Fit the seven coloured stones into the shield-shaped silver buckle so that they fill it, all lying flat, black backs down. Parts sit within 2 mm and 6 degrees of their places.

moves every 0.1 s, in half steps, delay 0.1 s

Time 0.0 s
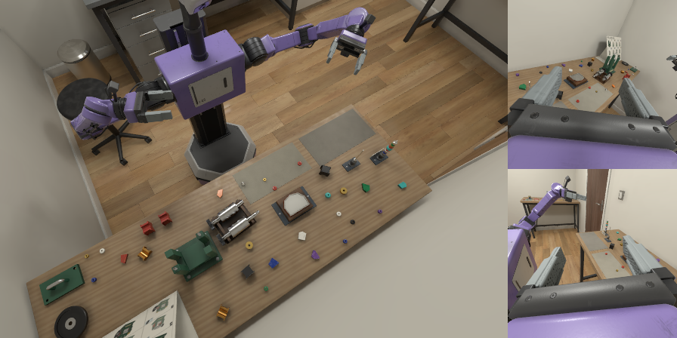C567 R436666377598507517518474405094e330723393 L578668419463508407408485535094e564719522

hold
R500496500 L500496500
R500488500e500488500 L500488500e500488500
R500476500e500476500 L500476500e500476500
R500462500e500462503 L500462500e500462500
R500450500e500450500 L500448500e500450500
R500436500e502440496 L500436500e502440499
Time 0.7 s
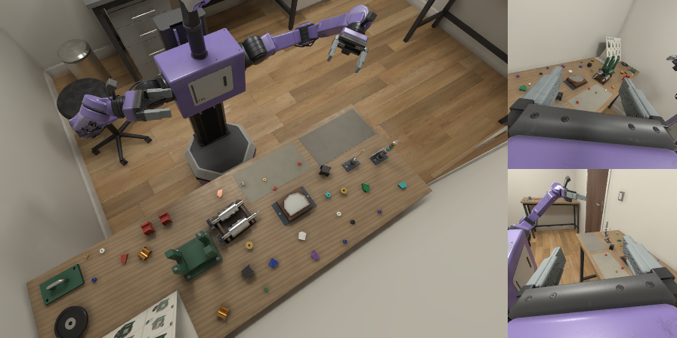C567 R436660377598507517518474405094e330718392 L578662419463508407408485536094e564714522

R500432500e501434494 L500432500e502434499
R500434500e501438494 L500434500e502438499
R500442500e500444500 L500442500e500444500
R498442501e500444500 L500442500e500444500
R500444500e498444501 L500444500e500446500
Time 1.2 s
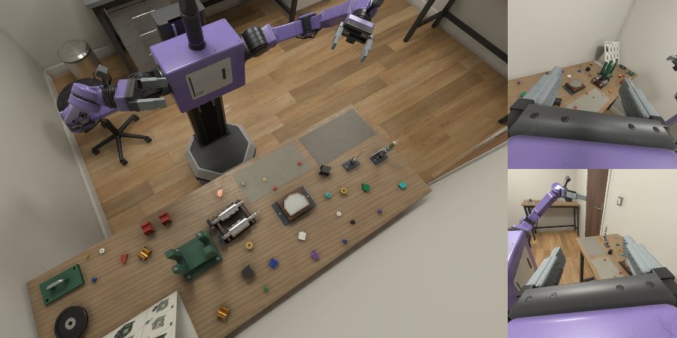C567 R436648377598507517518474405094e331706392 L579649419463508407408485535094e564702521

R500446500e500448500 L500446500e500448500
R500446500e500446500 L500446500e500446500
R500444500e500446500 L500444500e498444501
R500444500e500444503 L500444500e498442501
R500442500e498440501 L498442501e498440501
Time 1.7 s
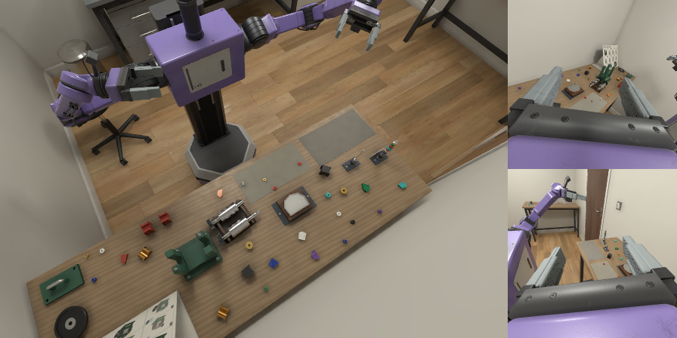C567 R436638377598507517518474405094e331695392 L579639419463508407408485535094e564691521

R500444500e500442500 L498442501e500444500
R500446500e500446500 L500446500e500446500
R500446500e500448500 L500446500e500448500
R500444500e500446500 L500446500e500446500
R500444500e500444500 L500444500e500444500
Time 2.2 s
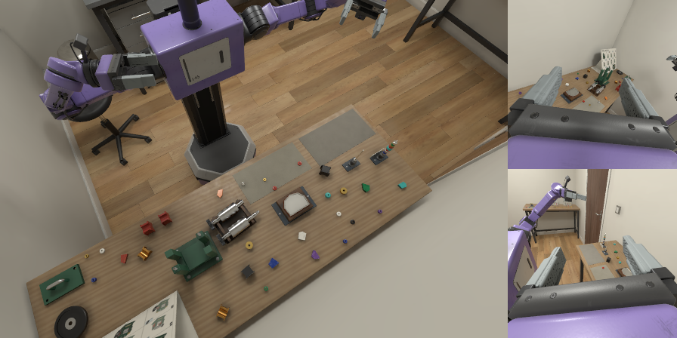C567 R436625377598507517518474405094e331683392 L578627419463508407408485535094e564680521

R500448500e500448503 L500448500e498446501
R500460500e499454508 L500458500e497454502
R500474500 L500472500e498468501
hold
R500494500 L500496500
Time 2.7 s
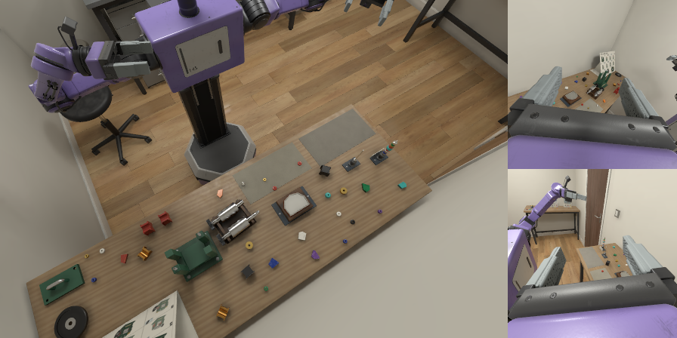C567 R436618377598507517518474405094e330676393 L578620419463508407408485535094e564671522

R500496500
hold
hold
hold
B503500498
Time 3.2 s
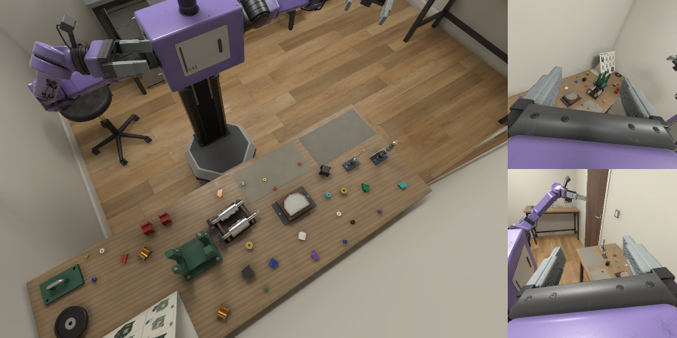C567 R436618377598507517518474405094e330675392 L578619419463508407408485535094e564671522

B513500493
B527500485
B541499477
L507506482 B552499471
L503504485 B560498468
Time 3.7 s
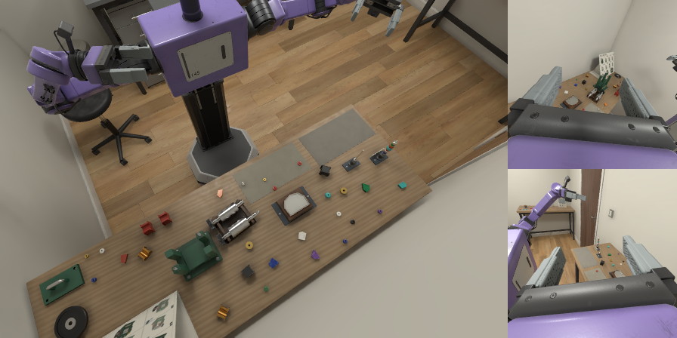C567 R439617361599507510511473404094e334675385 L584619393457508410410485542094e574671500

B562498468
B559498468
B552499473
R495498506 B542499478
B528499485
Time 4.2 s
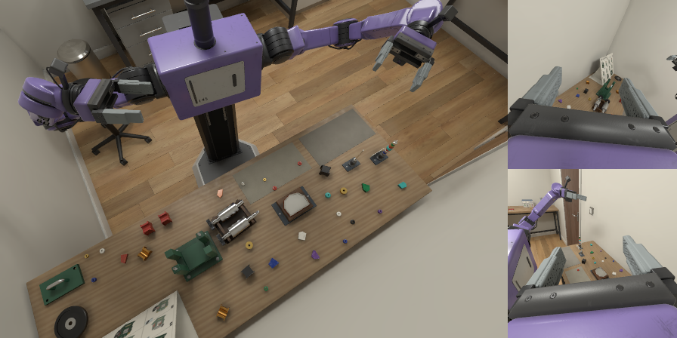C567 R441618338600507500502474403094e339675372 L588620356448508415415485550094e590671461

R497498510 B513500493
hold
L497494515
hold
hold
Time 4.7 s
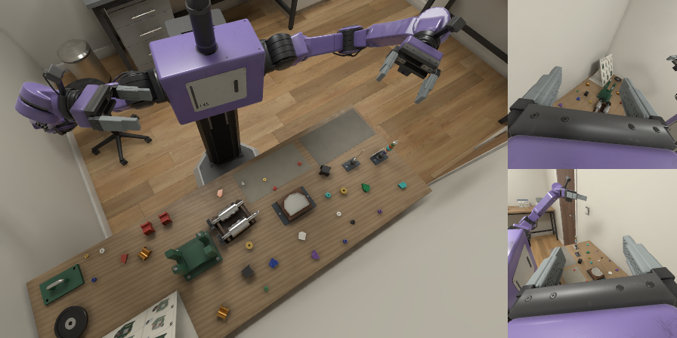C567 R440617337600507499501473404094e339675370 L588619354447508415415485551094e592671456

hold
hold
hold
hold
R499500498
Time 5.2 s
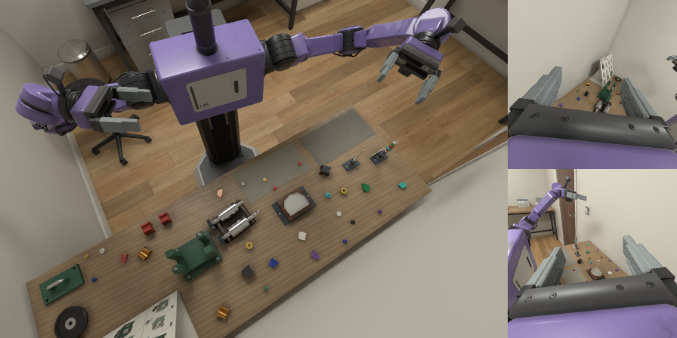C567 R440618336600507499501473404094e339675370 L588619353447508415415485551094e592671456

R496510475504506502500
R487526437512518503500
R471550391522534506500
R450580344532552508500
R423618305539568515500
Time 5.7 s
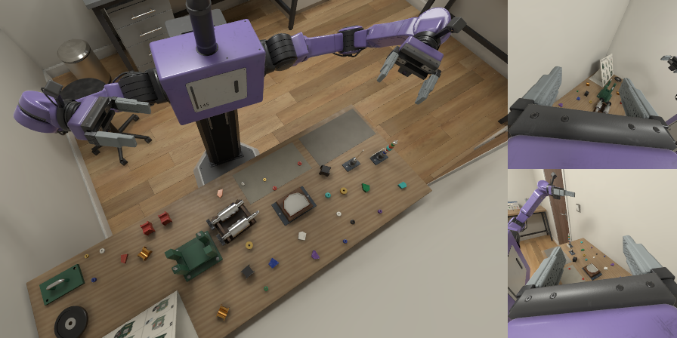C567 R437624322598510485487483402094e339676372 L588619353447508415415485551094e592671456

R392658281546580520500
R358696279550590525500
R325724299553594530500
R300738336550594535500
R290736379546588537500
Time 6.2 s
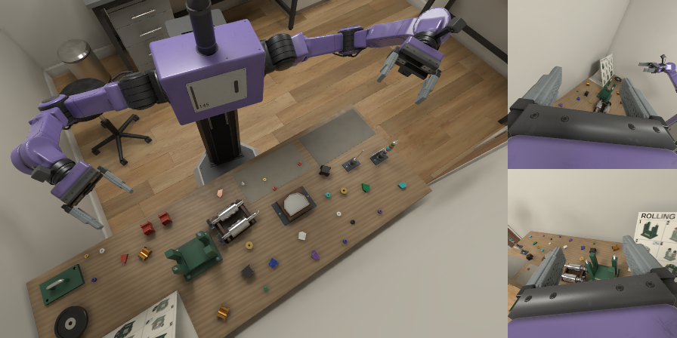C567 R410661281573537442436506423094e338678381 L588619352447508415415485551094e592671456

R295716421539580538500
R319680455532566536500
R356634480523550530500
R402586494514532522500
R447544500507518512500
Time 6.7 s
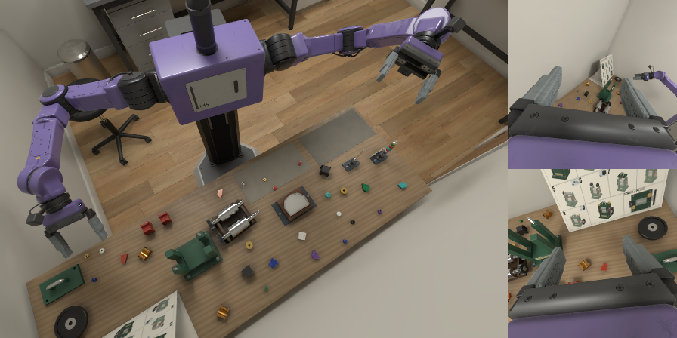C567 R376696270532563429409501459094e337677389 L588619353447508415415485551094e592671456

hold
R493506500
hold
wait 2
L499502498503500500500
L493514490510498500500
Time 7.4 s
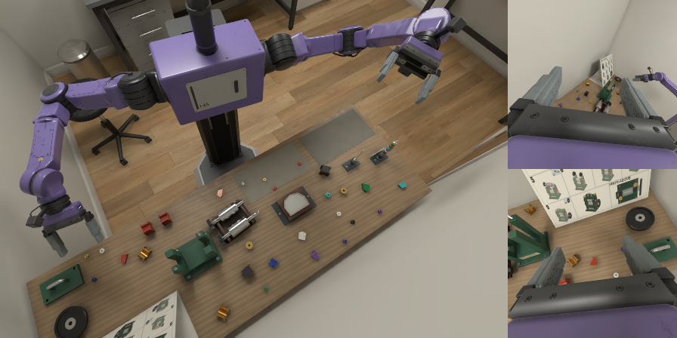C567 R374698270530564429408500461094e337676389 L588619353447508415415485551094e592671456

L482536473524496499500
L470566455542492495500
L459596440561486494500
L452624431577478491500
L450650428587468486500
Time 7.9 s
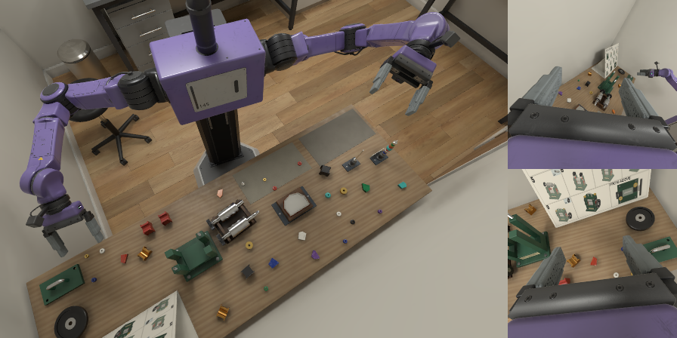C567 R374698270530564429408500461094e337676389 L583630345452529418413475542094e593665453

L449668431592458482500
L452678438589448475500e512426430
L456678446580440469500e509432413
L453670453566436464500e506444400
L450656458546436462500e500454389
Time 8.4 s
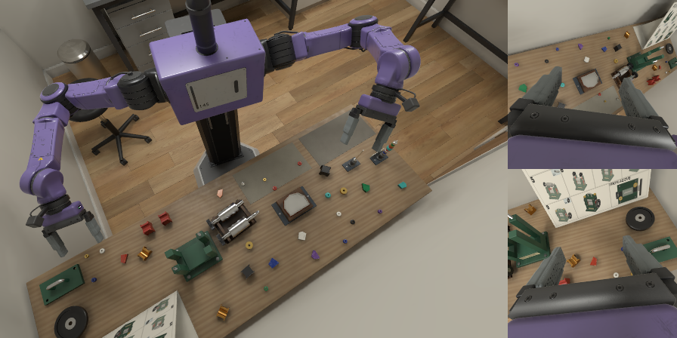C567 R374698270529564429408500461094e337676389 L574664332483579441403476496094e595651440

L442638461528438461500e497466388
L435616464509446465500e492482388
L428596469495454471500e488494393
L425578472486464478500e487504404
L427562478479474486500e485510418
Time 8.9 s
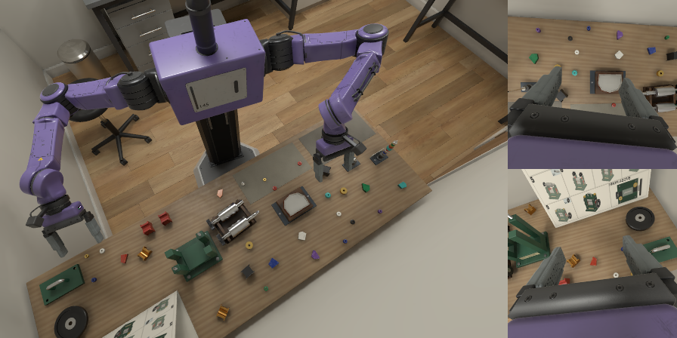C567 R374698270529564429408500461094e337676389 L561690325523586455410502456094e594647418

L434546483478482491500e487514434
L447532487482488496500
L465520494487492500500
hold
hold
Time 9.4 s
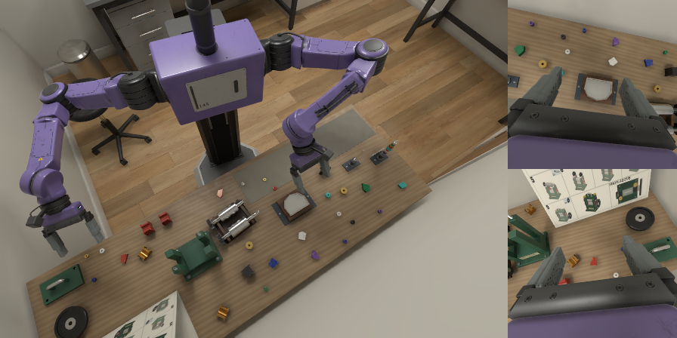C567 R374698270530564429408500461094e337676389 L550698321533579449416500446094e592649408

hold
hold
L492508483499504498465
L483518465498508497500
L470536435495514496500
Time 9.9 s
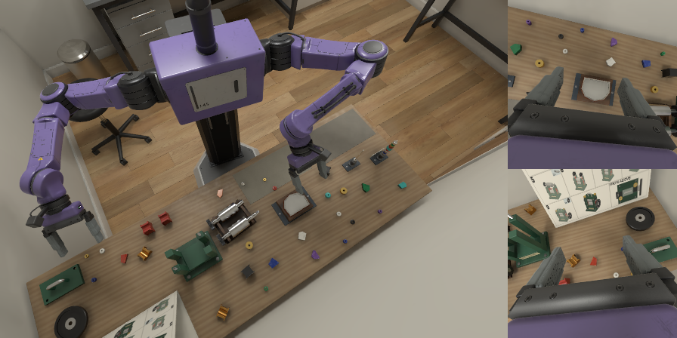C567 R374697270530564429408500461094e337676389 L549699320533578447415500447059e591649406

L457550412494518495500
L447564389491524495500
L438572374489528496500
L434576364486530495500
L432576363486530495500
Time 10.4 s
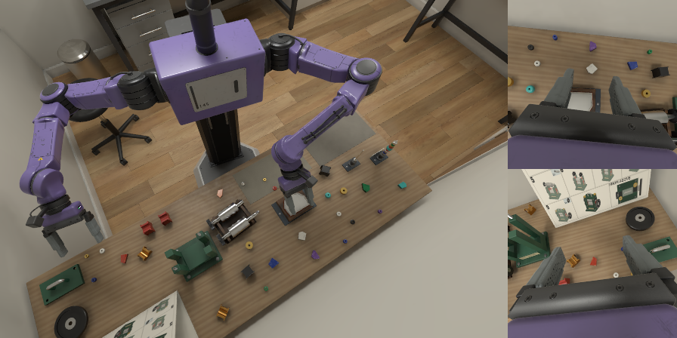C567 R374698270529564429408500461094e337676389 L538713295526573437407501462059e584655389

L431578361486530495500
L431578364485530497500
L433578370486530498500
L439574378486528498500
L448568396489524499500
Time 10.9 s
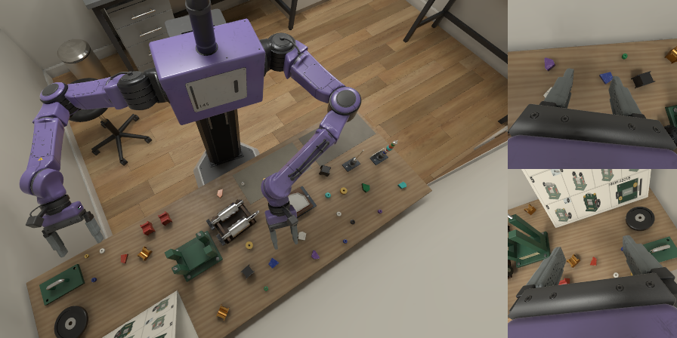C567 R374698270529564429408500461094e337676389 L525728269515567428402501481059e569667373

L458564416489520499500
L472556444492514499500
L484548467
L493532485
L498518494498502501500
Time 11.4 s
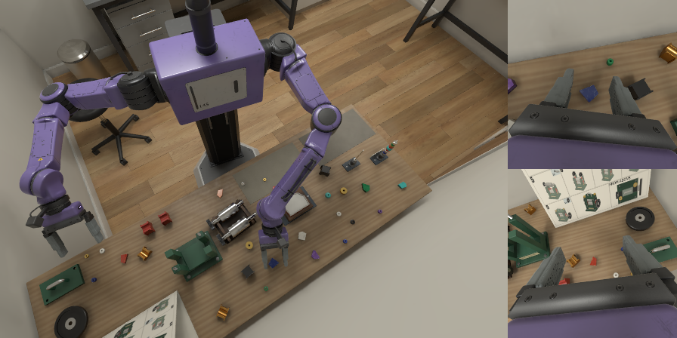C567 R374698270530564429408500461094e337676389 L520738259509564424401501488059e559676368

L499506498
hold
hold
L501514502
L501528502
L501538502
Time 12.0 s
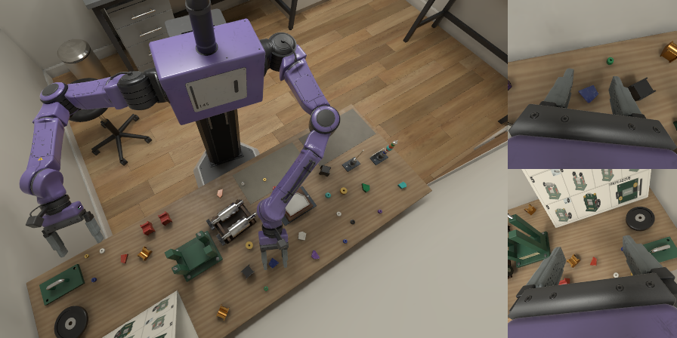C567 R374698270530564429408500461094e337676389 L520740259509564424401500489059e559678368

R500500500 L500540500
L500534500
L500528500
L500518500
L501510502500500500460
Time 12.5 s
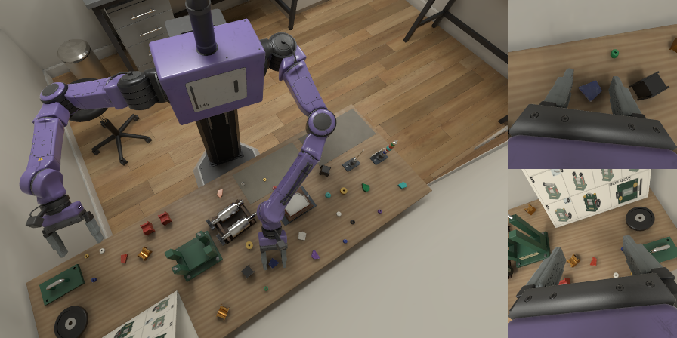C567 R374698270530564429408500461094e337676389 L520747259509564424401500489059e557681368

L501504502500500500460
L501502502500500500460
L500502500500500500490
L500498500500500500490
L500482500500500500490
L502464506500498500500
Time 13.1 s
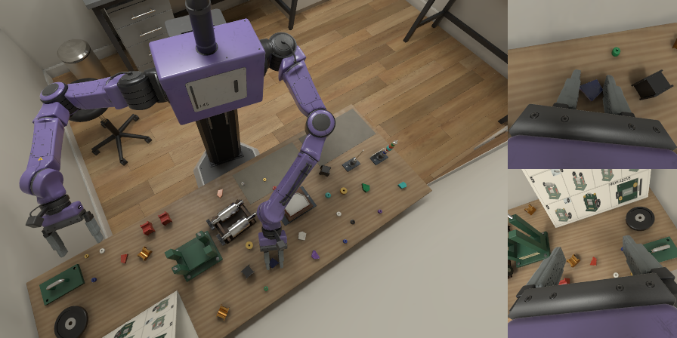C567 R374698270530564429408500461094e337676389 L520747259509564424401500489039e557681368

L515440523500484500500e528470506
L529428548500468500500
L547434577500448500500
L558446599500432500500
L567464613500422500500
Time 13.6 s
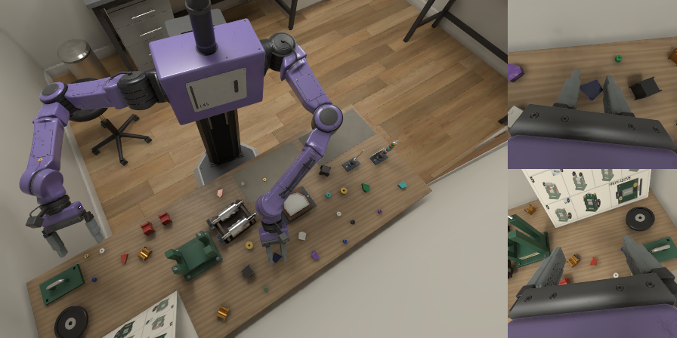C567 R374698270530564429408500461094e337676389 L525736267522564427404500471039e564674370

L570476618502418499500
L573486621502416499500
L571490622502416499500
L571494625502416499500
L570494623502418499500
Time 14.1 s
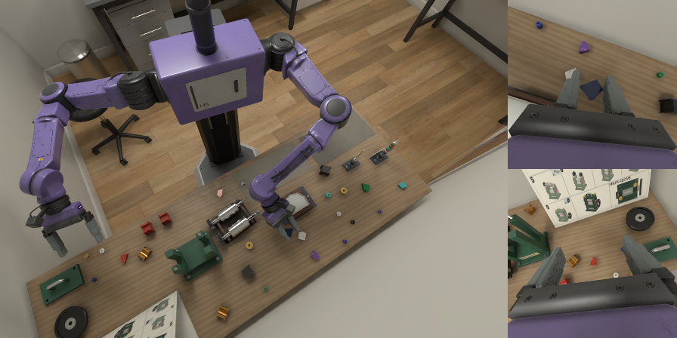C567 R374698270530564429408500461094e337676389 L539732291557564449433500426039e566666371

L566496618502420499500
L561498612502424499500
L553502598500434500500
L543510583500444500500
L530520558500460500500
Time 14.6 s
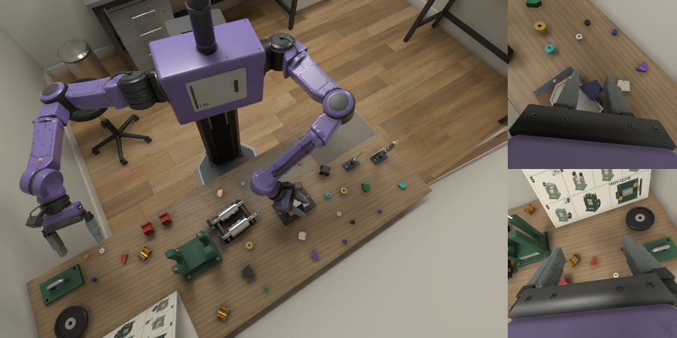C567 R374698270530564429408500461094e337676389 L551731313574565483478500403039e568662372

L520528535502476499500
L509524515
hold
L501506502500498500500
hold
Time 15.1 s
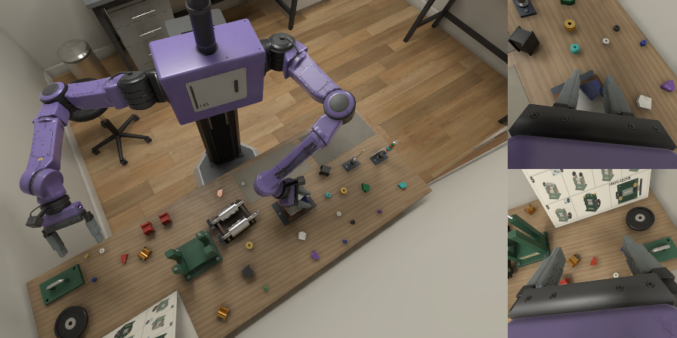C567 R374698270530564429408500461094e337676389 L554736319576564494492501400039e568664372

hold
hold
L500502500
L500504500
L500508500
L500510500
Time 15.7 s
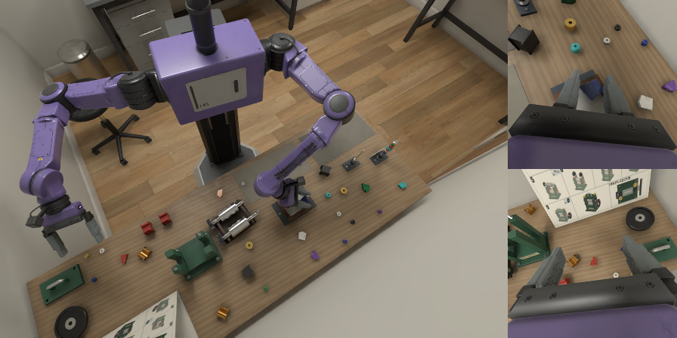C567 R374698270530564429408500461094e337676389 L554736319576564494492500400039e568664372

L500512500
L498512501
L501510502
L501508502
L503506500
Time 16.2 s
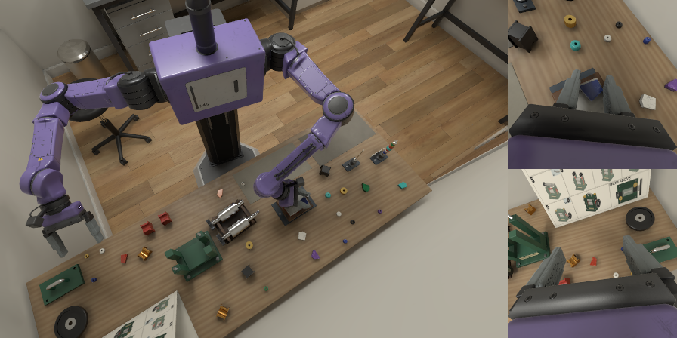C567 R374698270530564429408500461094e337676389 L554739319576564494492500400039e568666372

hold
hold
hold
L500500500499498498510
L500500500499498498506
hold
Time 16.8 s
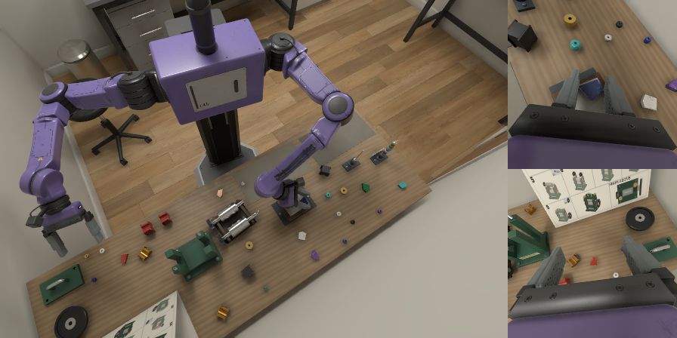C567 R374698270530564429408500461094e337676389 L554739319577564494492500400049e568666372

L500500500500500500500
L503490500
L504472502
L523460507500494500500
L556458517500482503500
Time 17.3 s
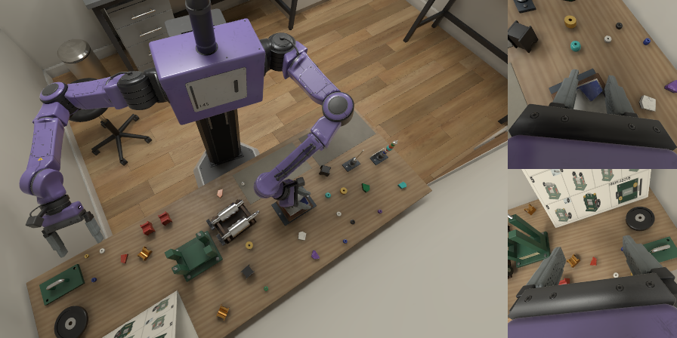C567 R374698270530564429408500461094e337676389 L554737319577564494493500400045e569664373

L598466528500468503500
L630478538500458503500
L650490544500452503512
L657500546501450502500
L658506548501448502500
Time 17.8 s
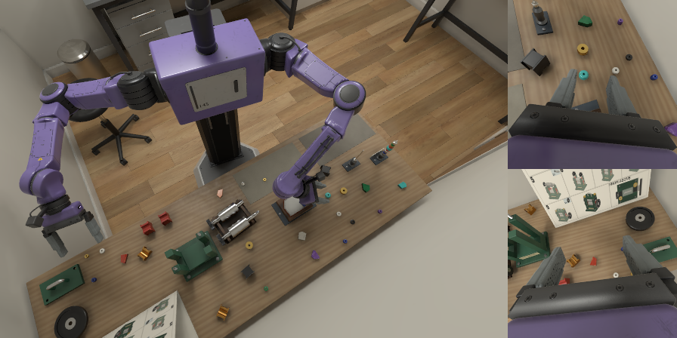C567 R374698270530564429408500461094e337676389 L576731325575565512516500401057e579661382

L656508549500448500500
L652510547498450501500
L645512545498454501500
L630514538498458501500
L611518533498464501500
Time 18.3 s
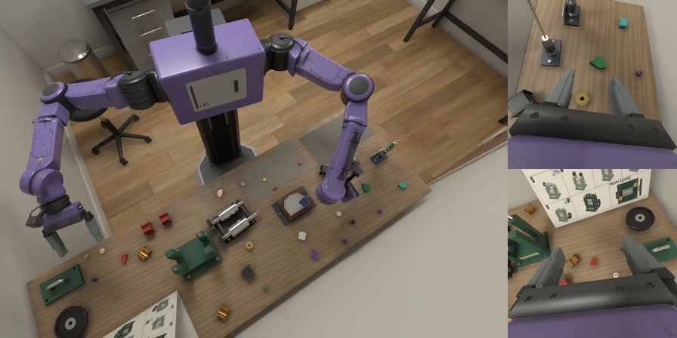C567 R374698270530564429408500461094e337676389 L606733334565566537549500413057e585664390

L582522525498474501500
L552530515500484500500
L527528509
L511522504
L503510500
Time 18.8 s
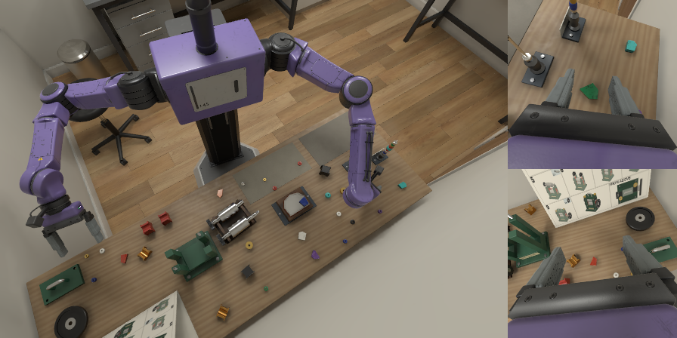C567 R374698270530564429408500461094e337676389 L620738339558567546562500421057e585669390

hold
hold
hold
L498512501
L498524501500502500500
L500534503500504500500
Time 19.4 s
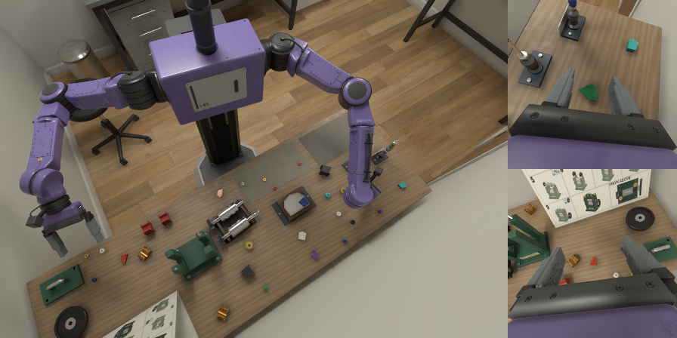C567 R374698270530564429408500461094e337676389 L620740339559567546562500421057e584670390

L500536500
L500530500
L500524500
L500514500
L498510501500502500460
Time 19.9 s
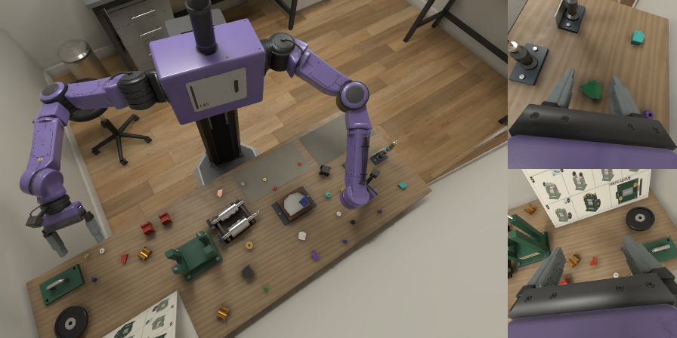C567 R374698270530564429408500461094e337676389 L620746339559567545560500420057e583673389

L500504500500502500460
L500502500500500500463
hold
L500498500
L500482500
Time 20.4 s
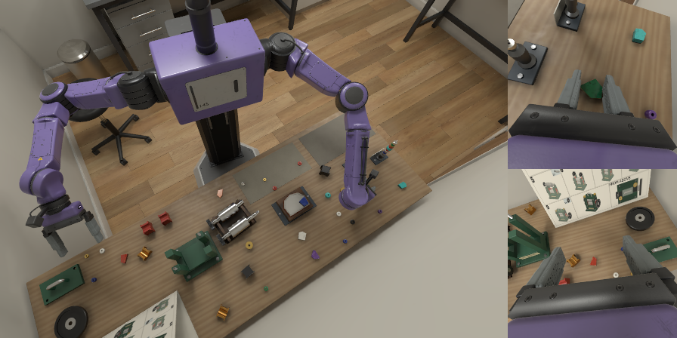C567 R374698270530564429408500461094e337676389 L620747339559567545560500420037e583673389

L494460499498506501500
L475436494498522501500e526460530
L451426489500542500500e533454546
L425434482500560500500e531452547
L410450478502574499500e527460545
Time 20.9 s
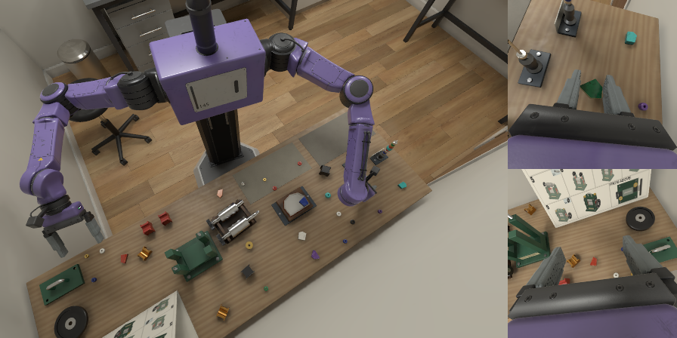C567 R374698270530564429408500461094e337676389 L614736337566567533544500410038e588666395

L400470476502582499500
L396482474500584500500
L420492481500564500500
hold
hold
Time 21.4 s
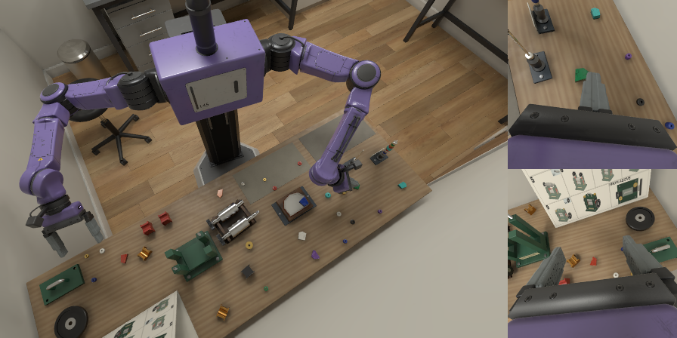C567 R374698270530564429408500461094e337676389 L596732333575567498497500400000e591662402

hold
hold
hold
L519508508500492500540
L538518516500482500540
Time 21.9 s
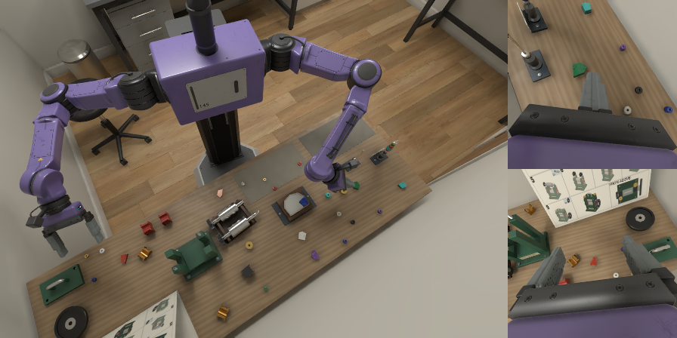C567 R374698270530564429408500461094e337676389 L596732333574567497496500400012e591662402

L564530527501472502540
L577536531500466503500
L574534531500468503500
L560526525498474501500
L536516518500482500500
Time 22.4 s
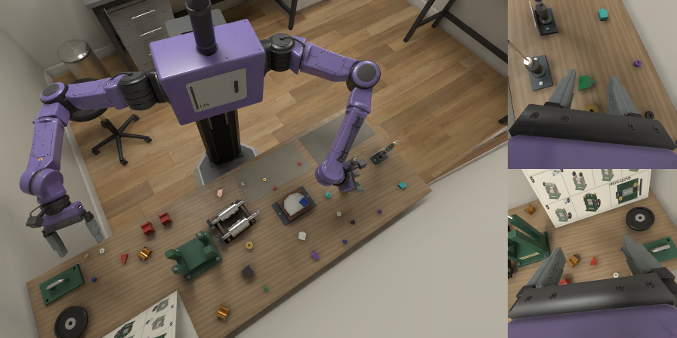C567 R374698270530564429408500461094e337676389 L610738338573568512516500401052e592665404

hold
hold
hold
hold
L502514499
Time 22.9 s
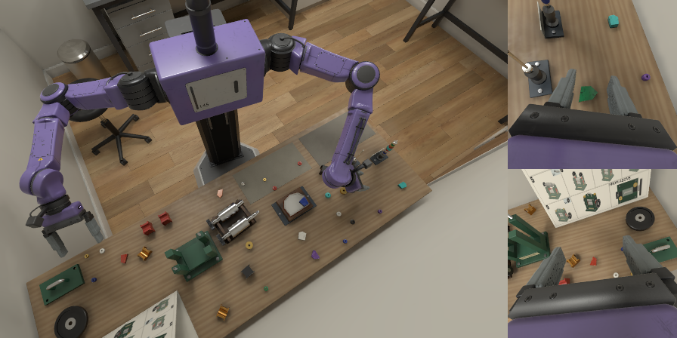C567 R374698270530564429408500461094e337676389 L612739339572568515521500402052e592666404

L502526499500502500500
L500536500
L500534500
L500530500
L500524500
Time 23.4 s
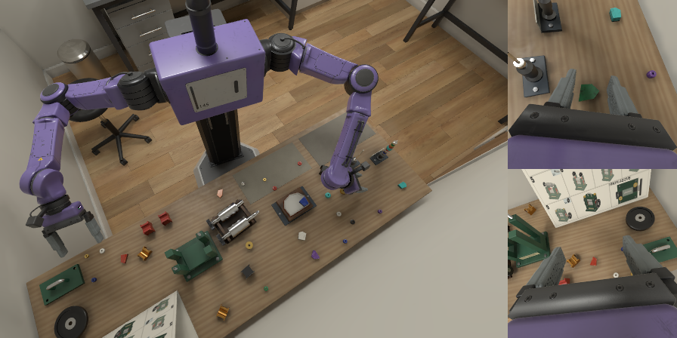C567 R374698270530564429408500461094e337676389 L612745339572567515520500402052e591668403

L499516498
L499510498500500500475
L500504500
hold
hold
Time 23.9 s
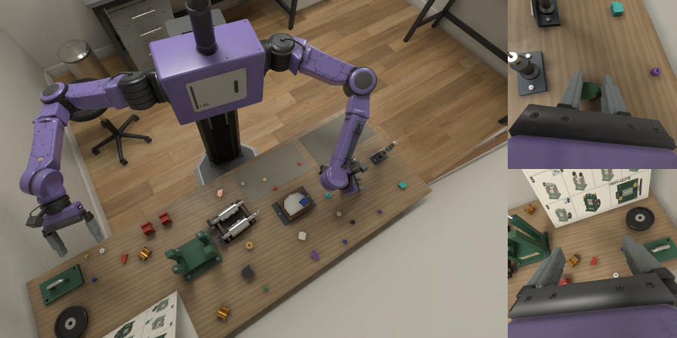C567 R374698270530564429408500461094e337676389 L612747339572567515520500402033e591669402

L501498502
L500482500500500500494
L497462500500504500500
L484440495500518500500
L467428490500536500500
L451436485500556500500
L437450480500568500500
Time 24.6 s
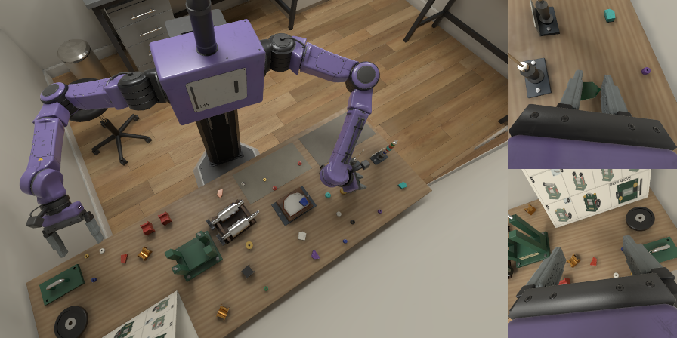C567 R374698270530564429408500461094e337676389 L609738338573568506508500400032e593664408

L429470479500576500500
L426482476500580500500
L425490477500582500500
L423494476500584500500
L422494477500582500500
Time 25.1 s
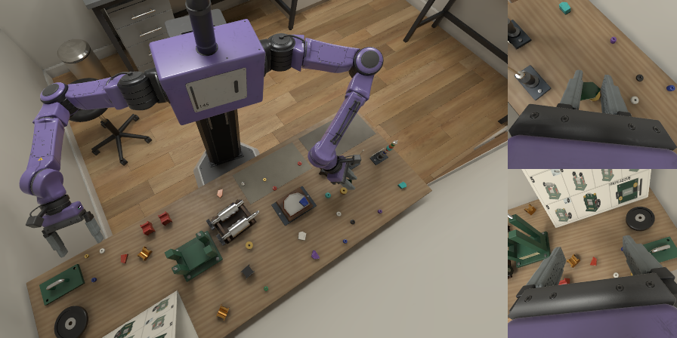C567 R374698270530564429408500461094e337676389 L595732333567568468457500410032e596663420

L422494477498582501500
L420494478498582501500
L421496480498584501500
L420496481500584500500
L420496481500584500500
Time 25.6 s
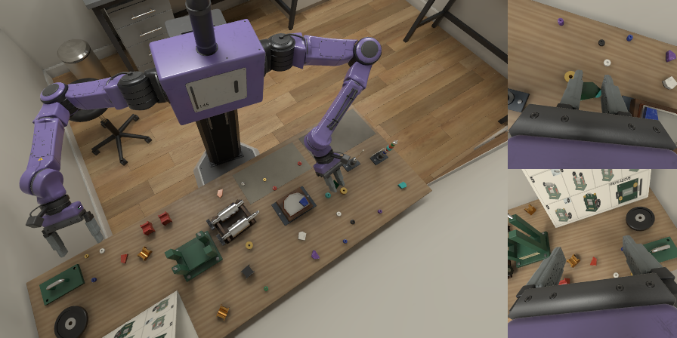C567 R374698270530564429408500461094e337676389 L579731329539568437415500448032e597664432

L420494481500582500500
L420496481500582503500
L421496483500582503500
L421496483500584503500
L424494483498582501500e503492480
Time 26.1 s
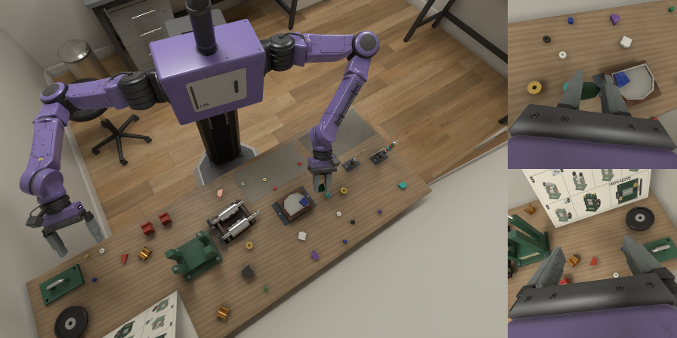C567 R374698270530564429408500461094e337676389 L563731325498568427400500502032e597663437

L425494482498580501500e498486464
L429496484498576501500e500484454
L434498483498572501500e500486444
L441502485498564501500
L446508489498556501500
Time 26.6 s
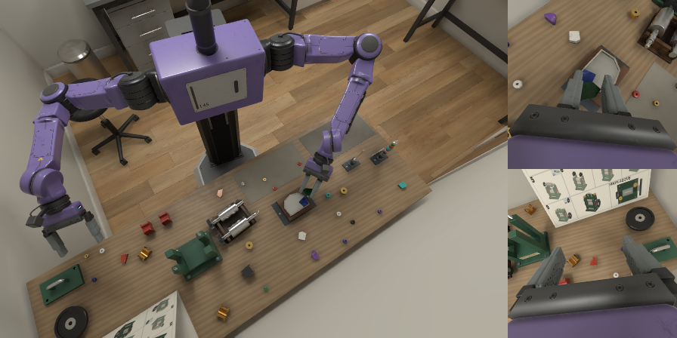C567 R374698270530564429408500461094e337677389 L547730322459568440418500557032e597661428

L460518493498542501500
L475526497498526501500
L487524500
hold
L498506501500502500500
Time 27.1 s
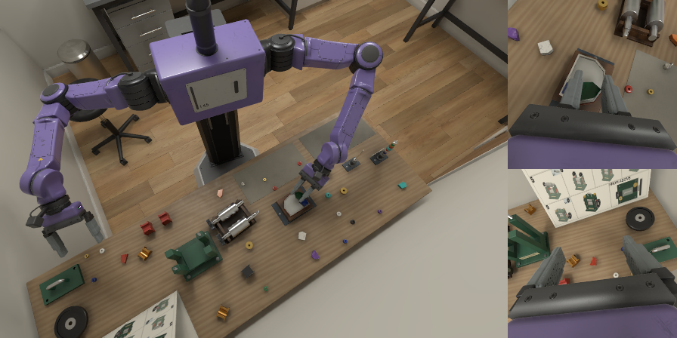C567 R374698270530564429408500461094e337677389 L542734321448567448430500571032e596663422

hold
L500500500
hold
L500502500
L499504498
L499506498
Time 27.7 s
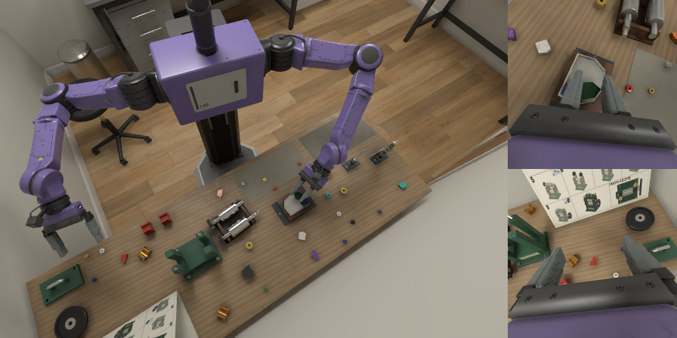C567 R374698270530564429408500461094e337677389 L542735321447568448430500571032e596663421

L499508498
L500508500
L500510500
L501508502
L501508502
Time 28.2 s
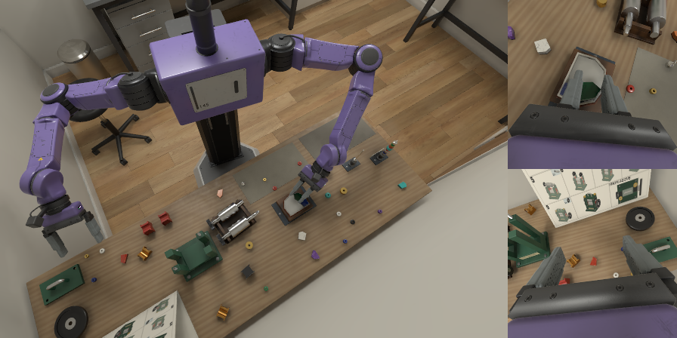C567 R374698270530564429408500461094e337677389 L542736321447568448430500571032e596664421

hold
hold
hold
L501500502500500500510
L501500502500500500507
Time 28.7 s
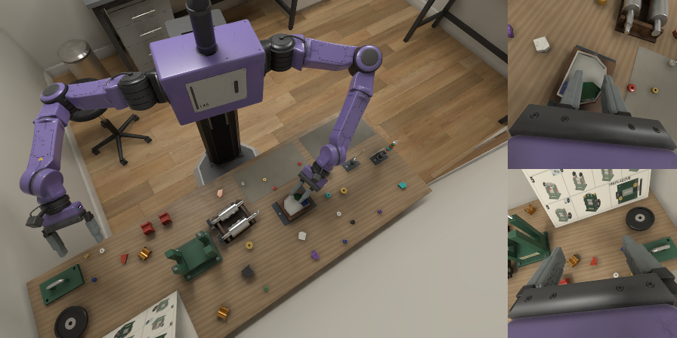C567 R374698270530564429408500461094e337677389 L542737321447568448430500571033e596664421

hold
L500500500
hold
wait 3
R504510499501490502460 L500482500
R508522497504480502460 L507466500500498500500
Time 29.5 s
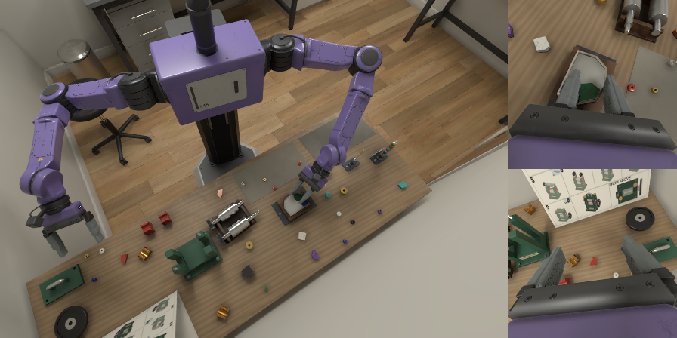C567 R374698270530564430408500461083e337677389 L542737321447568448430500571039e596664421

R511540494508464504468 L532448496500490500500
R515556493510450507500 L563442490498480501500
R521570491512436509500 L601440483498468501500
R524580492513426510500 L630446478498458501500
R525584490513422513500 L649452477498452501500
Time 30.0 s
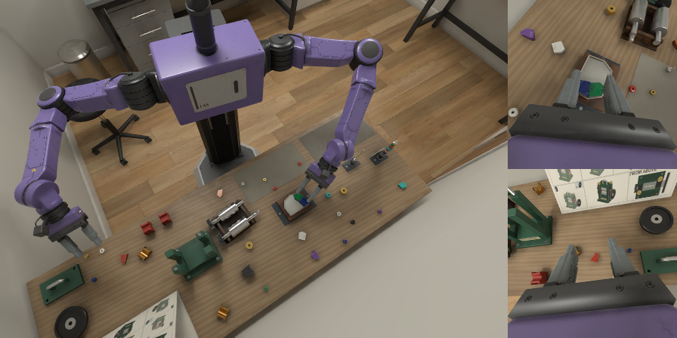C567 R377708269546570445423500436051e337674380 L552727319453567442422500563039e597661429

R525586490511420514500 L656458476497450502500
R524586492508418517500 L659460476497450502500
R522586493506418518500 L659462476497450502500
R521582494505422519500 L653466479497452500500
R521578494503426518500 L642472481497454500500
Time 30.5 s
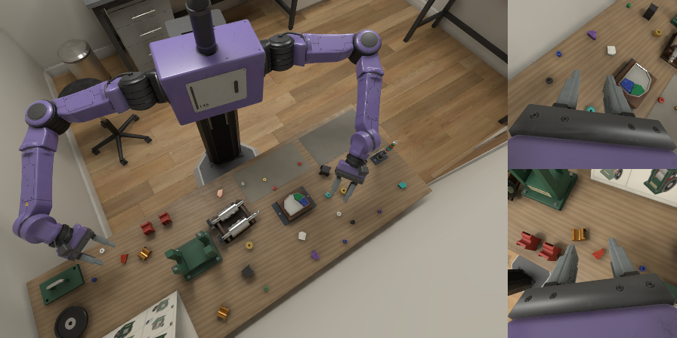C567 R382725267559578481469500405051e342666358 L583718315474565429406499533039e597661435

R518570494502436516500 L623482483497460500500
R515560496501444514500 L603490486497466500500
R510546497499458511500 L571508491499478498500
R507534500499468508500 L542520495499486498500
R503522500 L519520498
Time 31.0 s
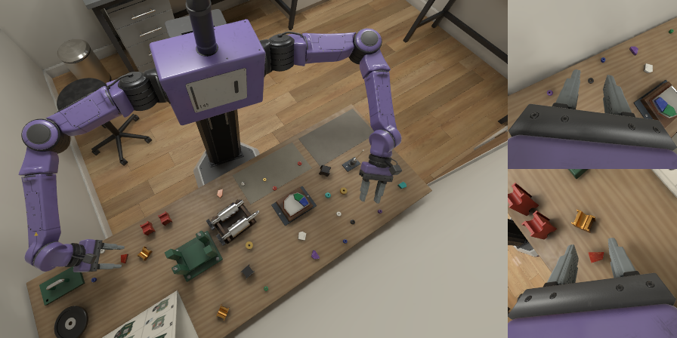C567 R385738266554584505509500400051e352662342 L605716312492564424400500510039e597660434

R503510500500490503500
hold
R500500500
hold
L500500500
R500506500
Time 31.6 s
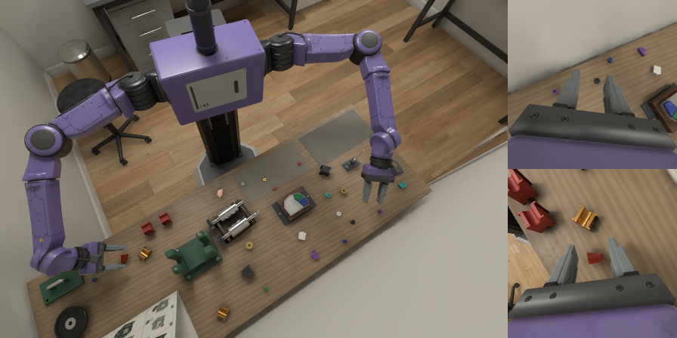C567 R386740266552585508516500401051e354662340 L606718312494564424400500508039e597660434

R499518498
R499528498
R499534498
R499534498
R499528498
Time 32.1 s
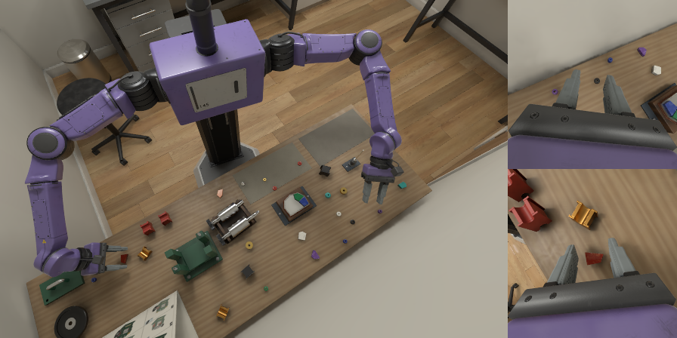C567 R385745266552585508516500401051e355663338 L606718312494564424400500508039e597660433

R500520500
hold
R500506500500500500475
hold
hold
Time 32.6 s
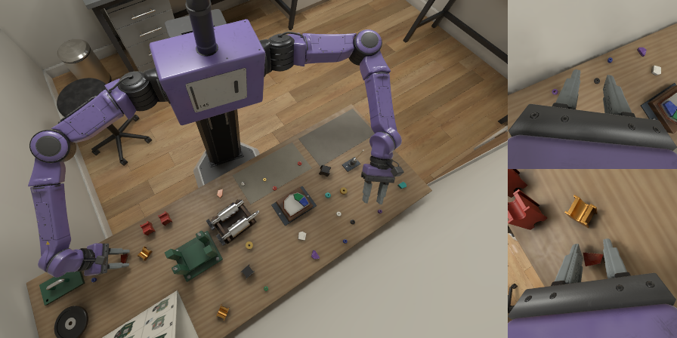C567 R386747266552585508516500401032e356664337 L606718312494564424400500508039e597660433

hold
R500490500
R500470500500500500494
R501438502
R504404502
R510374503500502500500
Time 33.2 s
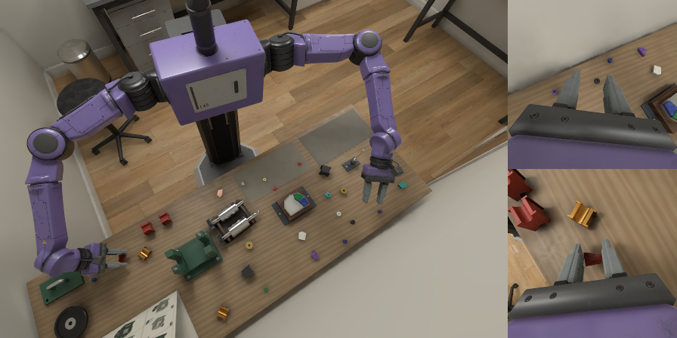C567 R386740266552585508515500401032e354662340 L606718312494564424400500508039e597660433

R518350507
R530340510500504500500
R545338513500508500500
R567348519502510499500
R592362525502514499500
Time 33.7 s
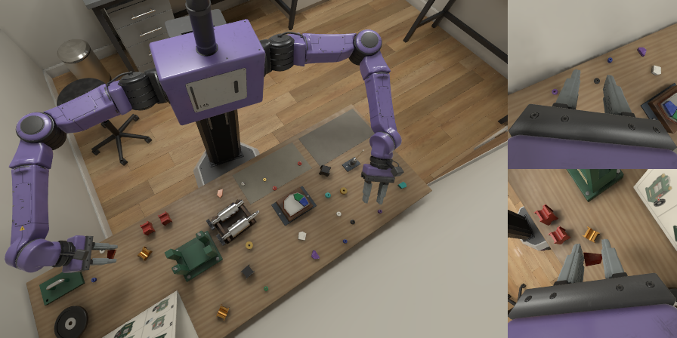C567 R394706268553585505510500401032e348658347 L606718312494564424400500508039e597660433

R617388531502518499500
R639420537500522500500
R653452541500524500500
R661476542499526498500
R665494544500528497500
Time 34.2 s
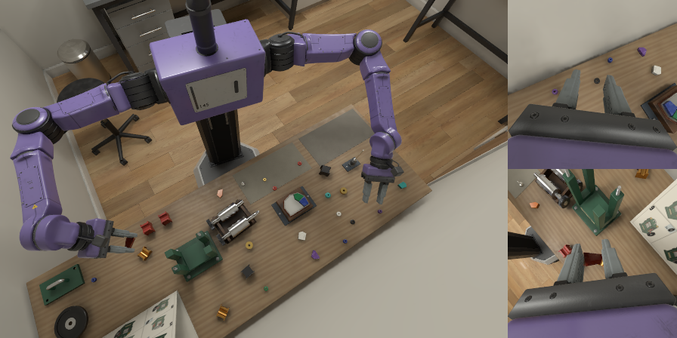C567 R419694275552585498497500400032e348655348 L606718312494564424400500508039e597660433

R668500545500528497500
R668504545500528497500
R668504545500526497500e550464447
R667506546500526497500e562460440
R668506548499526498500e576458434
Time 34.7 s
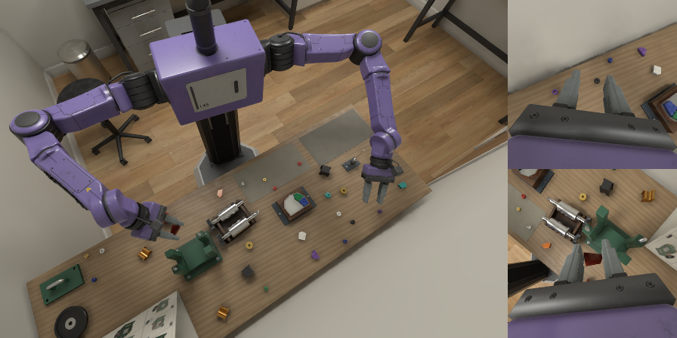C567 R455694285551585487476500403032e356648339 L606718312494564424400500508039e597660433

R669506546499526498500e593452431
R669506546499526498500e612446432
R669504546500526497500
R669504546500526497500
R668504545500528497500
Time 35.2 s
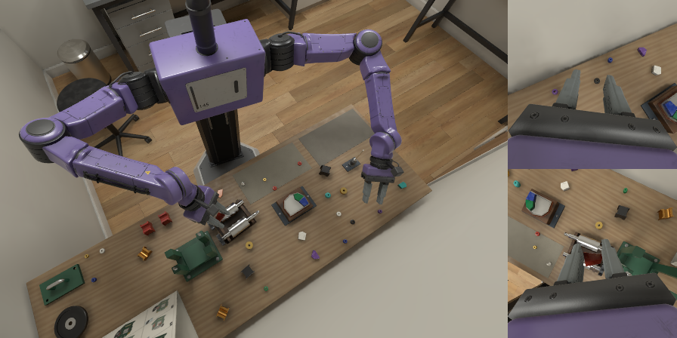C567 R488695294548585478459500409032e378638326 L607719312494564424400500508039e597660433

R668506545499528498500
R668506545499528498500
R669508546499526498500
R667518546499526498500
R663534544500526497500
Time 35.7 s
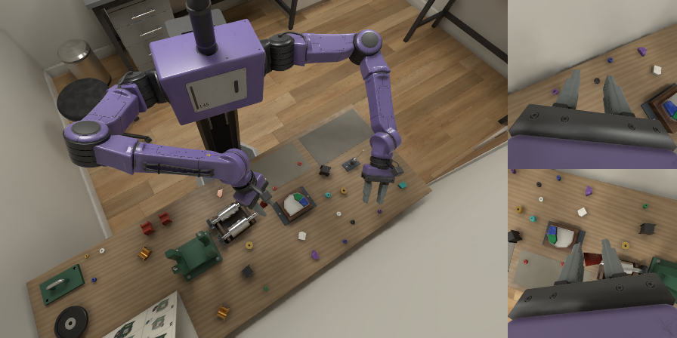C567 R518696302543585470444499417032e412631322 L607718312494564424400500508039e597660433

R650560541500524497500
R635590538499522498500
R610616531499518498500
R581632523499512498500
R555634516499508498500
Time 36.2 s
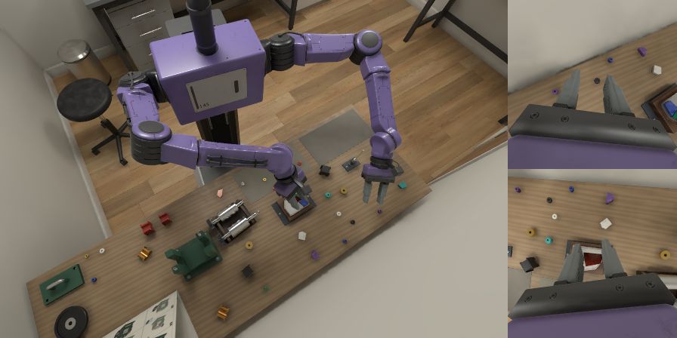C567 R543713309539585464432500426032e442640327 L607719312494564424400500508039e597660433

R530626510
R515606503
R506584501
R503558500
R501532502
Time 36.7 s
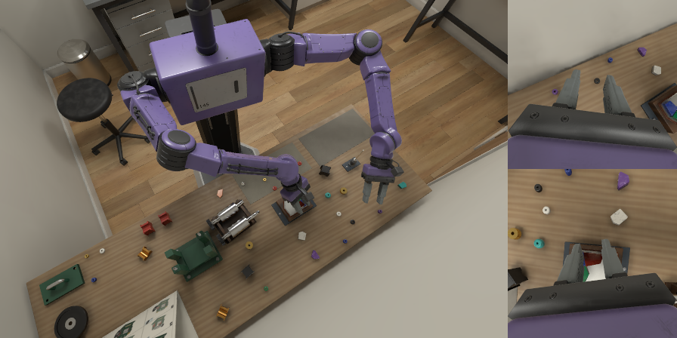C567 R548733310538585463431500428032e450653328 L607718312494564424400500508039e597660433

hold
hold
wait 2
R498502501
R500504500
R501508502
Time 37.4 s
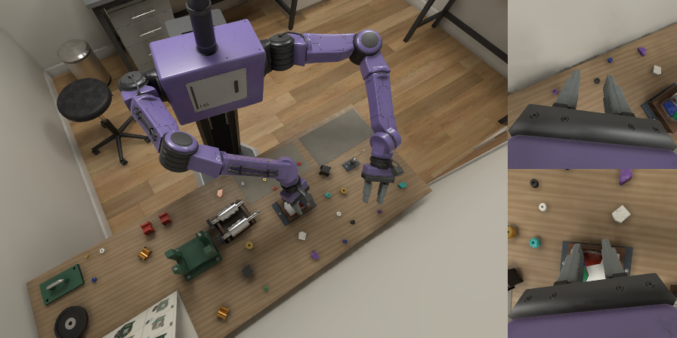C567 R548735310538585463431500428032e450654328 L607719312494564424400500508039e597660433

R500510500
R500510500
R500510500
R500508500
R501506502
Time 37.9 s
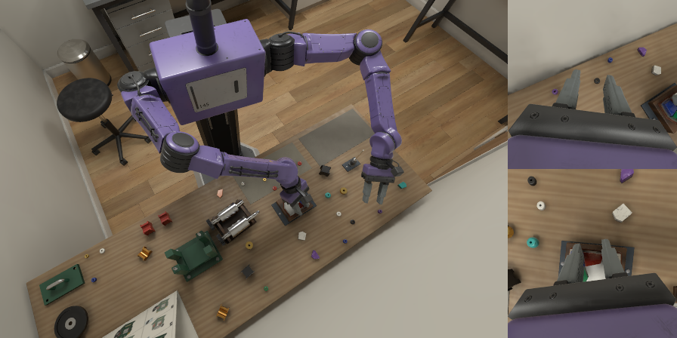C567 R548737310538585463431500428032e451655329 L607718312494564424400500508039e597660433

R501504502
hold
hold
R500500500
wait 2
R500500500502500499510
R500500500502500499506
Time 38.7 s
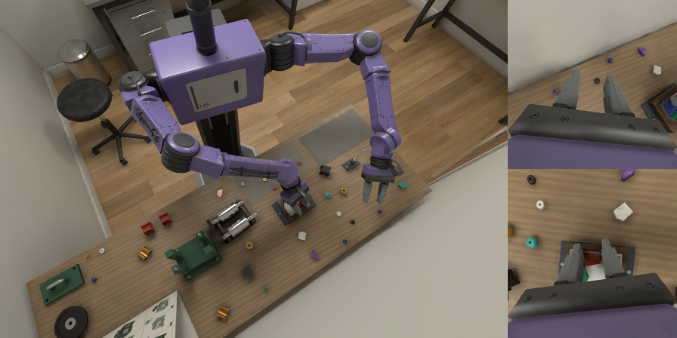C567 R548738310538585463431500428040e451656329 L607718312494564424400500508039e597660433

hold
hold
hold
hold
R498480501
R493460500500504500500
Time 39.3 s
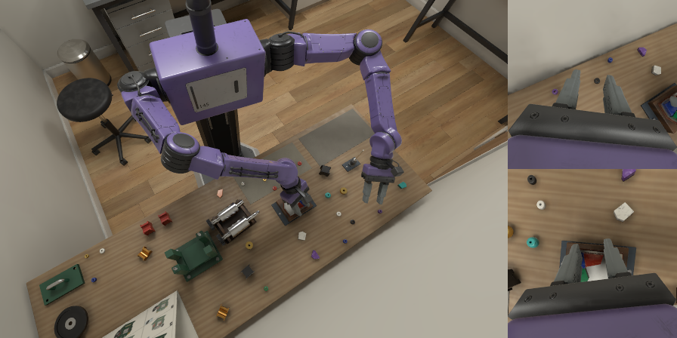C567 R548738310539585464431501428038e451655328 L607719312494564424400500508039e597660433

R466440506497512500500
R431434512495524496500e458420492
R389444520491538495500
R357460524490548493503
R338480529487556493500
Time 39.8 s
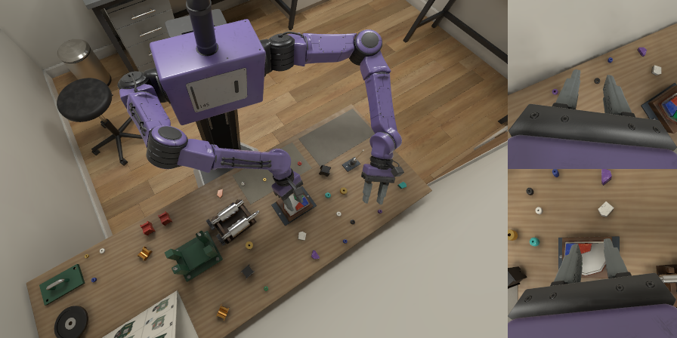C567 R534727313534582454420500440041e442641327 L607719312494564424400500508039e597660433

R329494531487560493500
R326502530485562494500
R325506531484562495500
R325510531485562497500
R325514531483562498500e493470513
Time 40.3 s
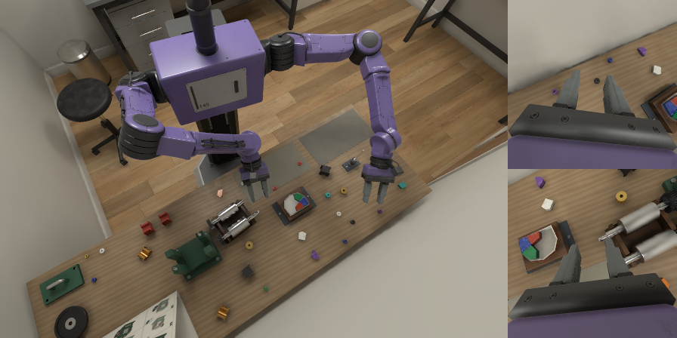C567 R500726319515576436403501477041e433630327 L607718312494564424400500508039e597660433

R332520531484560499500e503482510
R342528531484556502500e513496507
R368540526487546503500e521514501
R397550521490536503500
R434552513494524502500
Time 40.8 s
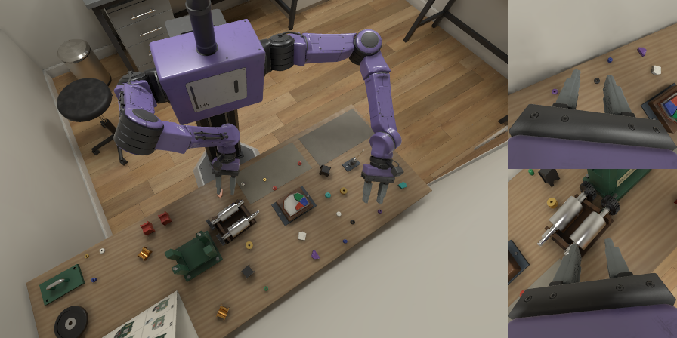C567 R469733324490569428401501514041e435630328 L606718312494564424400500508039e597660433

R463550508
R485534504
R494520502
hold
hold
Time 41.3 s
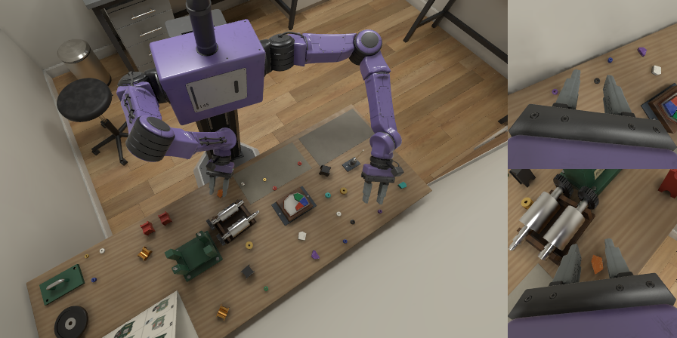C567 R466739325487568428402500518041e438635327 L607718312494564424400500508039e597660433

hold
R498512501500502500500
R500524503
R498534504
R500536503
R497530502
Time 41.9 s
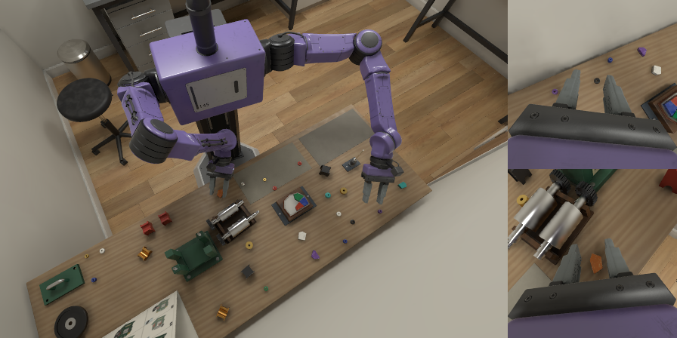C567 R466743325486568428402500519041e441639327 L607718312494564424400500508039e597660433

R498524501
R500516500
R500510500500500500474
hold
hold
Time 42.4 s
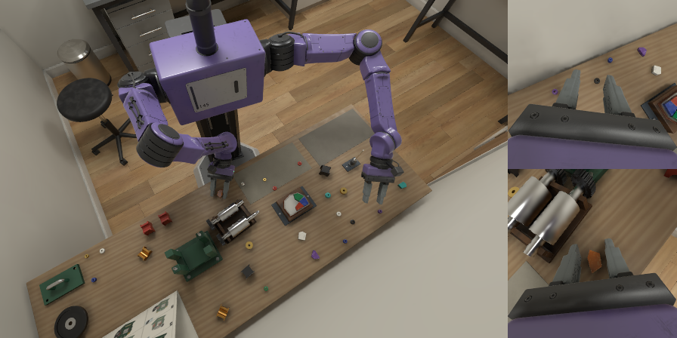C567 R466747325486568428402500519020e442642327 L607718312494564424400500508039e597660433

hold
R500498500
R500480500
R500456500
R507420500500494500500
R520394497500486500500e451410518
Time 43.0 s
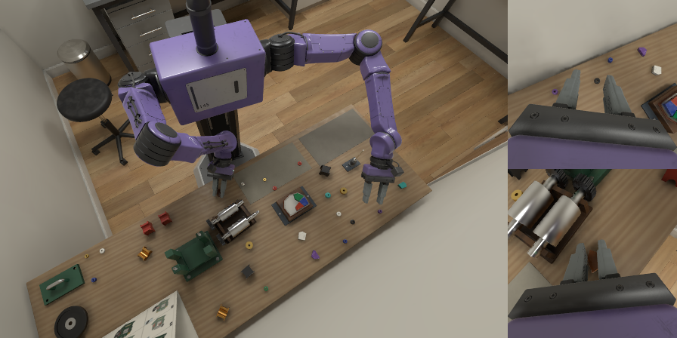C567 R467739325487568428402500517020e439637327 L607719312494564424400500508039e597660433

R548380491503468500500
R579384485507450500500
R602412482513434500500
R615442479518424501500
R617474481524420505500
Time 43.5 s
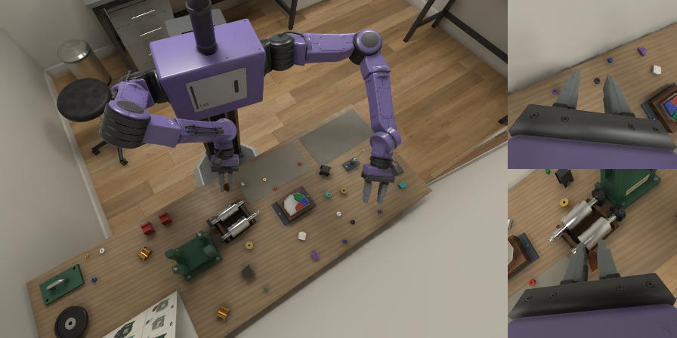C567 R484721323513574434402499480020e425622329 L606718312494564424400500508039e597660433

R615494482525418506500
R612508485526418510500e466530476
R607514488524418512500e483532478
R605518492520418513500
R603518496515416509500
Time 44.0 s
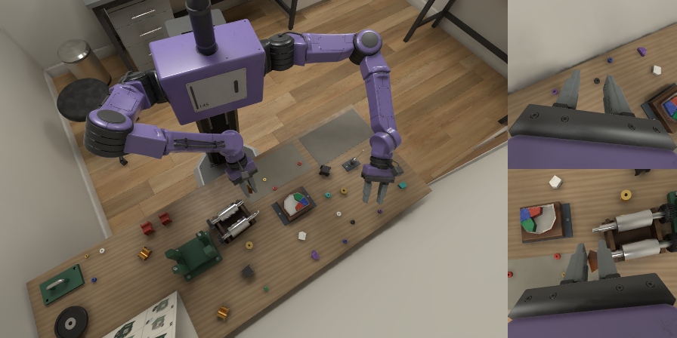C567 R503722320534584458424499435020e418627325 L606718312494564424400500508039e597660433

R599516497506414505500
R594516501502414499500
R588516503498414491500
R582514505496416485500
R575514505496418478500
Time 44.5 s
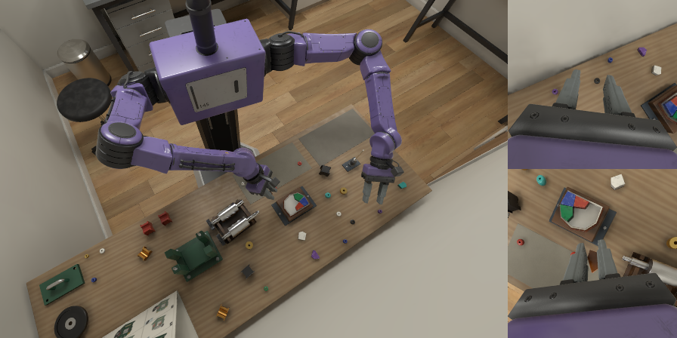C567 R522724321551585486473500404020e422636321 L607718312494564424400500508039e597660433

R568514506496420472500
R560514506501420469500
R556516507504422469500
R549518508506424475500
R545522509507426480500
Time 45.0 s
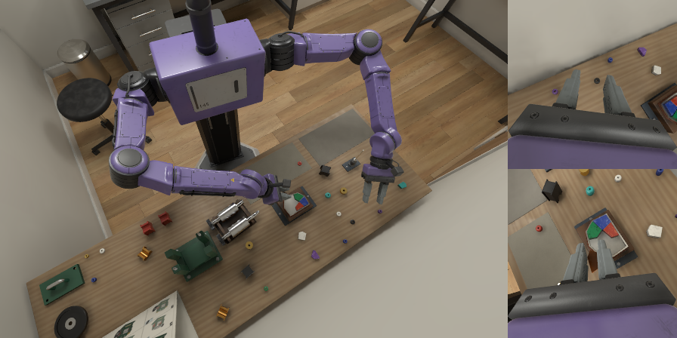C567 R535727322564574518527500404020e420659316 L606718312494564424400500508039e597660433

R537522512508432484500
R531524514506440488500
R521528511504456492500
R513534507501472494500
R505528504
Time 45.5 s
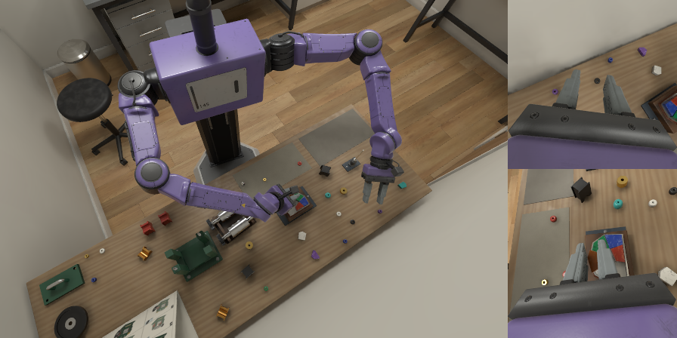C567 R541732324558568545561501421020e429675319 L607719312494564424400500508039e597660433

R501518502
hold
hold
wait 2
R500502500
R500506500
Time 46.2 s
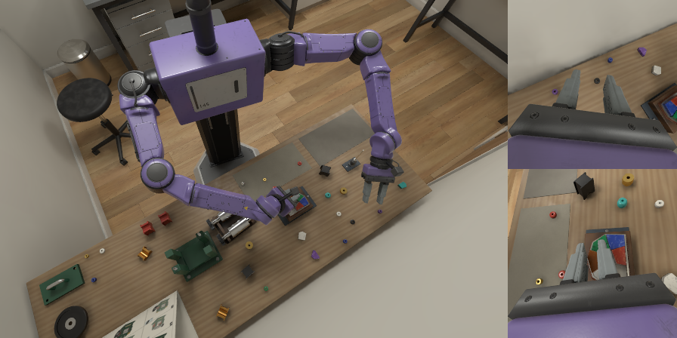C567 R541734324557568546563500422020e431676319 L607719312494564424400500508039e597660433

R500510500
R500510500
R500510500
R500510500
R500508500
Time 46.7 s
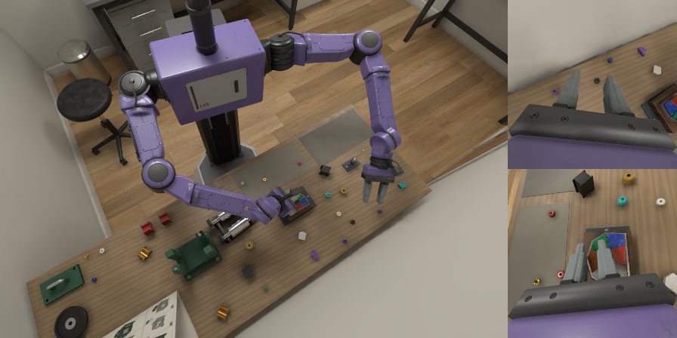C567 R541736324557568546563500422020e431678320 L607719312494564424400500508039e597660433

R501506502
R501504502
hold
hold
hold
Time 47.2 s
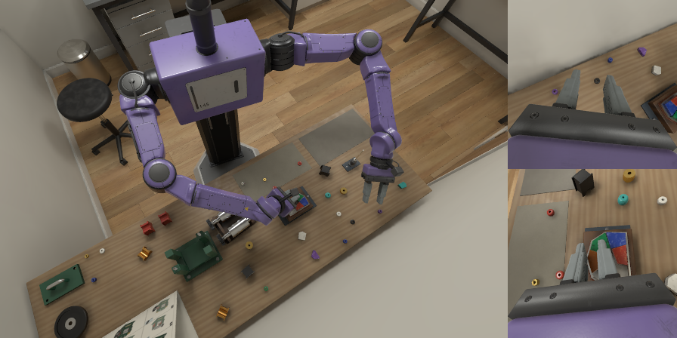C567 R541737325557568546563500422020e431678320 L607718312494564424400500508039e597660433

R500500500500498500510
R500500500500498500507
hold
hold
hold
hold
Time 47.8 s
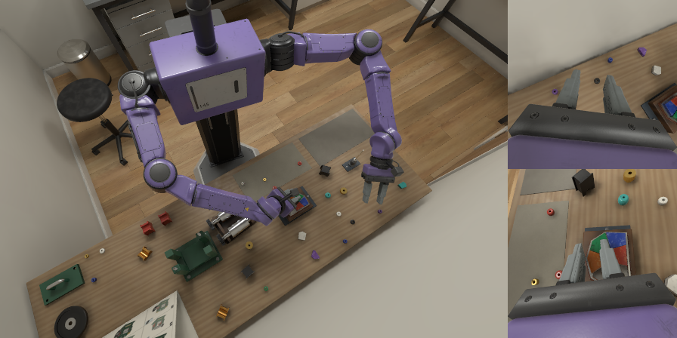C567 R541737324557568546563500423027e432678320 L607718312494564424400500508039e597660433

hold
R498480501 L487504490501496502503
R497458500500502500500 L473508475503490500500
R488426494500508500500 L450514455504482499500
R472406486500518503500 L432520438507476500500e495478428
R442394474496534508500 L415526422507470500500
R415396462493550513500 L402528409508464501500
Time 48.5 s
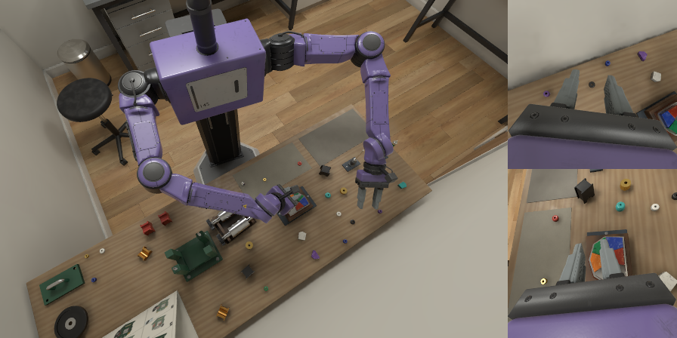C567 R539726323559569543559500419027e424670317 L599721305501567426400500499042e596657423

R395412455490562523500e384366491 L394530402508460501500
R385430452489568529500 L390530400508458501500
R382448452491570535500 L390532400508458501500
R379460451494572538500 L392534402507458502500
R375466450498574537500 L397536405508460504500
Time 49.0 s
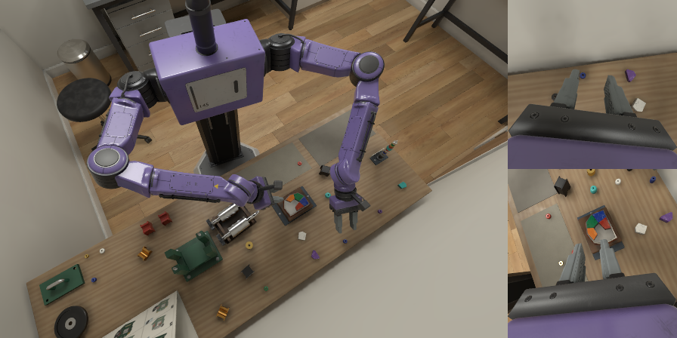C567 R518711314558581512520500402027e404644317 L579728285519572433404500473042e587656394

R371468448500576533500 L403536413508464504500
R363466446503578523500 L415536426507470502500
R357464449501580514500 L429536441505474504500
R353464449498580501500 L452536461504482502500
R353464454494580492500 L473536478
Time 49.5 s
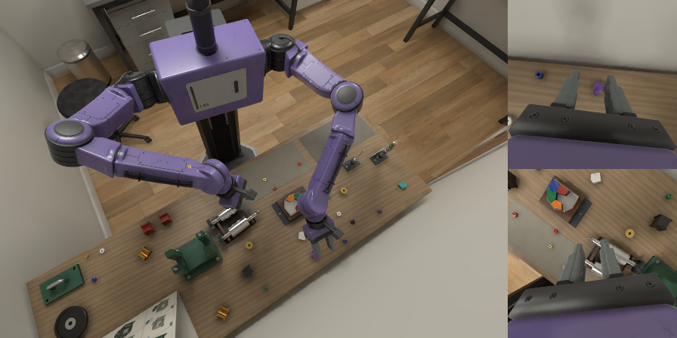C567 R492704304542589486468500405027e387630326 L561735269532575442412500452042e569661373

R353468457489580486500 L490526493
R355472460485578481500 L497516500500498500500
R355488463482578483500
R358508466482576486500
R370542469485570491500
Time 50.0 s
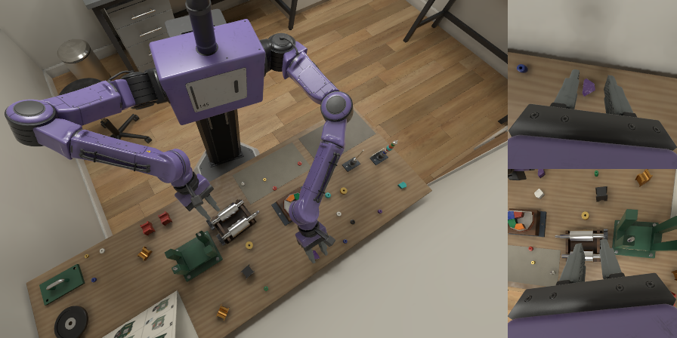C567 R460699295535582454420500440027e362634340 L559739267533576444414500449042e566663371

R390572476491558495500
R423592481496542498500
R451594489498526501500
R475582494
R489564499
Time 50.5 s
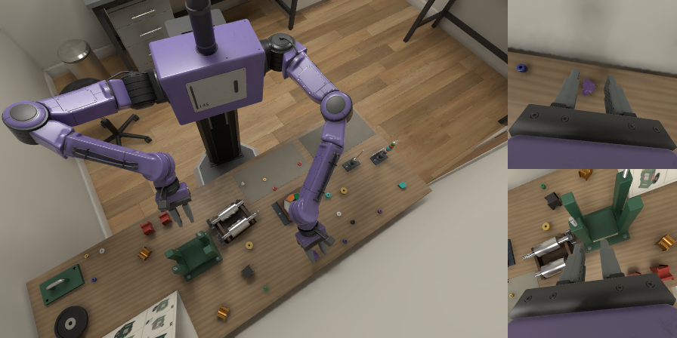C567 R445713291523579443407501464027e356643342 L559739267533576444414500449042e566663371

R496540501 L500500500
hold
hold
hold
hold
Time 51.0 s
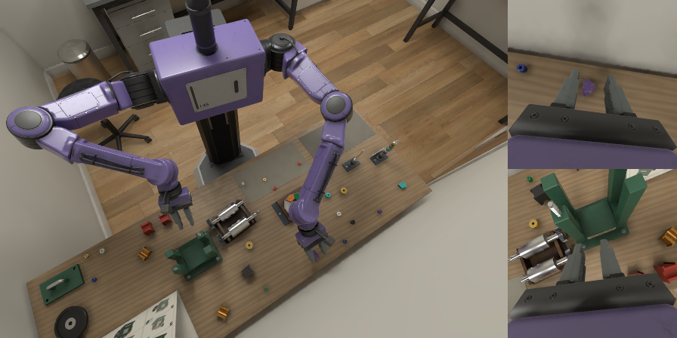C567 R444719291522579443406500465027e357644340 L559739267533576444414500449042e566663371

L500512500
L500526500500498500500
L500534500
L501536502
L501530502
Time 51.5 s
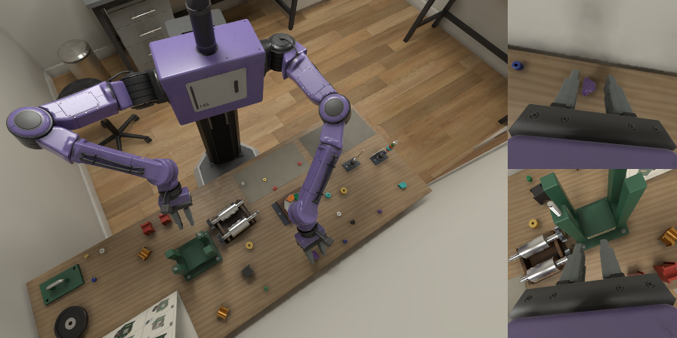C567 R444719291522579443406500465027e357644340 L559744267534576444414500448042e565666370

L501524502
L500514500
L500508500500500500476
hold
hold
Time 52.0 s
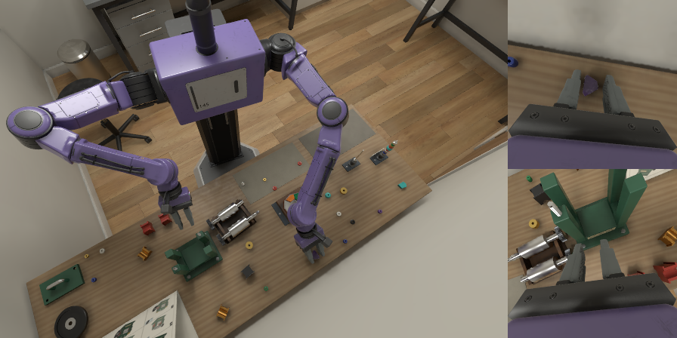C567 R444719291522579443406500465027e357644340 L559747267534576444414500448024e564668370

hold
L500498500
L498482501500500500494
L498462504500496500500
L497438515500482500500
L493426530500462500500
L488436547500442500500
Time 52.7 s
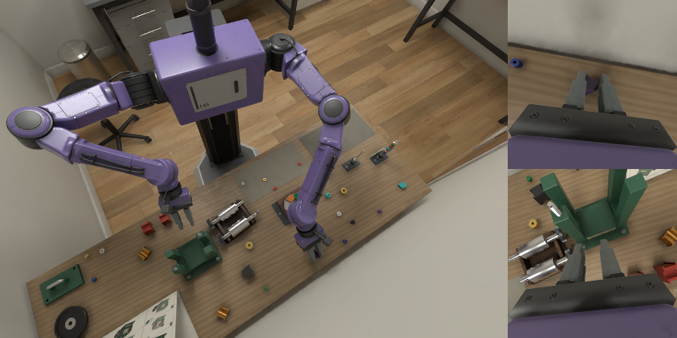C567 R445719291522579443406500465027e357644340 L559741268536576446417500444024e565663370

L484452558500428500500
L482470565500420500500
L481482567500416500500
L480488569502416499500
L478492567502414499500
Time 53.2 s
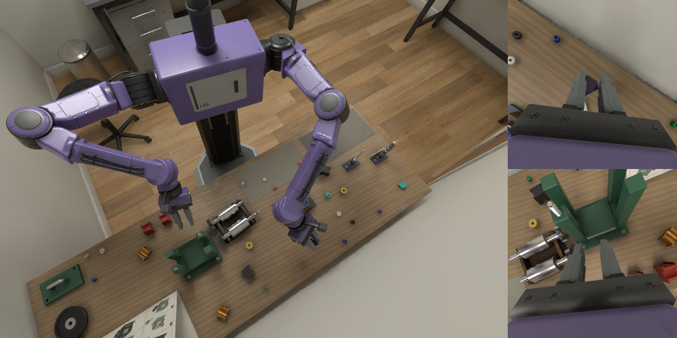C567 R444719291522579443406500465027e357644340 L555732281559576472458499409024e557657365

L477494565502414499500
L474494565500414500500
L473496564500416500500
L472496562500416500500
L472496559502416499500
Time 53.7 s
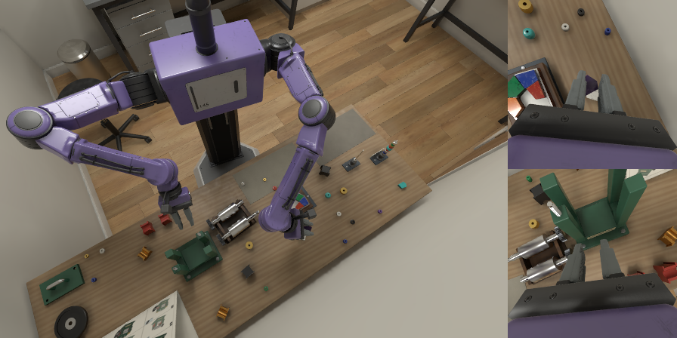C567 R444719291522579443406500465027e357644340 L551731294565576509515500401024e545659361

L471494558500416500500
L470494556500416500500
L470494553500416500500
L469496552500416500500
L469496549501416502500
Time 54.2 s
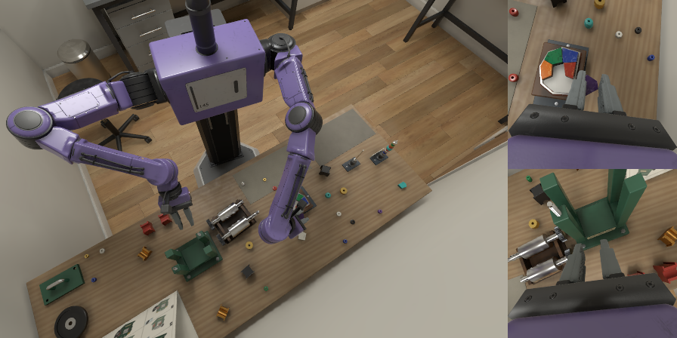C567 R444719291522579443406500465027e357644340 L546730304551576541563499422024e537663359

L468496547501418502500
L470496546501418502500
L470498543502422499500
L471500538500426500500
L474506532500434500500
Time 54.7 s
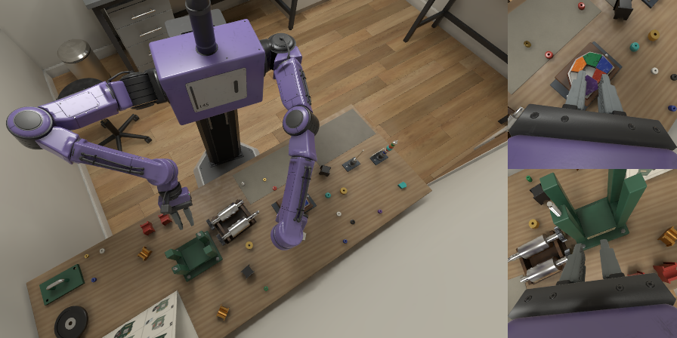C567 R444719291522579443406500465027e357644340 L539730313521576562595500468024e540666359

L480512526501444502500
L486522518501460502500
L490528510500476500500
L495524504500488500500
hold
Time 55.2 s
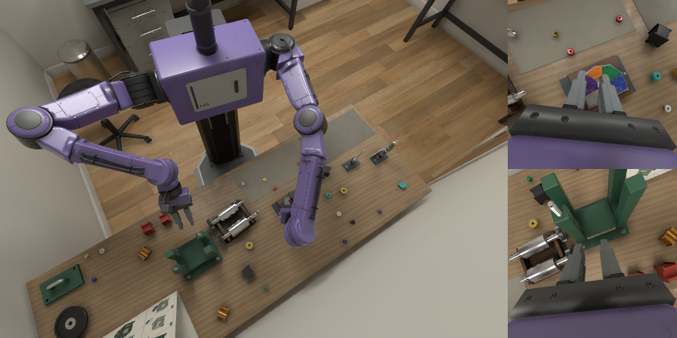C567 R445719291522579443406500465027e357644340 L536734317500575566600500500024e546669361

hold
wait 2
L501502502
L500504503
L500506503
L500508503
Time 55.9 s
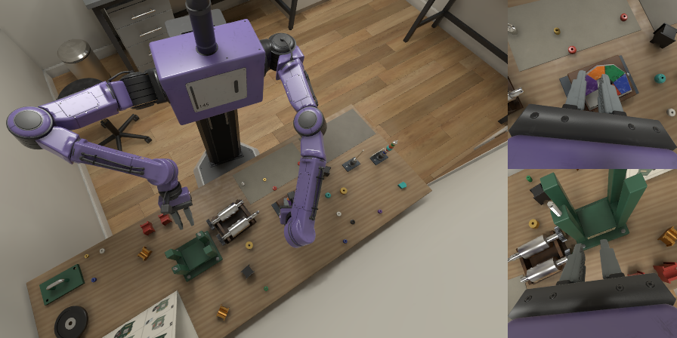C567 R444719291522579443406500465027e357644340 L535735317500575566600500500024e546670361

L501510502
L501512502
L500510500
L498508501
hold
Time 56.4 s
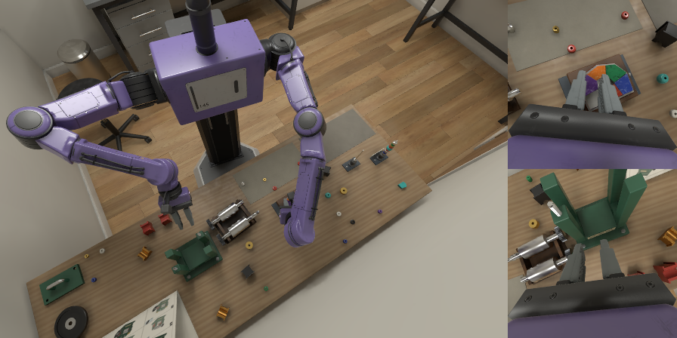C567 R444719291522579443406500465027e357644340 L536737317500575566600500500024e545671361

hold
hold
L500500503500500500510
L500500503500500500506
L500500500
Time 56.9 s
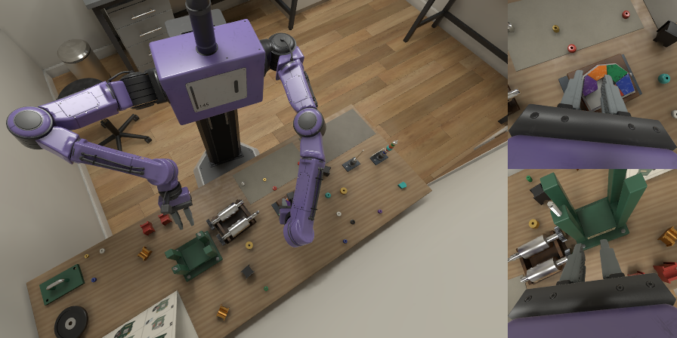C567 R444719291522579443406500465027e357644340 L535737318500575566600500500030e546671361

hold
hold
hold
L501482502
L510464503500502500500
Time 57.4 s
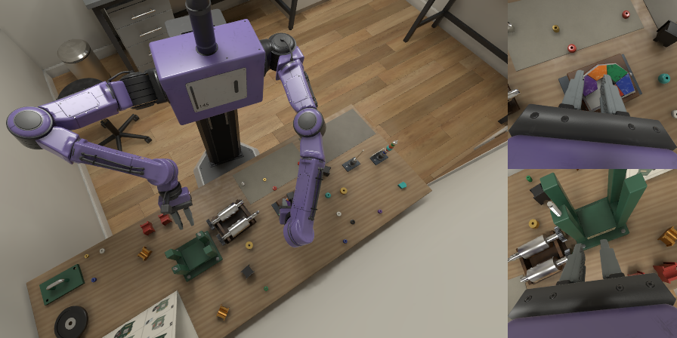C567 R444719291522579443406500465027e357644340 L535737318500575566600500500030e546671361

L543454510500512500500
L583458517503522500500
L624470523504534499500
L650484528507542500514
L666494532506546498500
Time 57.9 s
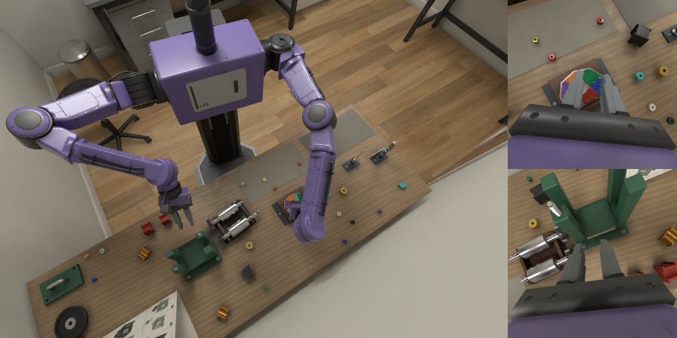C567 R444719291522579443406500465027e357644340 L555730321512574566598500482044e555663364

L671500532506548498500
L673502531506548498500
L673504531506548498500
L673506531506548495500
L672508529506548495500
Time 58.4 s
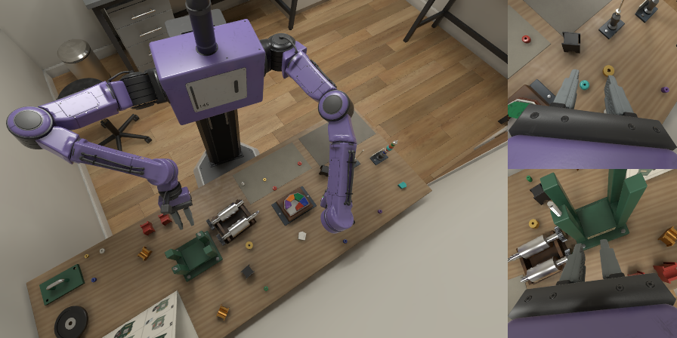C567 R444719291522579443406500465027e357644340 L586730327532572562589500454044e566660371

L672506529506550495500
L672506529505550496500
L672506529504550495500
L669506529504548495500
L669506529504548495500
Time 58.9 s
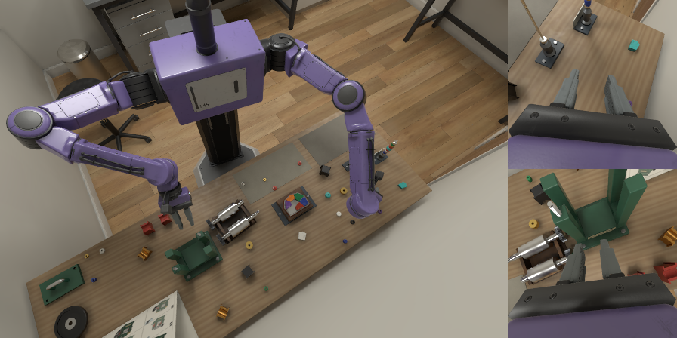C567 R444719291522579443406500465027e357644340 L620732333553569550568500427044e578659381

L668508528504548495500
L662510527501546494500
L651512525501544494500
L631516523501538494500
L609518517501532494500
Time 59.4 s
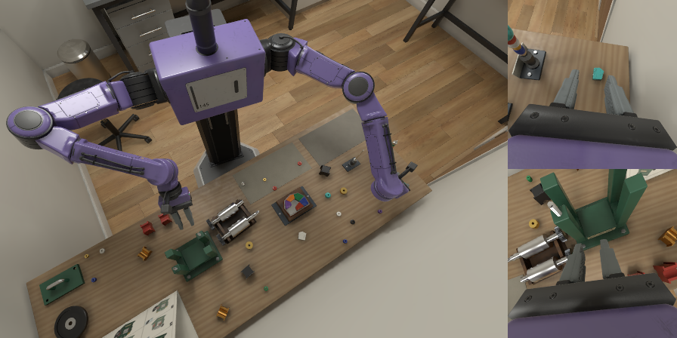C567 R445719291522579443406500465027e357644340 L651734339568566533544500410044e586662391

L574526511500522497500
R499500498 L545530506499514498500
L521526501499508498500
hold
hold
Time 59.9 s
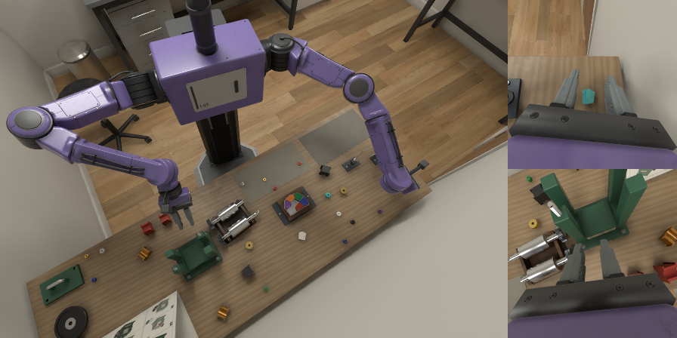C567 R444719291522579443406500465027e357644340 L662739341572565526534500406044e587666393

hold
hold
L500514500500502500500
L500526500500506500500
L498534501500508500500
L498536501500508500500
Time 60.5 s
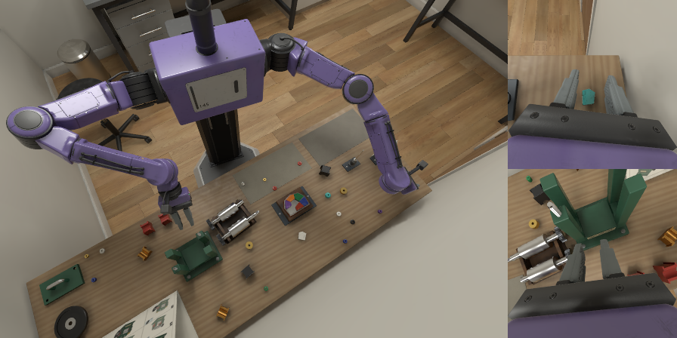C567 R444719291522579443406500465027e357644340 L662741341572565524532500405044e587668393

L498530501
L500524500
hold
L500508500500500500475
L500504500
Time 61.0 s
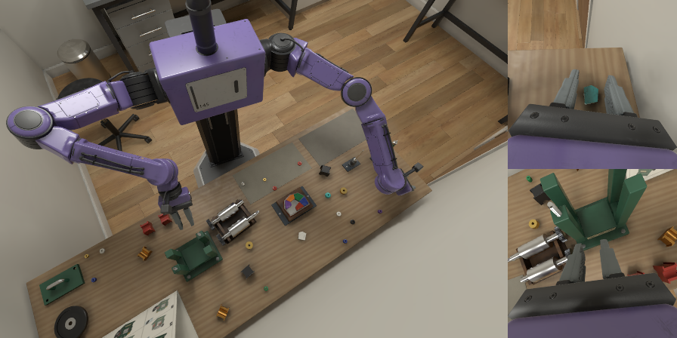C567 R444719291522579443406500465027e357644340 L662746341573565522529500404044e586670393

hold
hold
hold
hold
L500496500
L500480500500500500494
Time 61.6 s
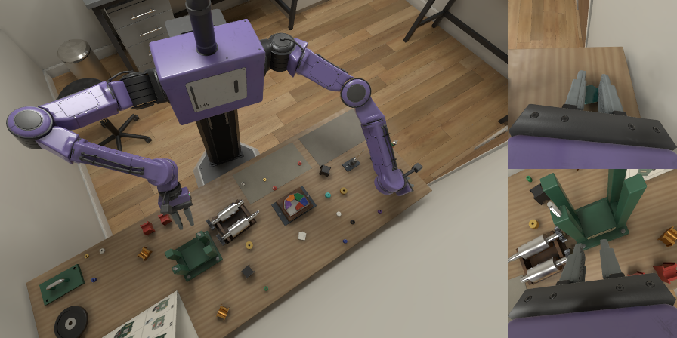C567 R444719291522579443406500465027e357644340 L662747341573565523529500404024e586671393

L497456500500502500500
L484424495498512501500
L466402488500524503500
L437404480499546506500
L410422471500564510500
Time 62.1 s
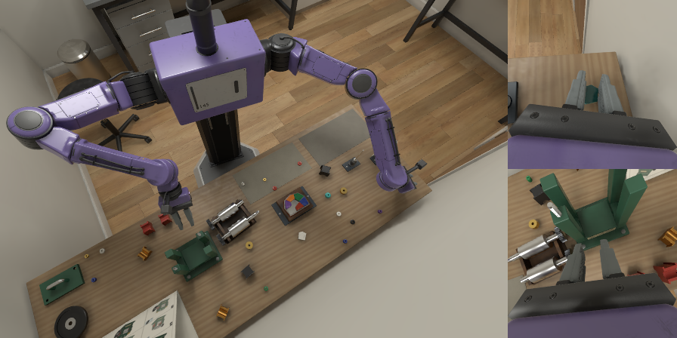C567 R444719291522579443406500465027e357644340 L659735339574565516522500402024e591659402

L390450466501576514500
L381472463502580519500
L380490461504582522500
L378500460507582525500
L377504461510582525500
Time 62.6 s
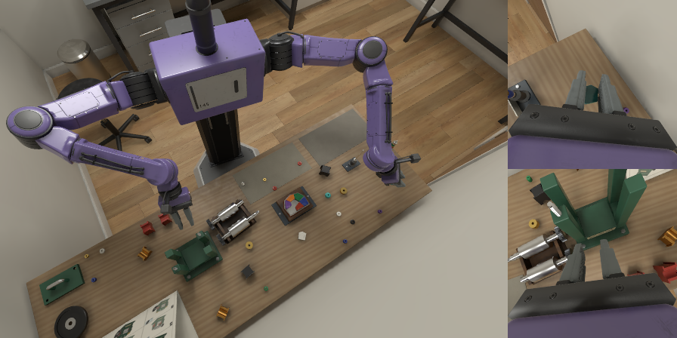C567 R444719291522579443406500465027e357644340 L635727332563574478466501406024e596653422

L375504462513582523500
L372504465512584519500
L370504466511584514500
L366506467507586510500
L364504468505586506500
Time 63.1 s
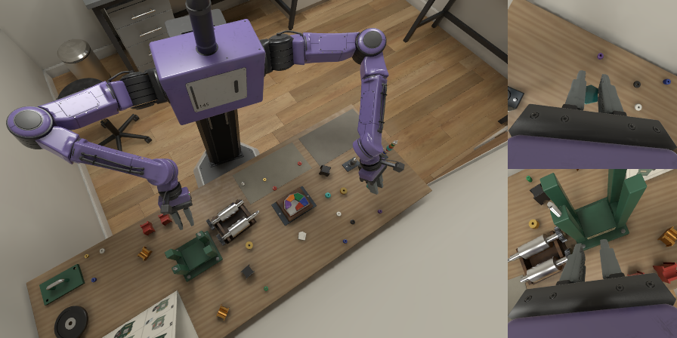C567 R444719291522579443406500465027e357644340 L610728325534583456421500439024e596654428

L364504471498586501500
L362502472493586498500
L363502476486586498500
L363502479482584499500
L364502481476584501500
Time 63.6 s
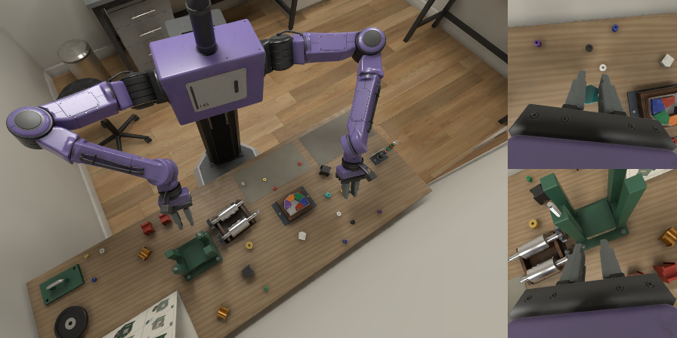C567 R444719291522579443406500465027e357644340 L585728320507582443401500488024e596655429

L365502482474582505500e502516496
L364502484473582508500
L367502484475582510500
L371504486477580510500
L378506486483576511500
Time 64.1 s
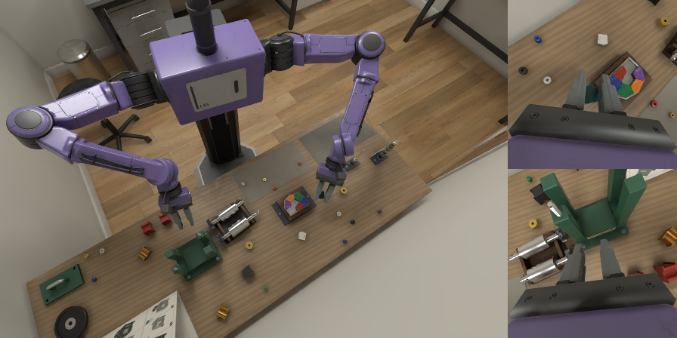C567 R444719291522579443406500465027e357644340 L556729316466570438412500548024e597658425

L389510487489568509500
L404516490492558506500
L431524492494540505500
L458530497497524502500
L479524499498512501500
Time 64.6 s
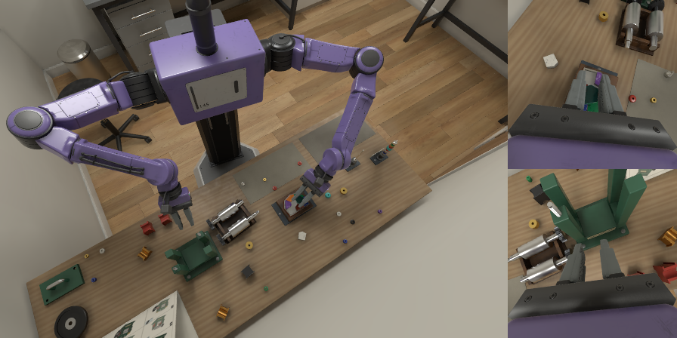C567 R444719291522579443406500465027e357644340 L539732314443565450434500575024e595664414

L491516502
hold
hold
hold
hold
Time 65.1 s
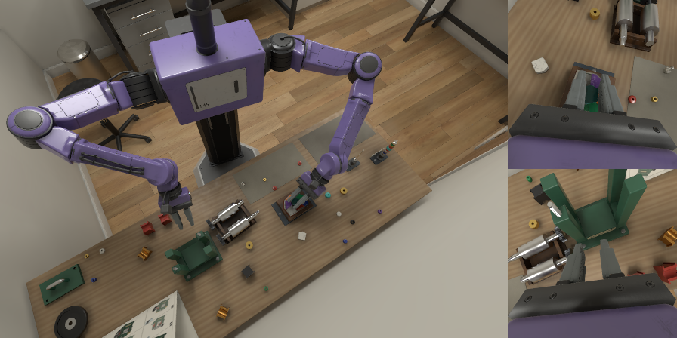C567 R444719291522579443406500465027e357644340 L537734314441565452437500578024e595665413

L500500500500502500500
L499502498501504502500
L499504498501506502500
L499508498
L502510499
L502512499
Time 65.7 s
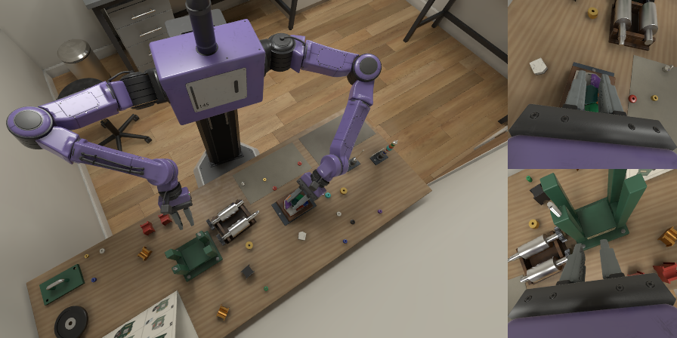C567 R444719291522579443406500465027e357644340 L537736314439565454439499579024e595666412

L500510500
L500508500
hold
L501502502
hold
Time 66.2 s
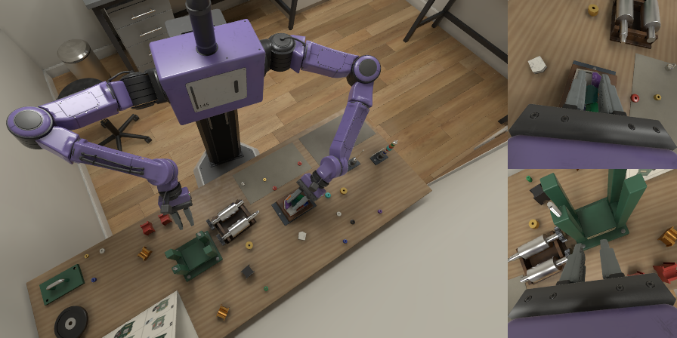C567 R444719291522579443406500465027e357644340 L537737314439565454439499579024e594667412

hold
hold
L500500500500500500510
L500500500500500500507
hold
hold
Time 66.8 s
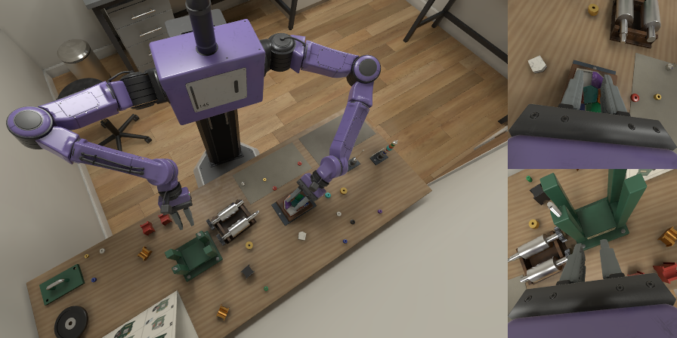C567 R444719291522579443406500465027e357644340 L538737314439565454439499579031e594667412

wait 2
L500480500
L501462492
L511456459499502498500
L521464423499506498500
L530486388500508497500
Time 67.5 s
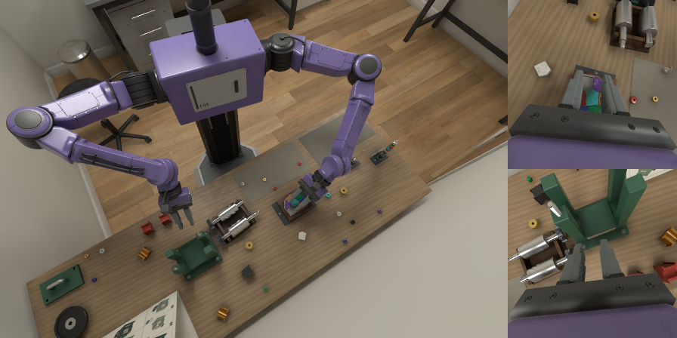C567 R444719291522579443406500465027e357644340 L539731309439565454440500580031e594665409

L534506373502510499523
L530522378502508499500
L526530396500506500500
L518536431
L511540461499502498500
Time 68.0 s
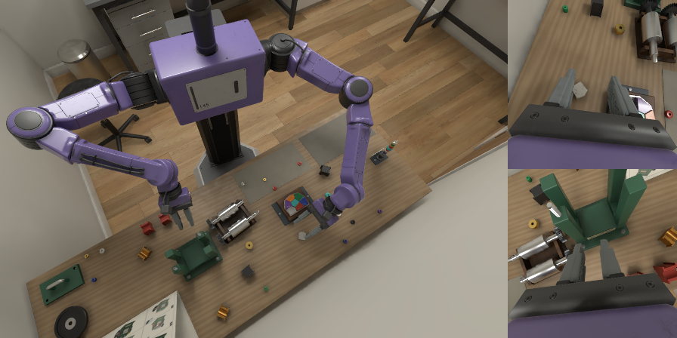C567 R444719291522579443406500465027e357644340 L545736286437566459445499584054e584671389

L505532484
hold
hold
hold
hold
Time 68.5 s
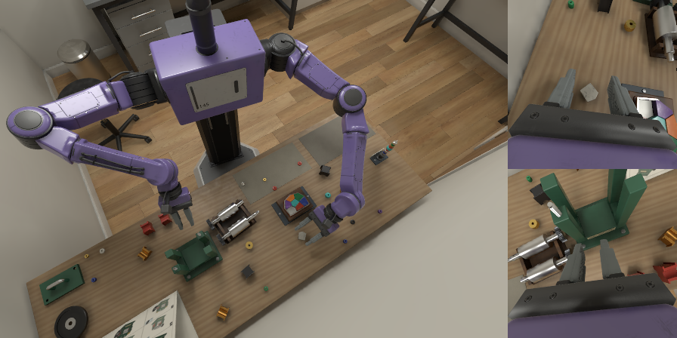C567 R444719291522579443406500465027e357644340 L546739285437566459445500584054e581674386

L500514500500498500500
L500526500
L498534501
L498536501500498500500
L500530500
L500524500
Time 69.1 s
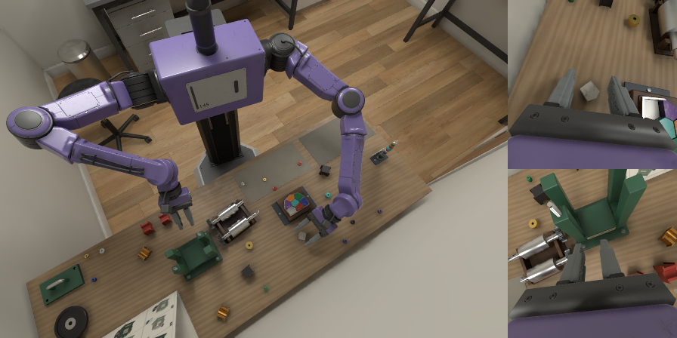C567 R444719291522579443406500465027e357644340 L545745285438566458444500583054e580677386

L500514500
L500508500500500500475
hold
hold
hold
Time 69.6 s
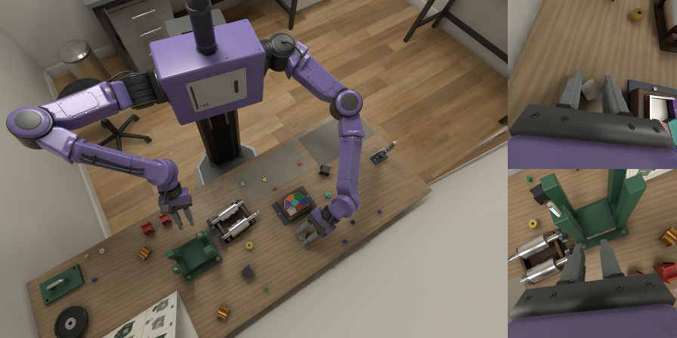C567 R444719291522579443406500465027e357644340 L545746285438566458444500583035e580678385

L500498500
L500482500
L498460504500502500500
L492432519500516500500
L482416542500534500500
L473424566500554500500
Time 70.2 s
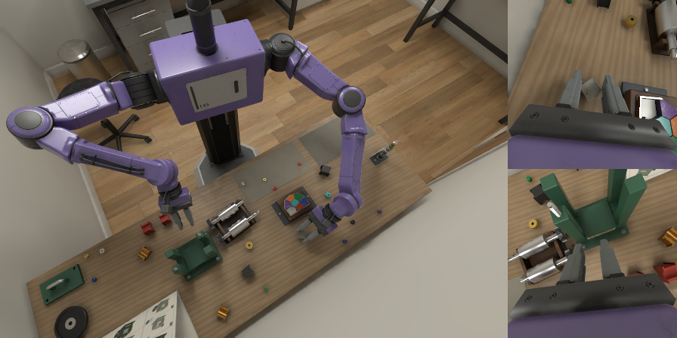C567 R444719291522579443406500465027e357644340 L544738287435566462450500586035e582673387

L466442584500570500500
L464464591501576502500
L465478590501576502500e488480481
L469492582501570502500e484482479
L475500570501558502500
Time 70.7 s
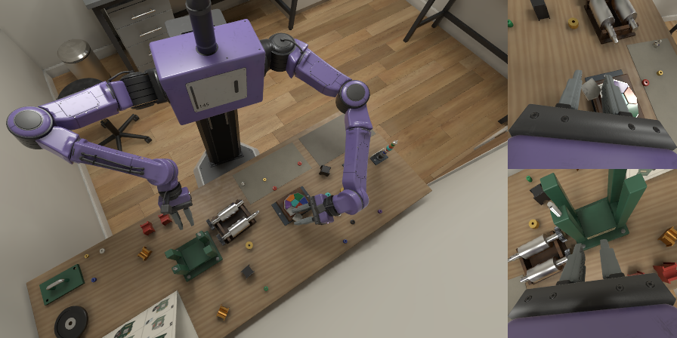C567 R444719291522579443406500465027e357644340 L537730305425566499499500600035e582668386

L482516549500542500500
L490526530500526500500
L494526515
hold
hold
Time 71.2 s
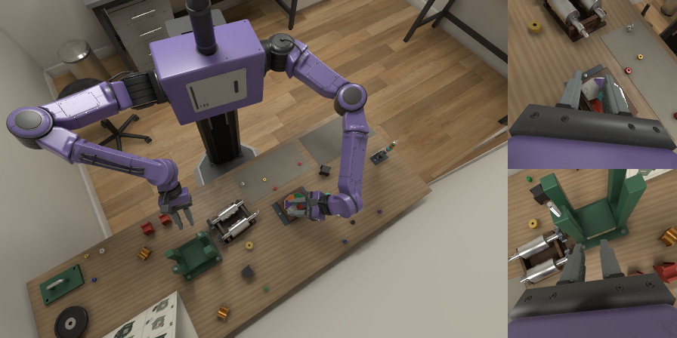C567 R444719291522579443406500465027e357644340 L535734310426566510514500599035e580669383

hold
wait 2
L500502500
L498506501
L498508501
L498510501
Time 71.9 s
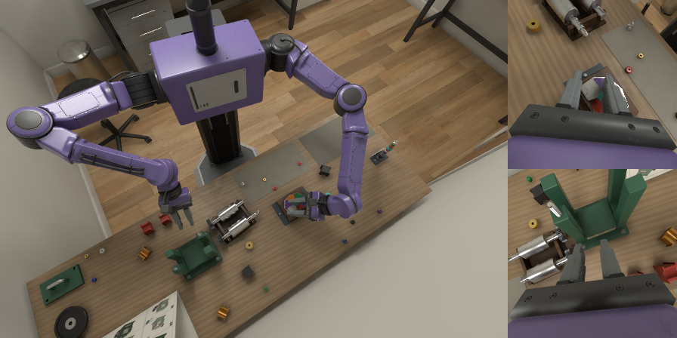C567 R444719291522579443406500465027e357644340 L535735310426566510514500599035e579669383

L500510500
L500512500
L500510500
hold
hold
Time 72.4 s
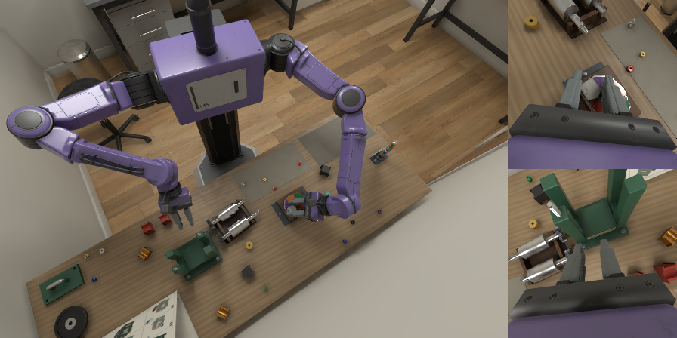C567 R444719291522579443406500465027e357644340 L535737310426566511514500599035e579670383

hold
L500500500502500499510
L500500500502500499507
L500498500
L500482500
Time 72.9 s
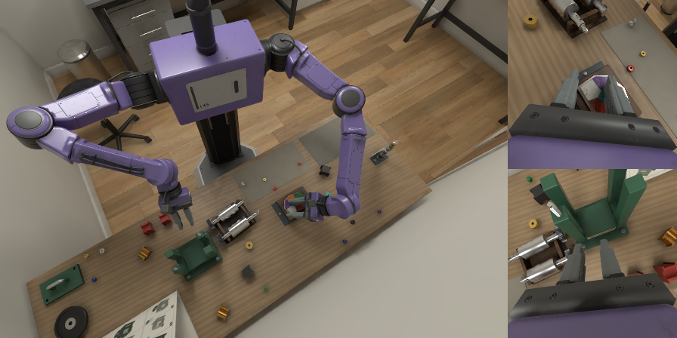C567 R444719291522579443406500465027e357644340 L535737310426566511514500599042e579670383

L502460499
L512430499
L523410497
L544412494
L557426492501500502540
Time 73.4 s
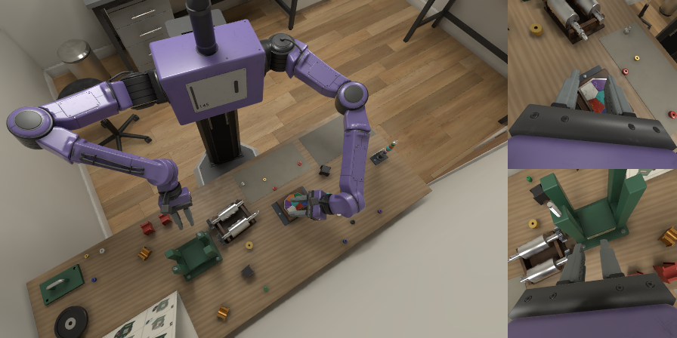C567 R444719291522579443406500465027e357644340 L538724310426566511514500599042e581664385

L560450492501500502540
L552466493500500500538
L532480496
L516490498
hold
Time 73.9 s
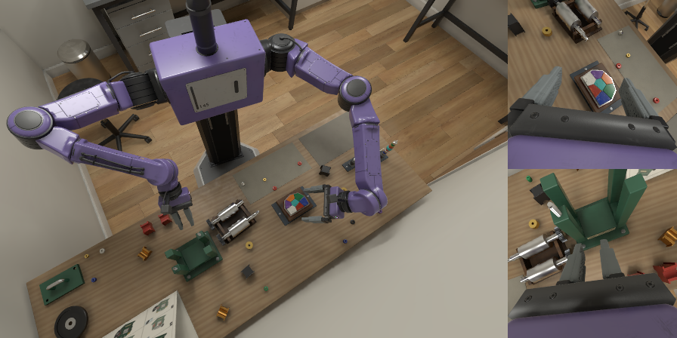C567 R444719291522579443406500465027e357644340 L547717309426566511514500599094e581662384

hold
L500500500
hold
hold
hold
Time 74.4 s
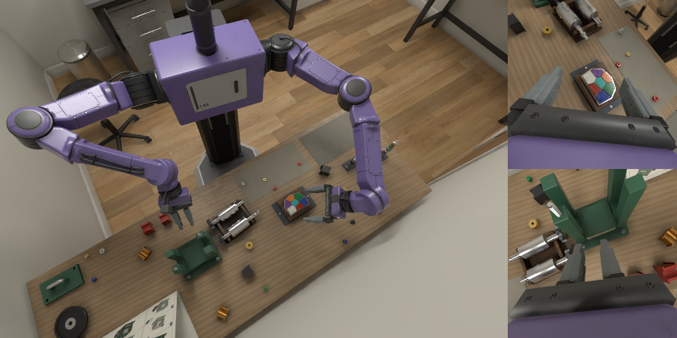C567 R444719291522579443406500465027e357644340 L547717309426566511514500599094e580662384

hold
hold
hold
hold
hold
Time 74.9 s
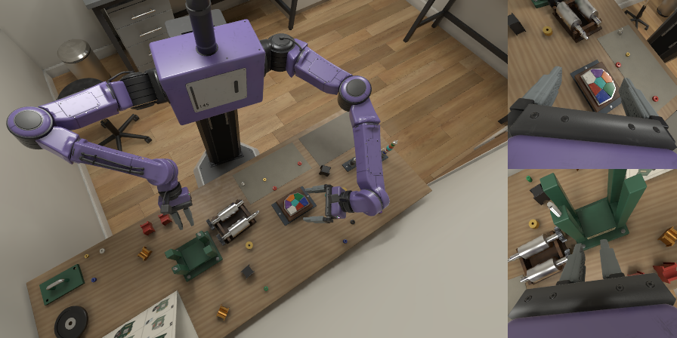C567 R444719291522579443406500465027e357644340 L547717309426566511514500599094e580662384

done
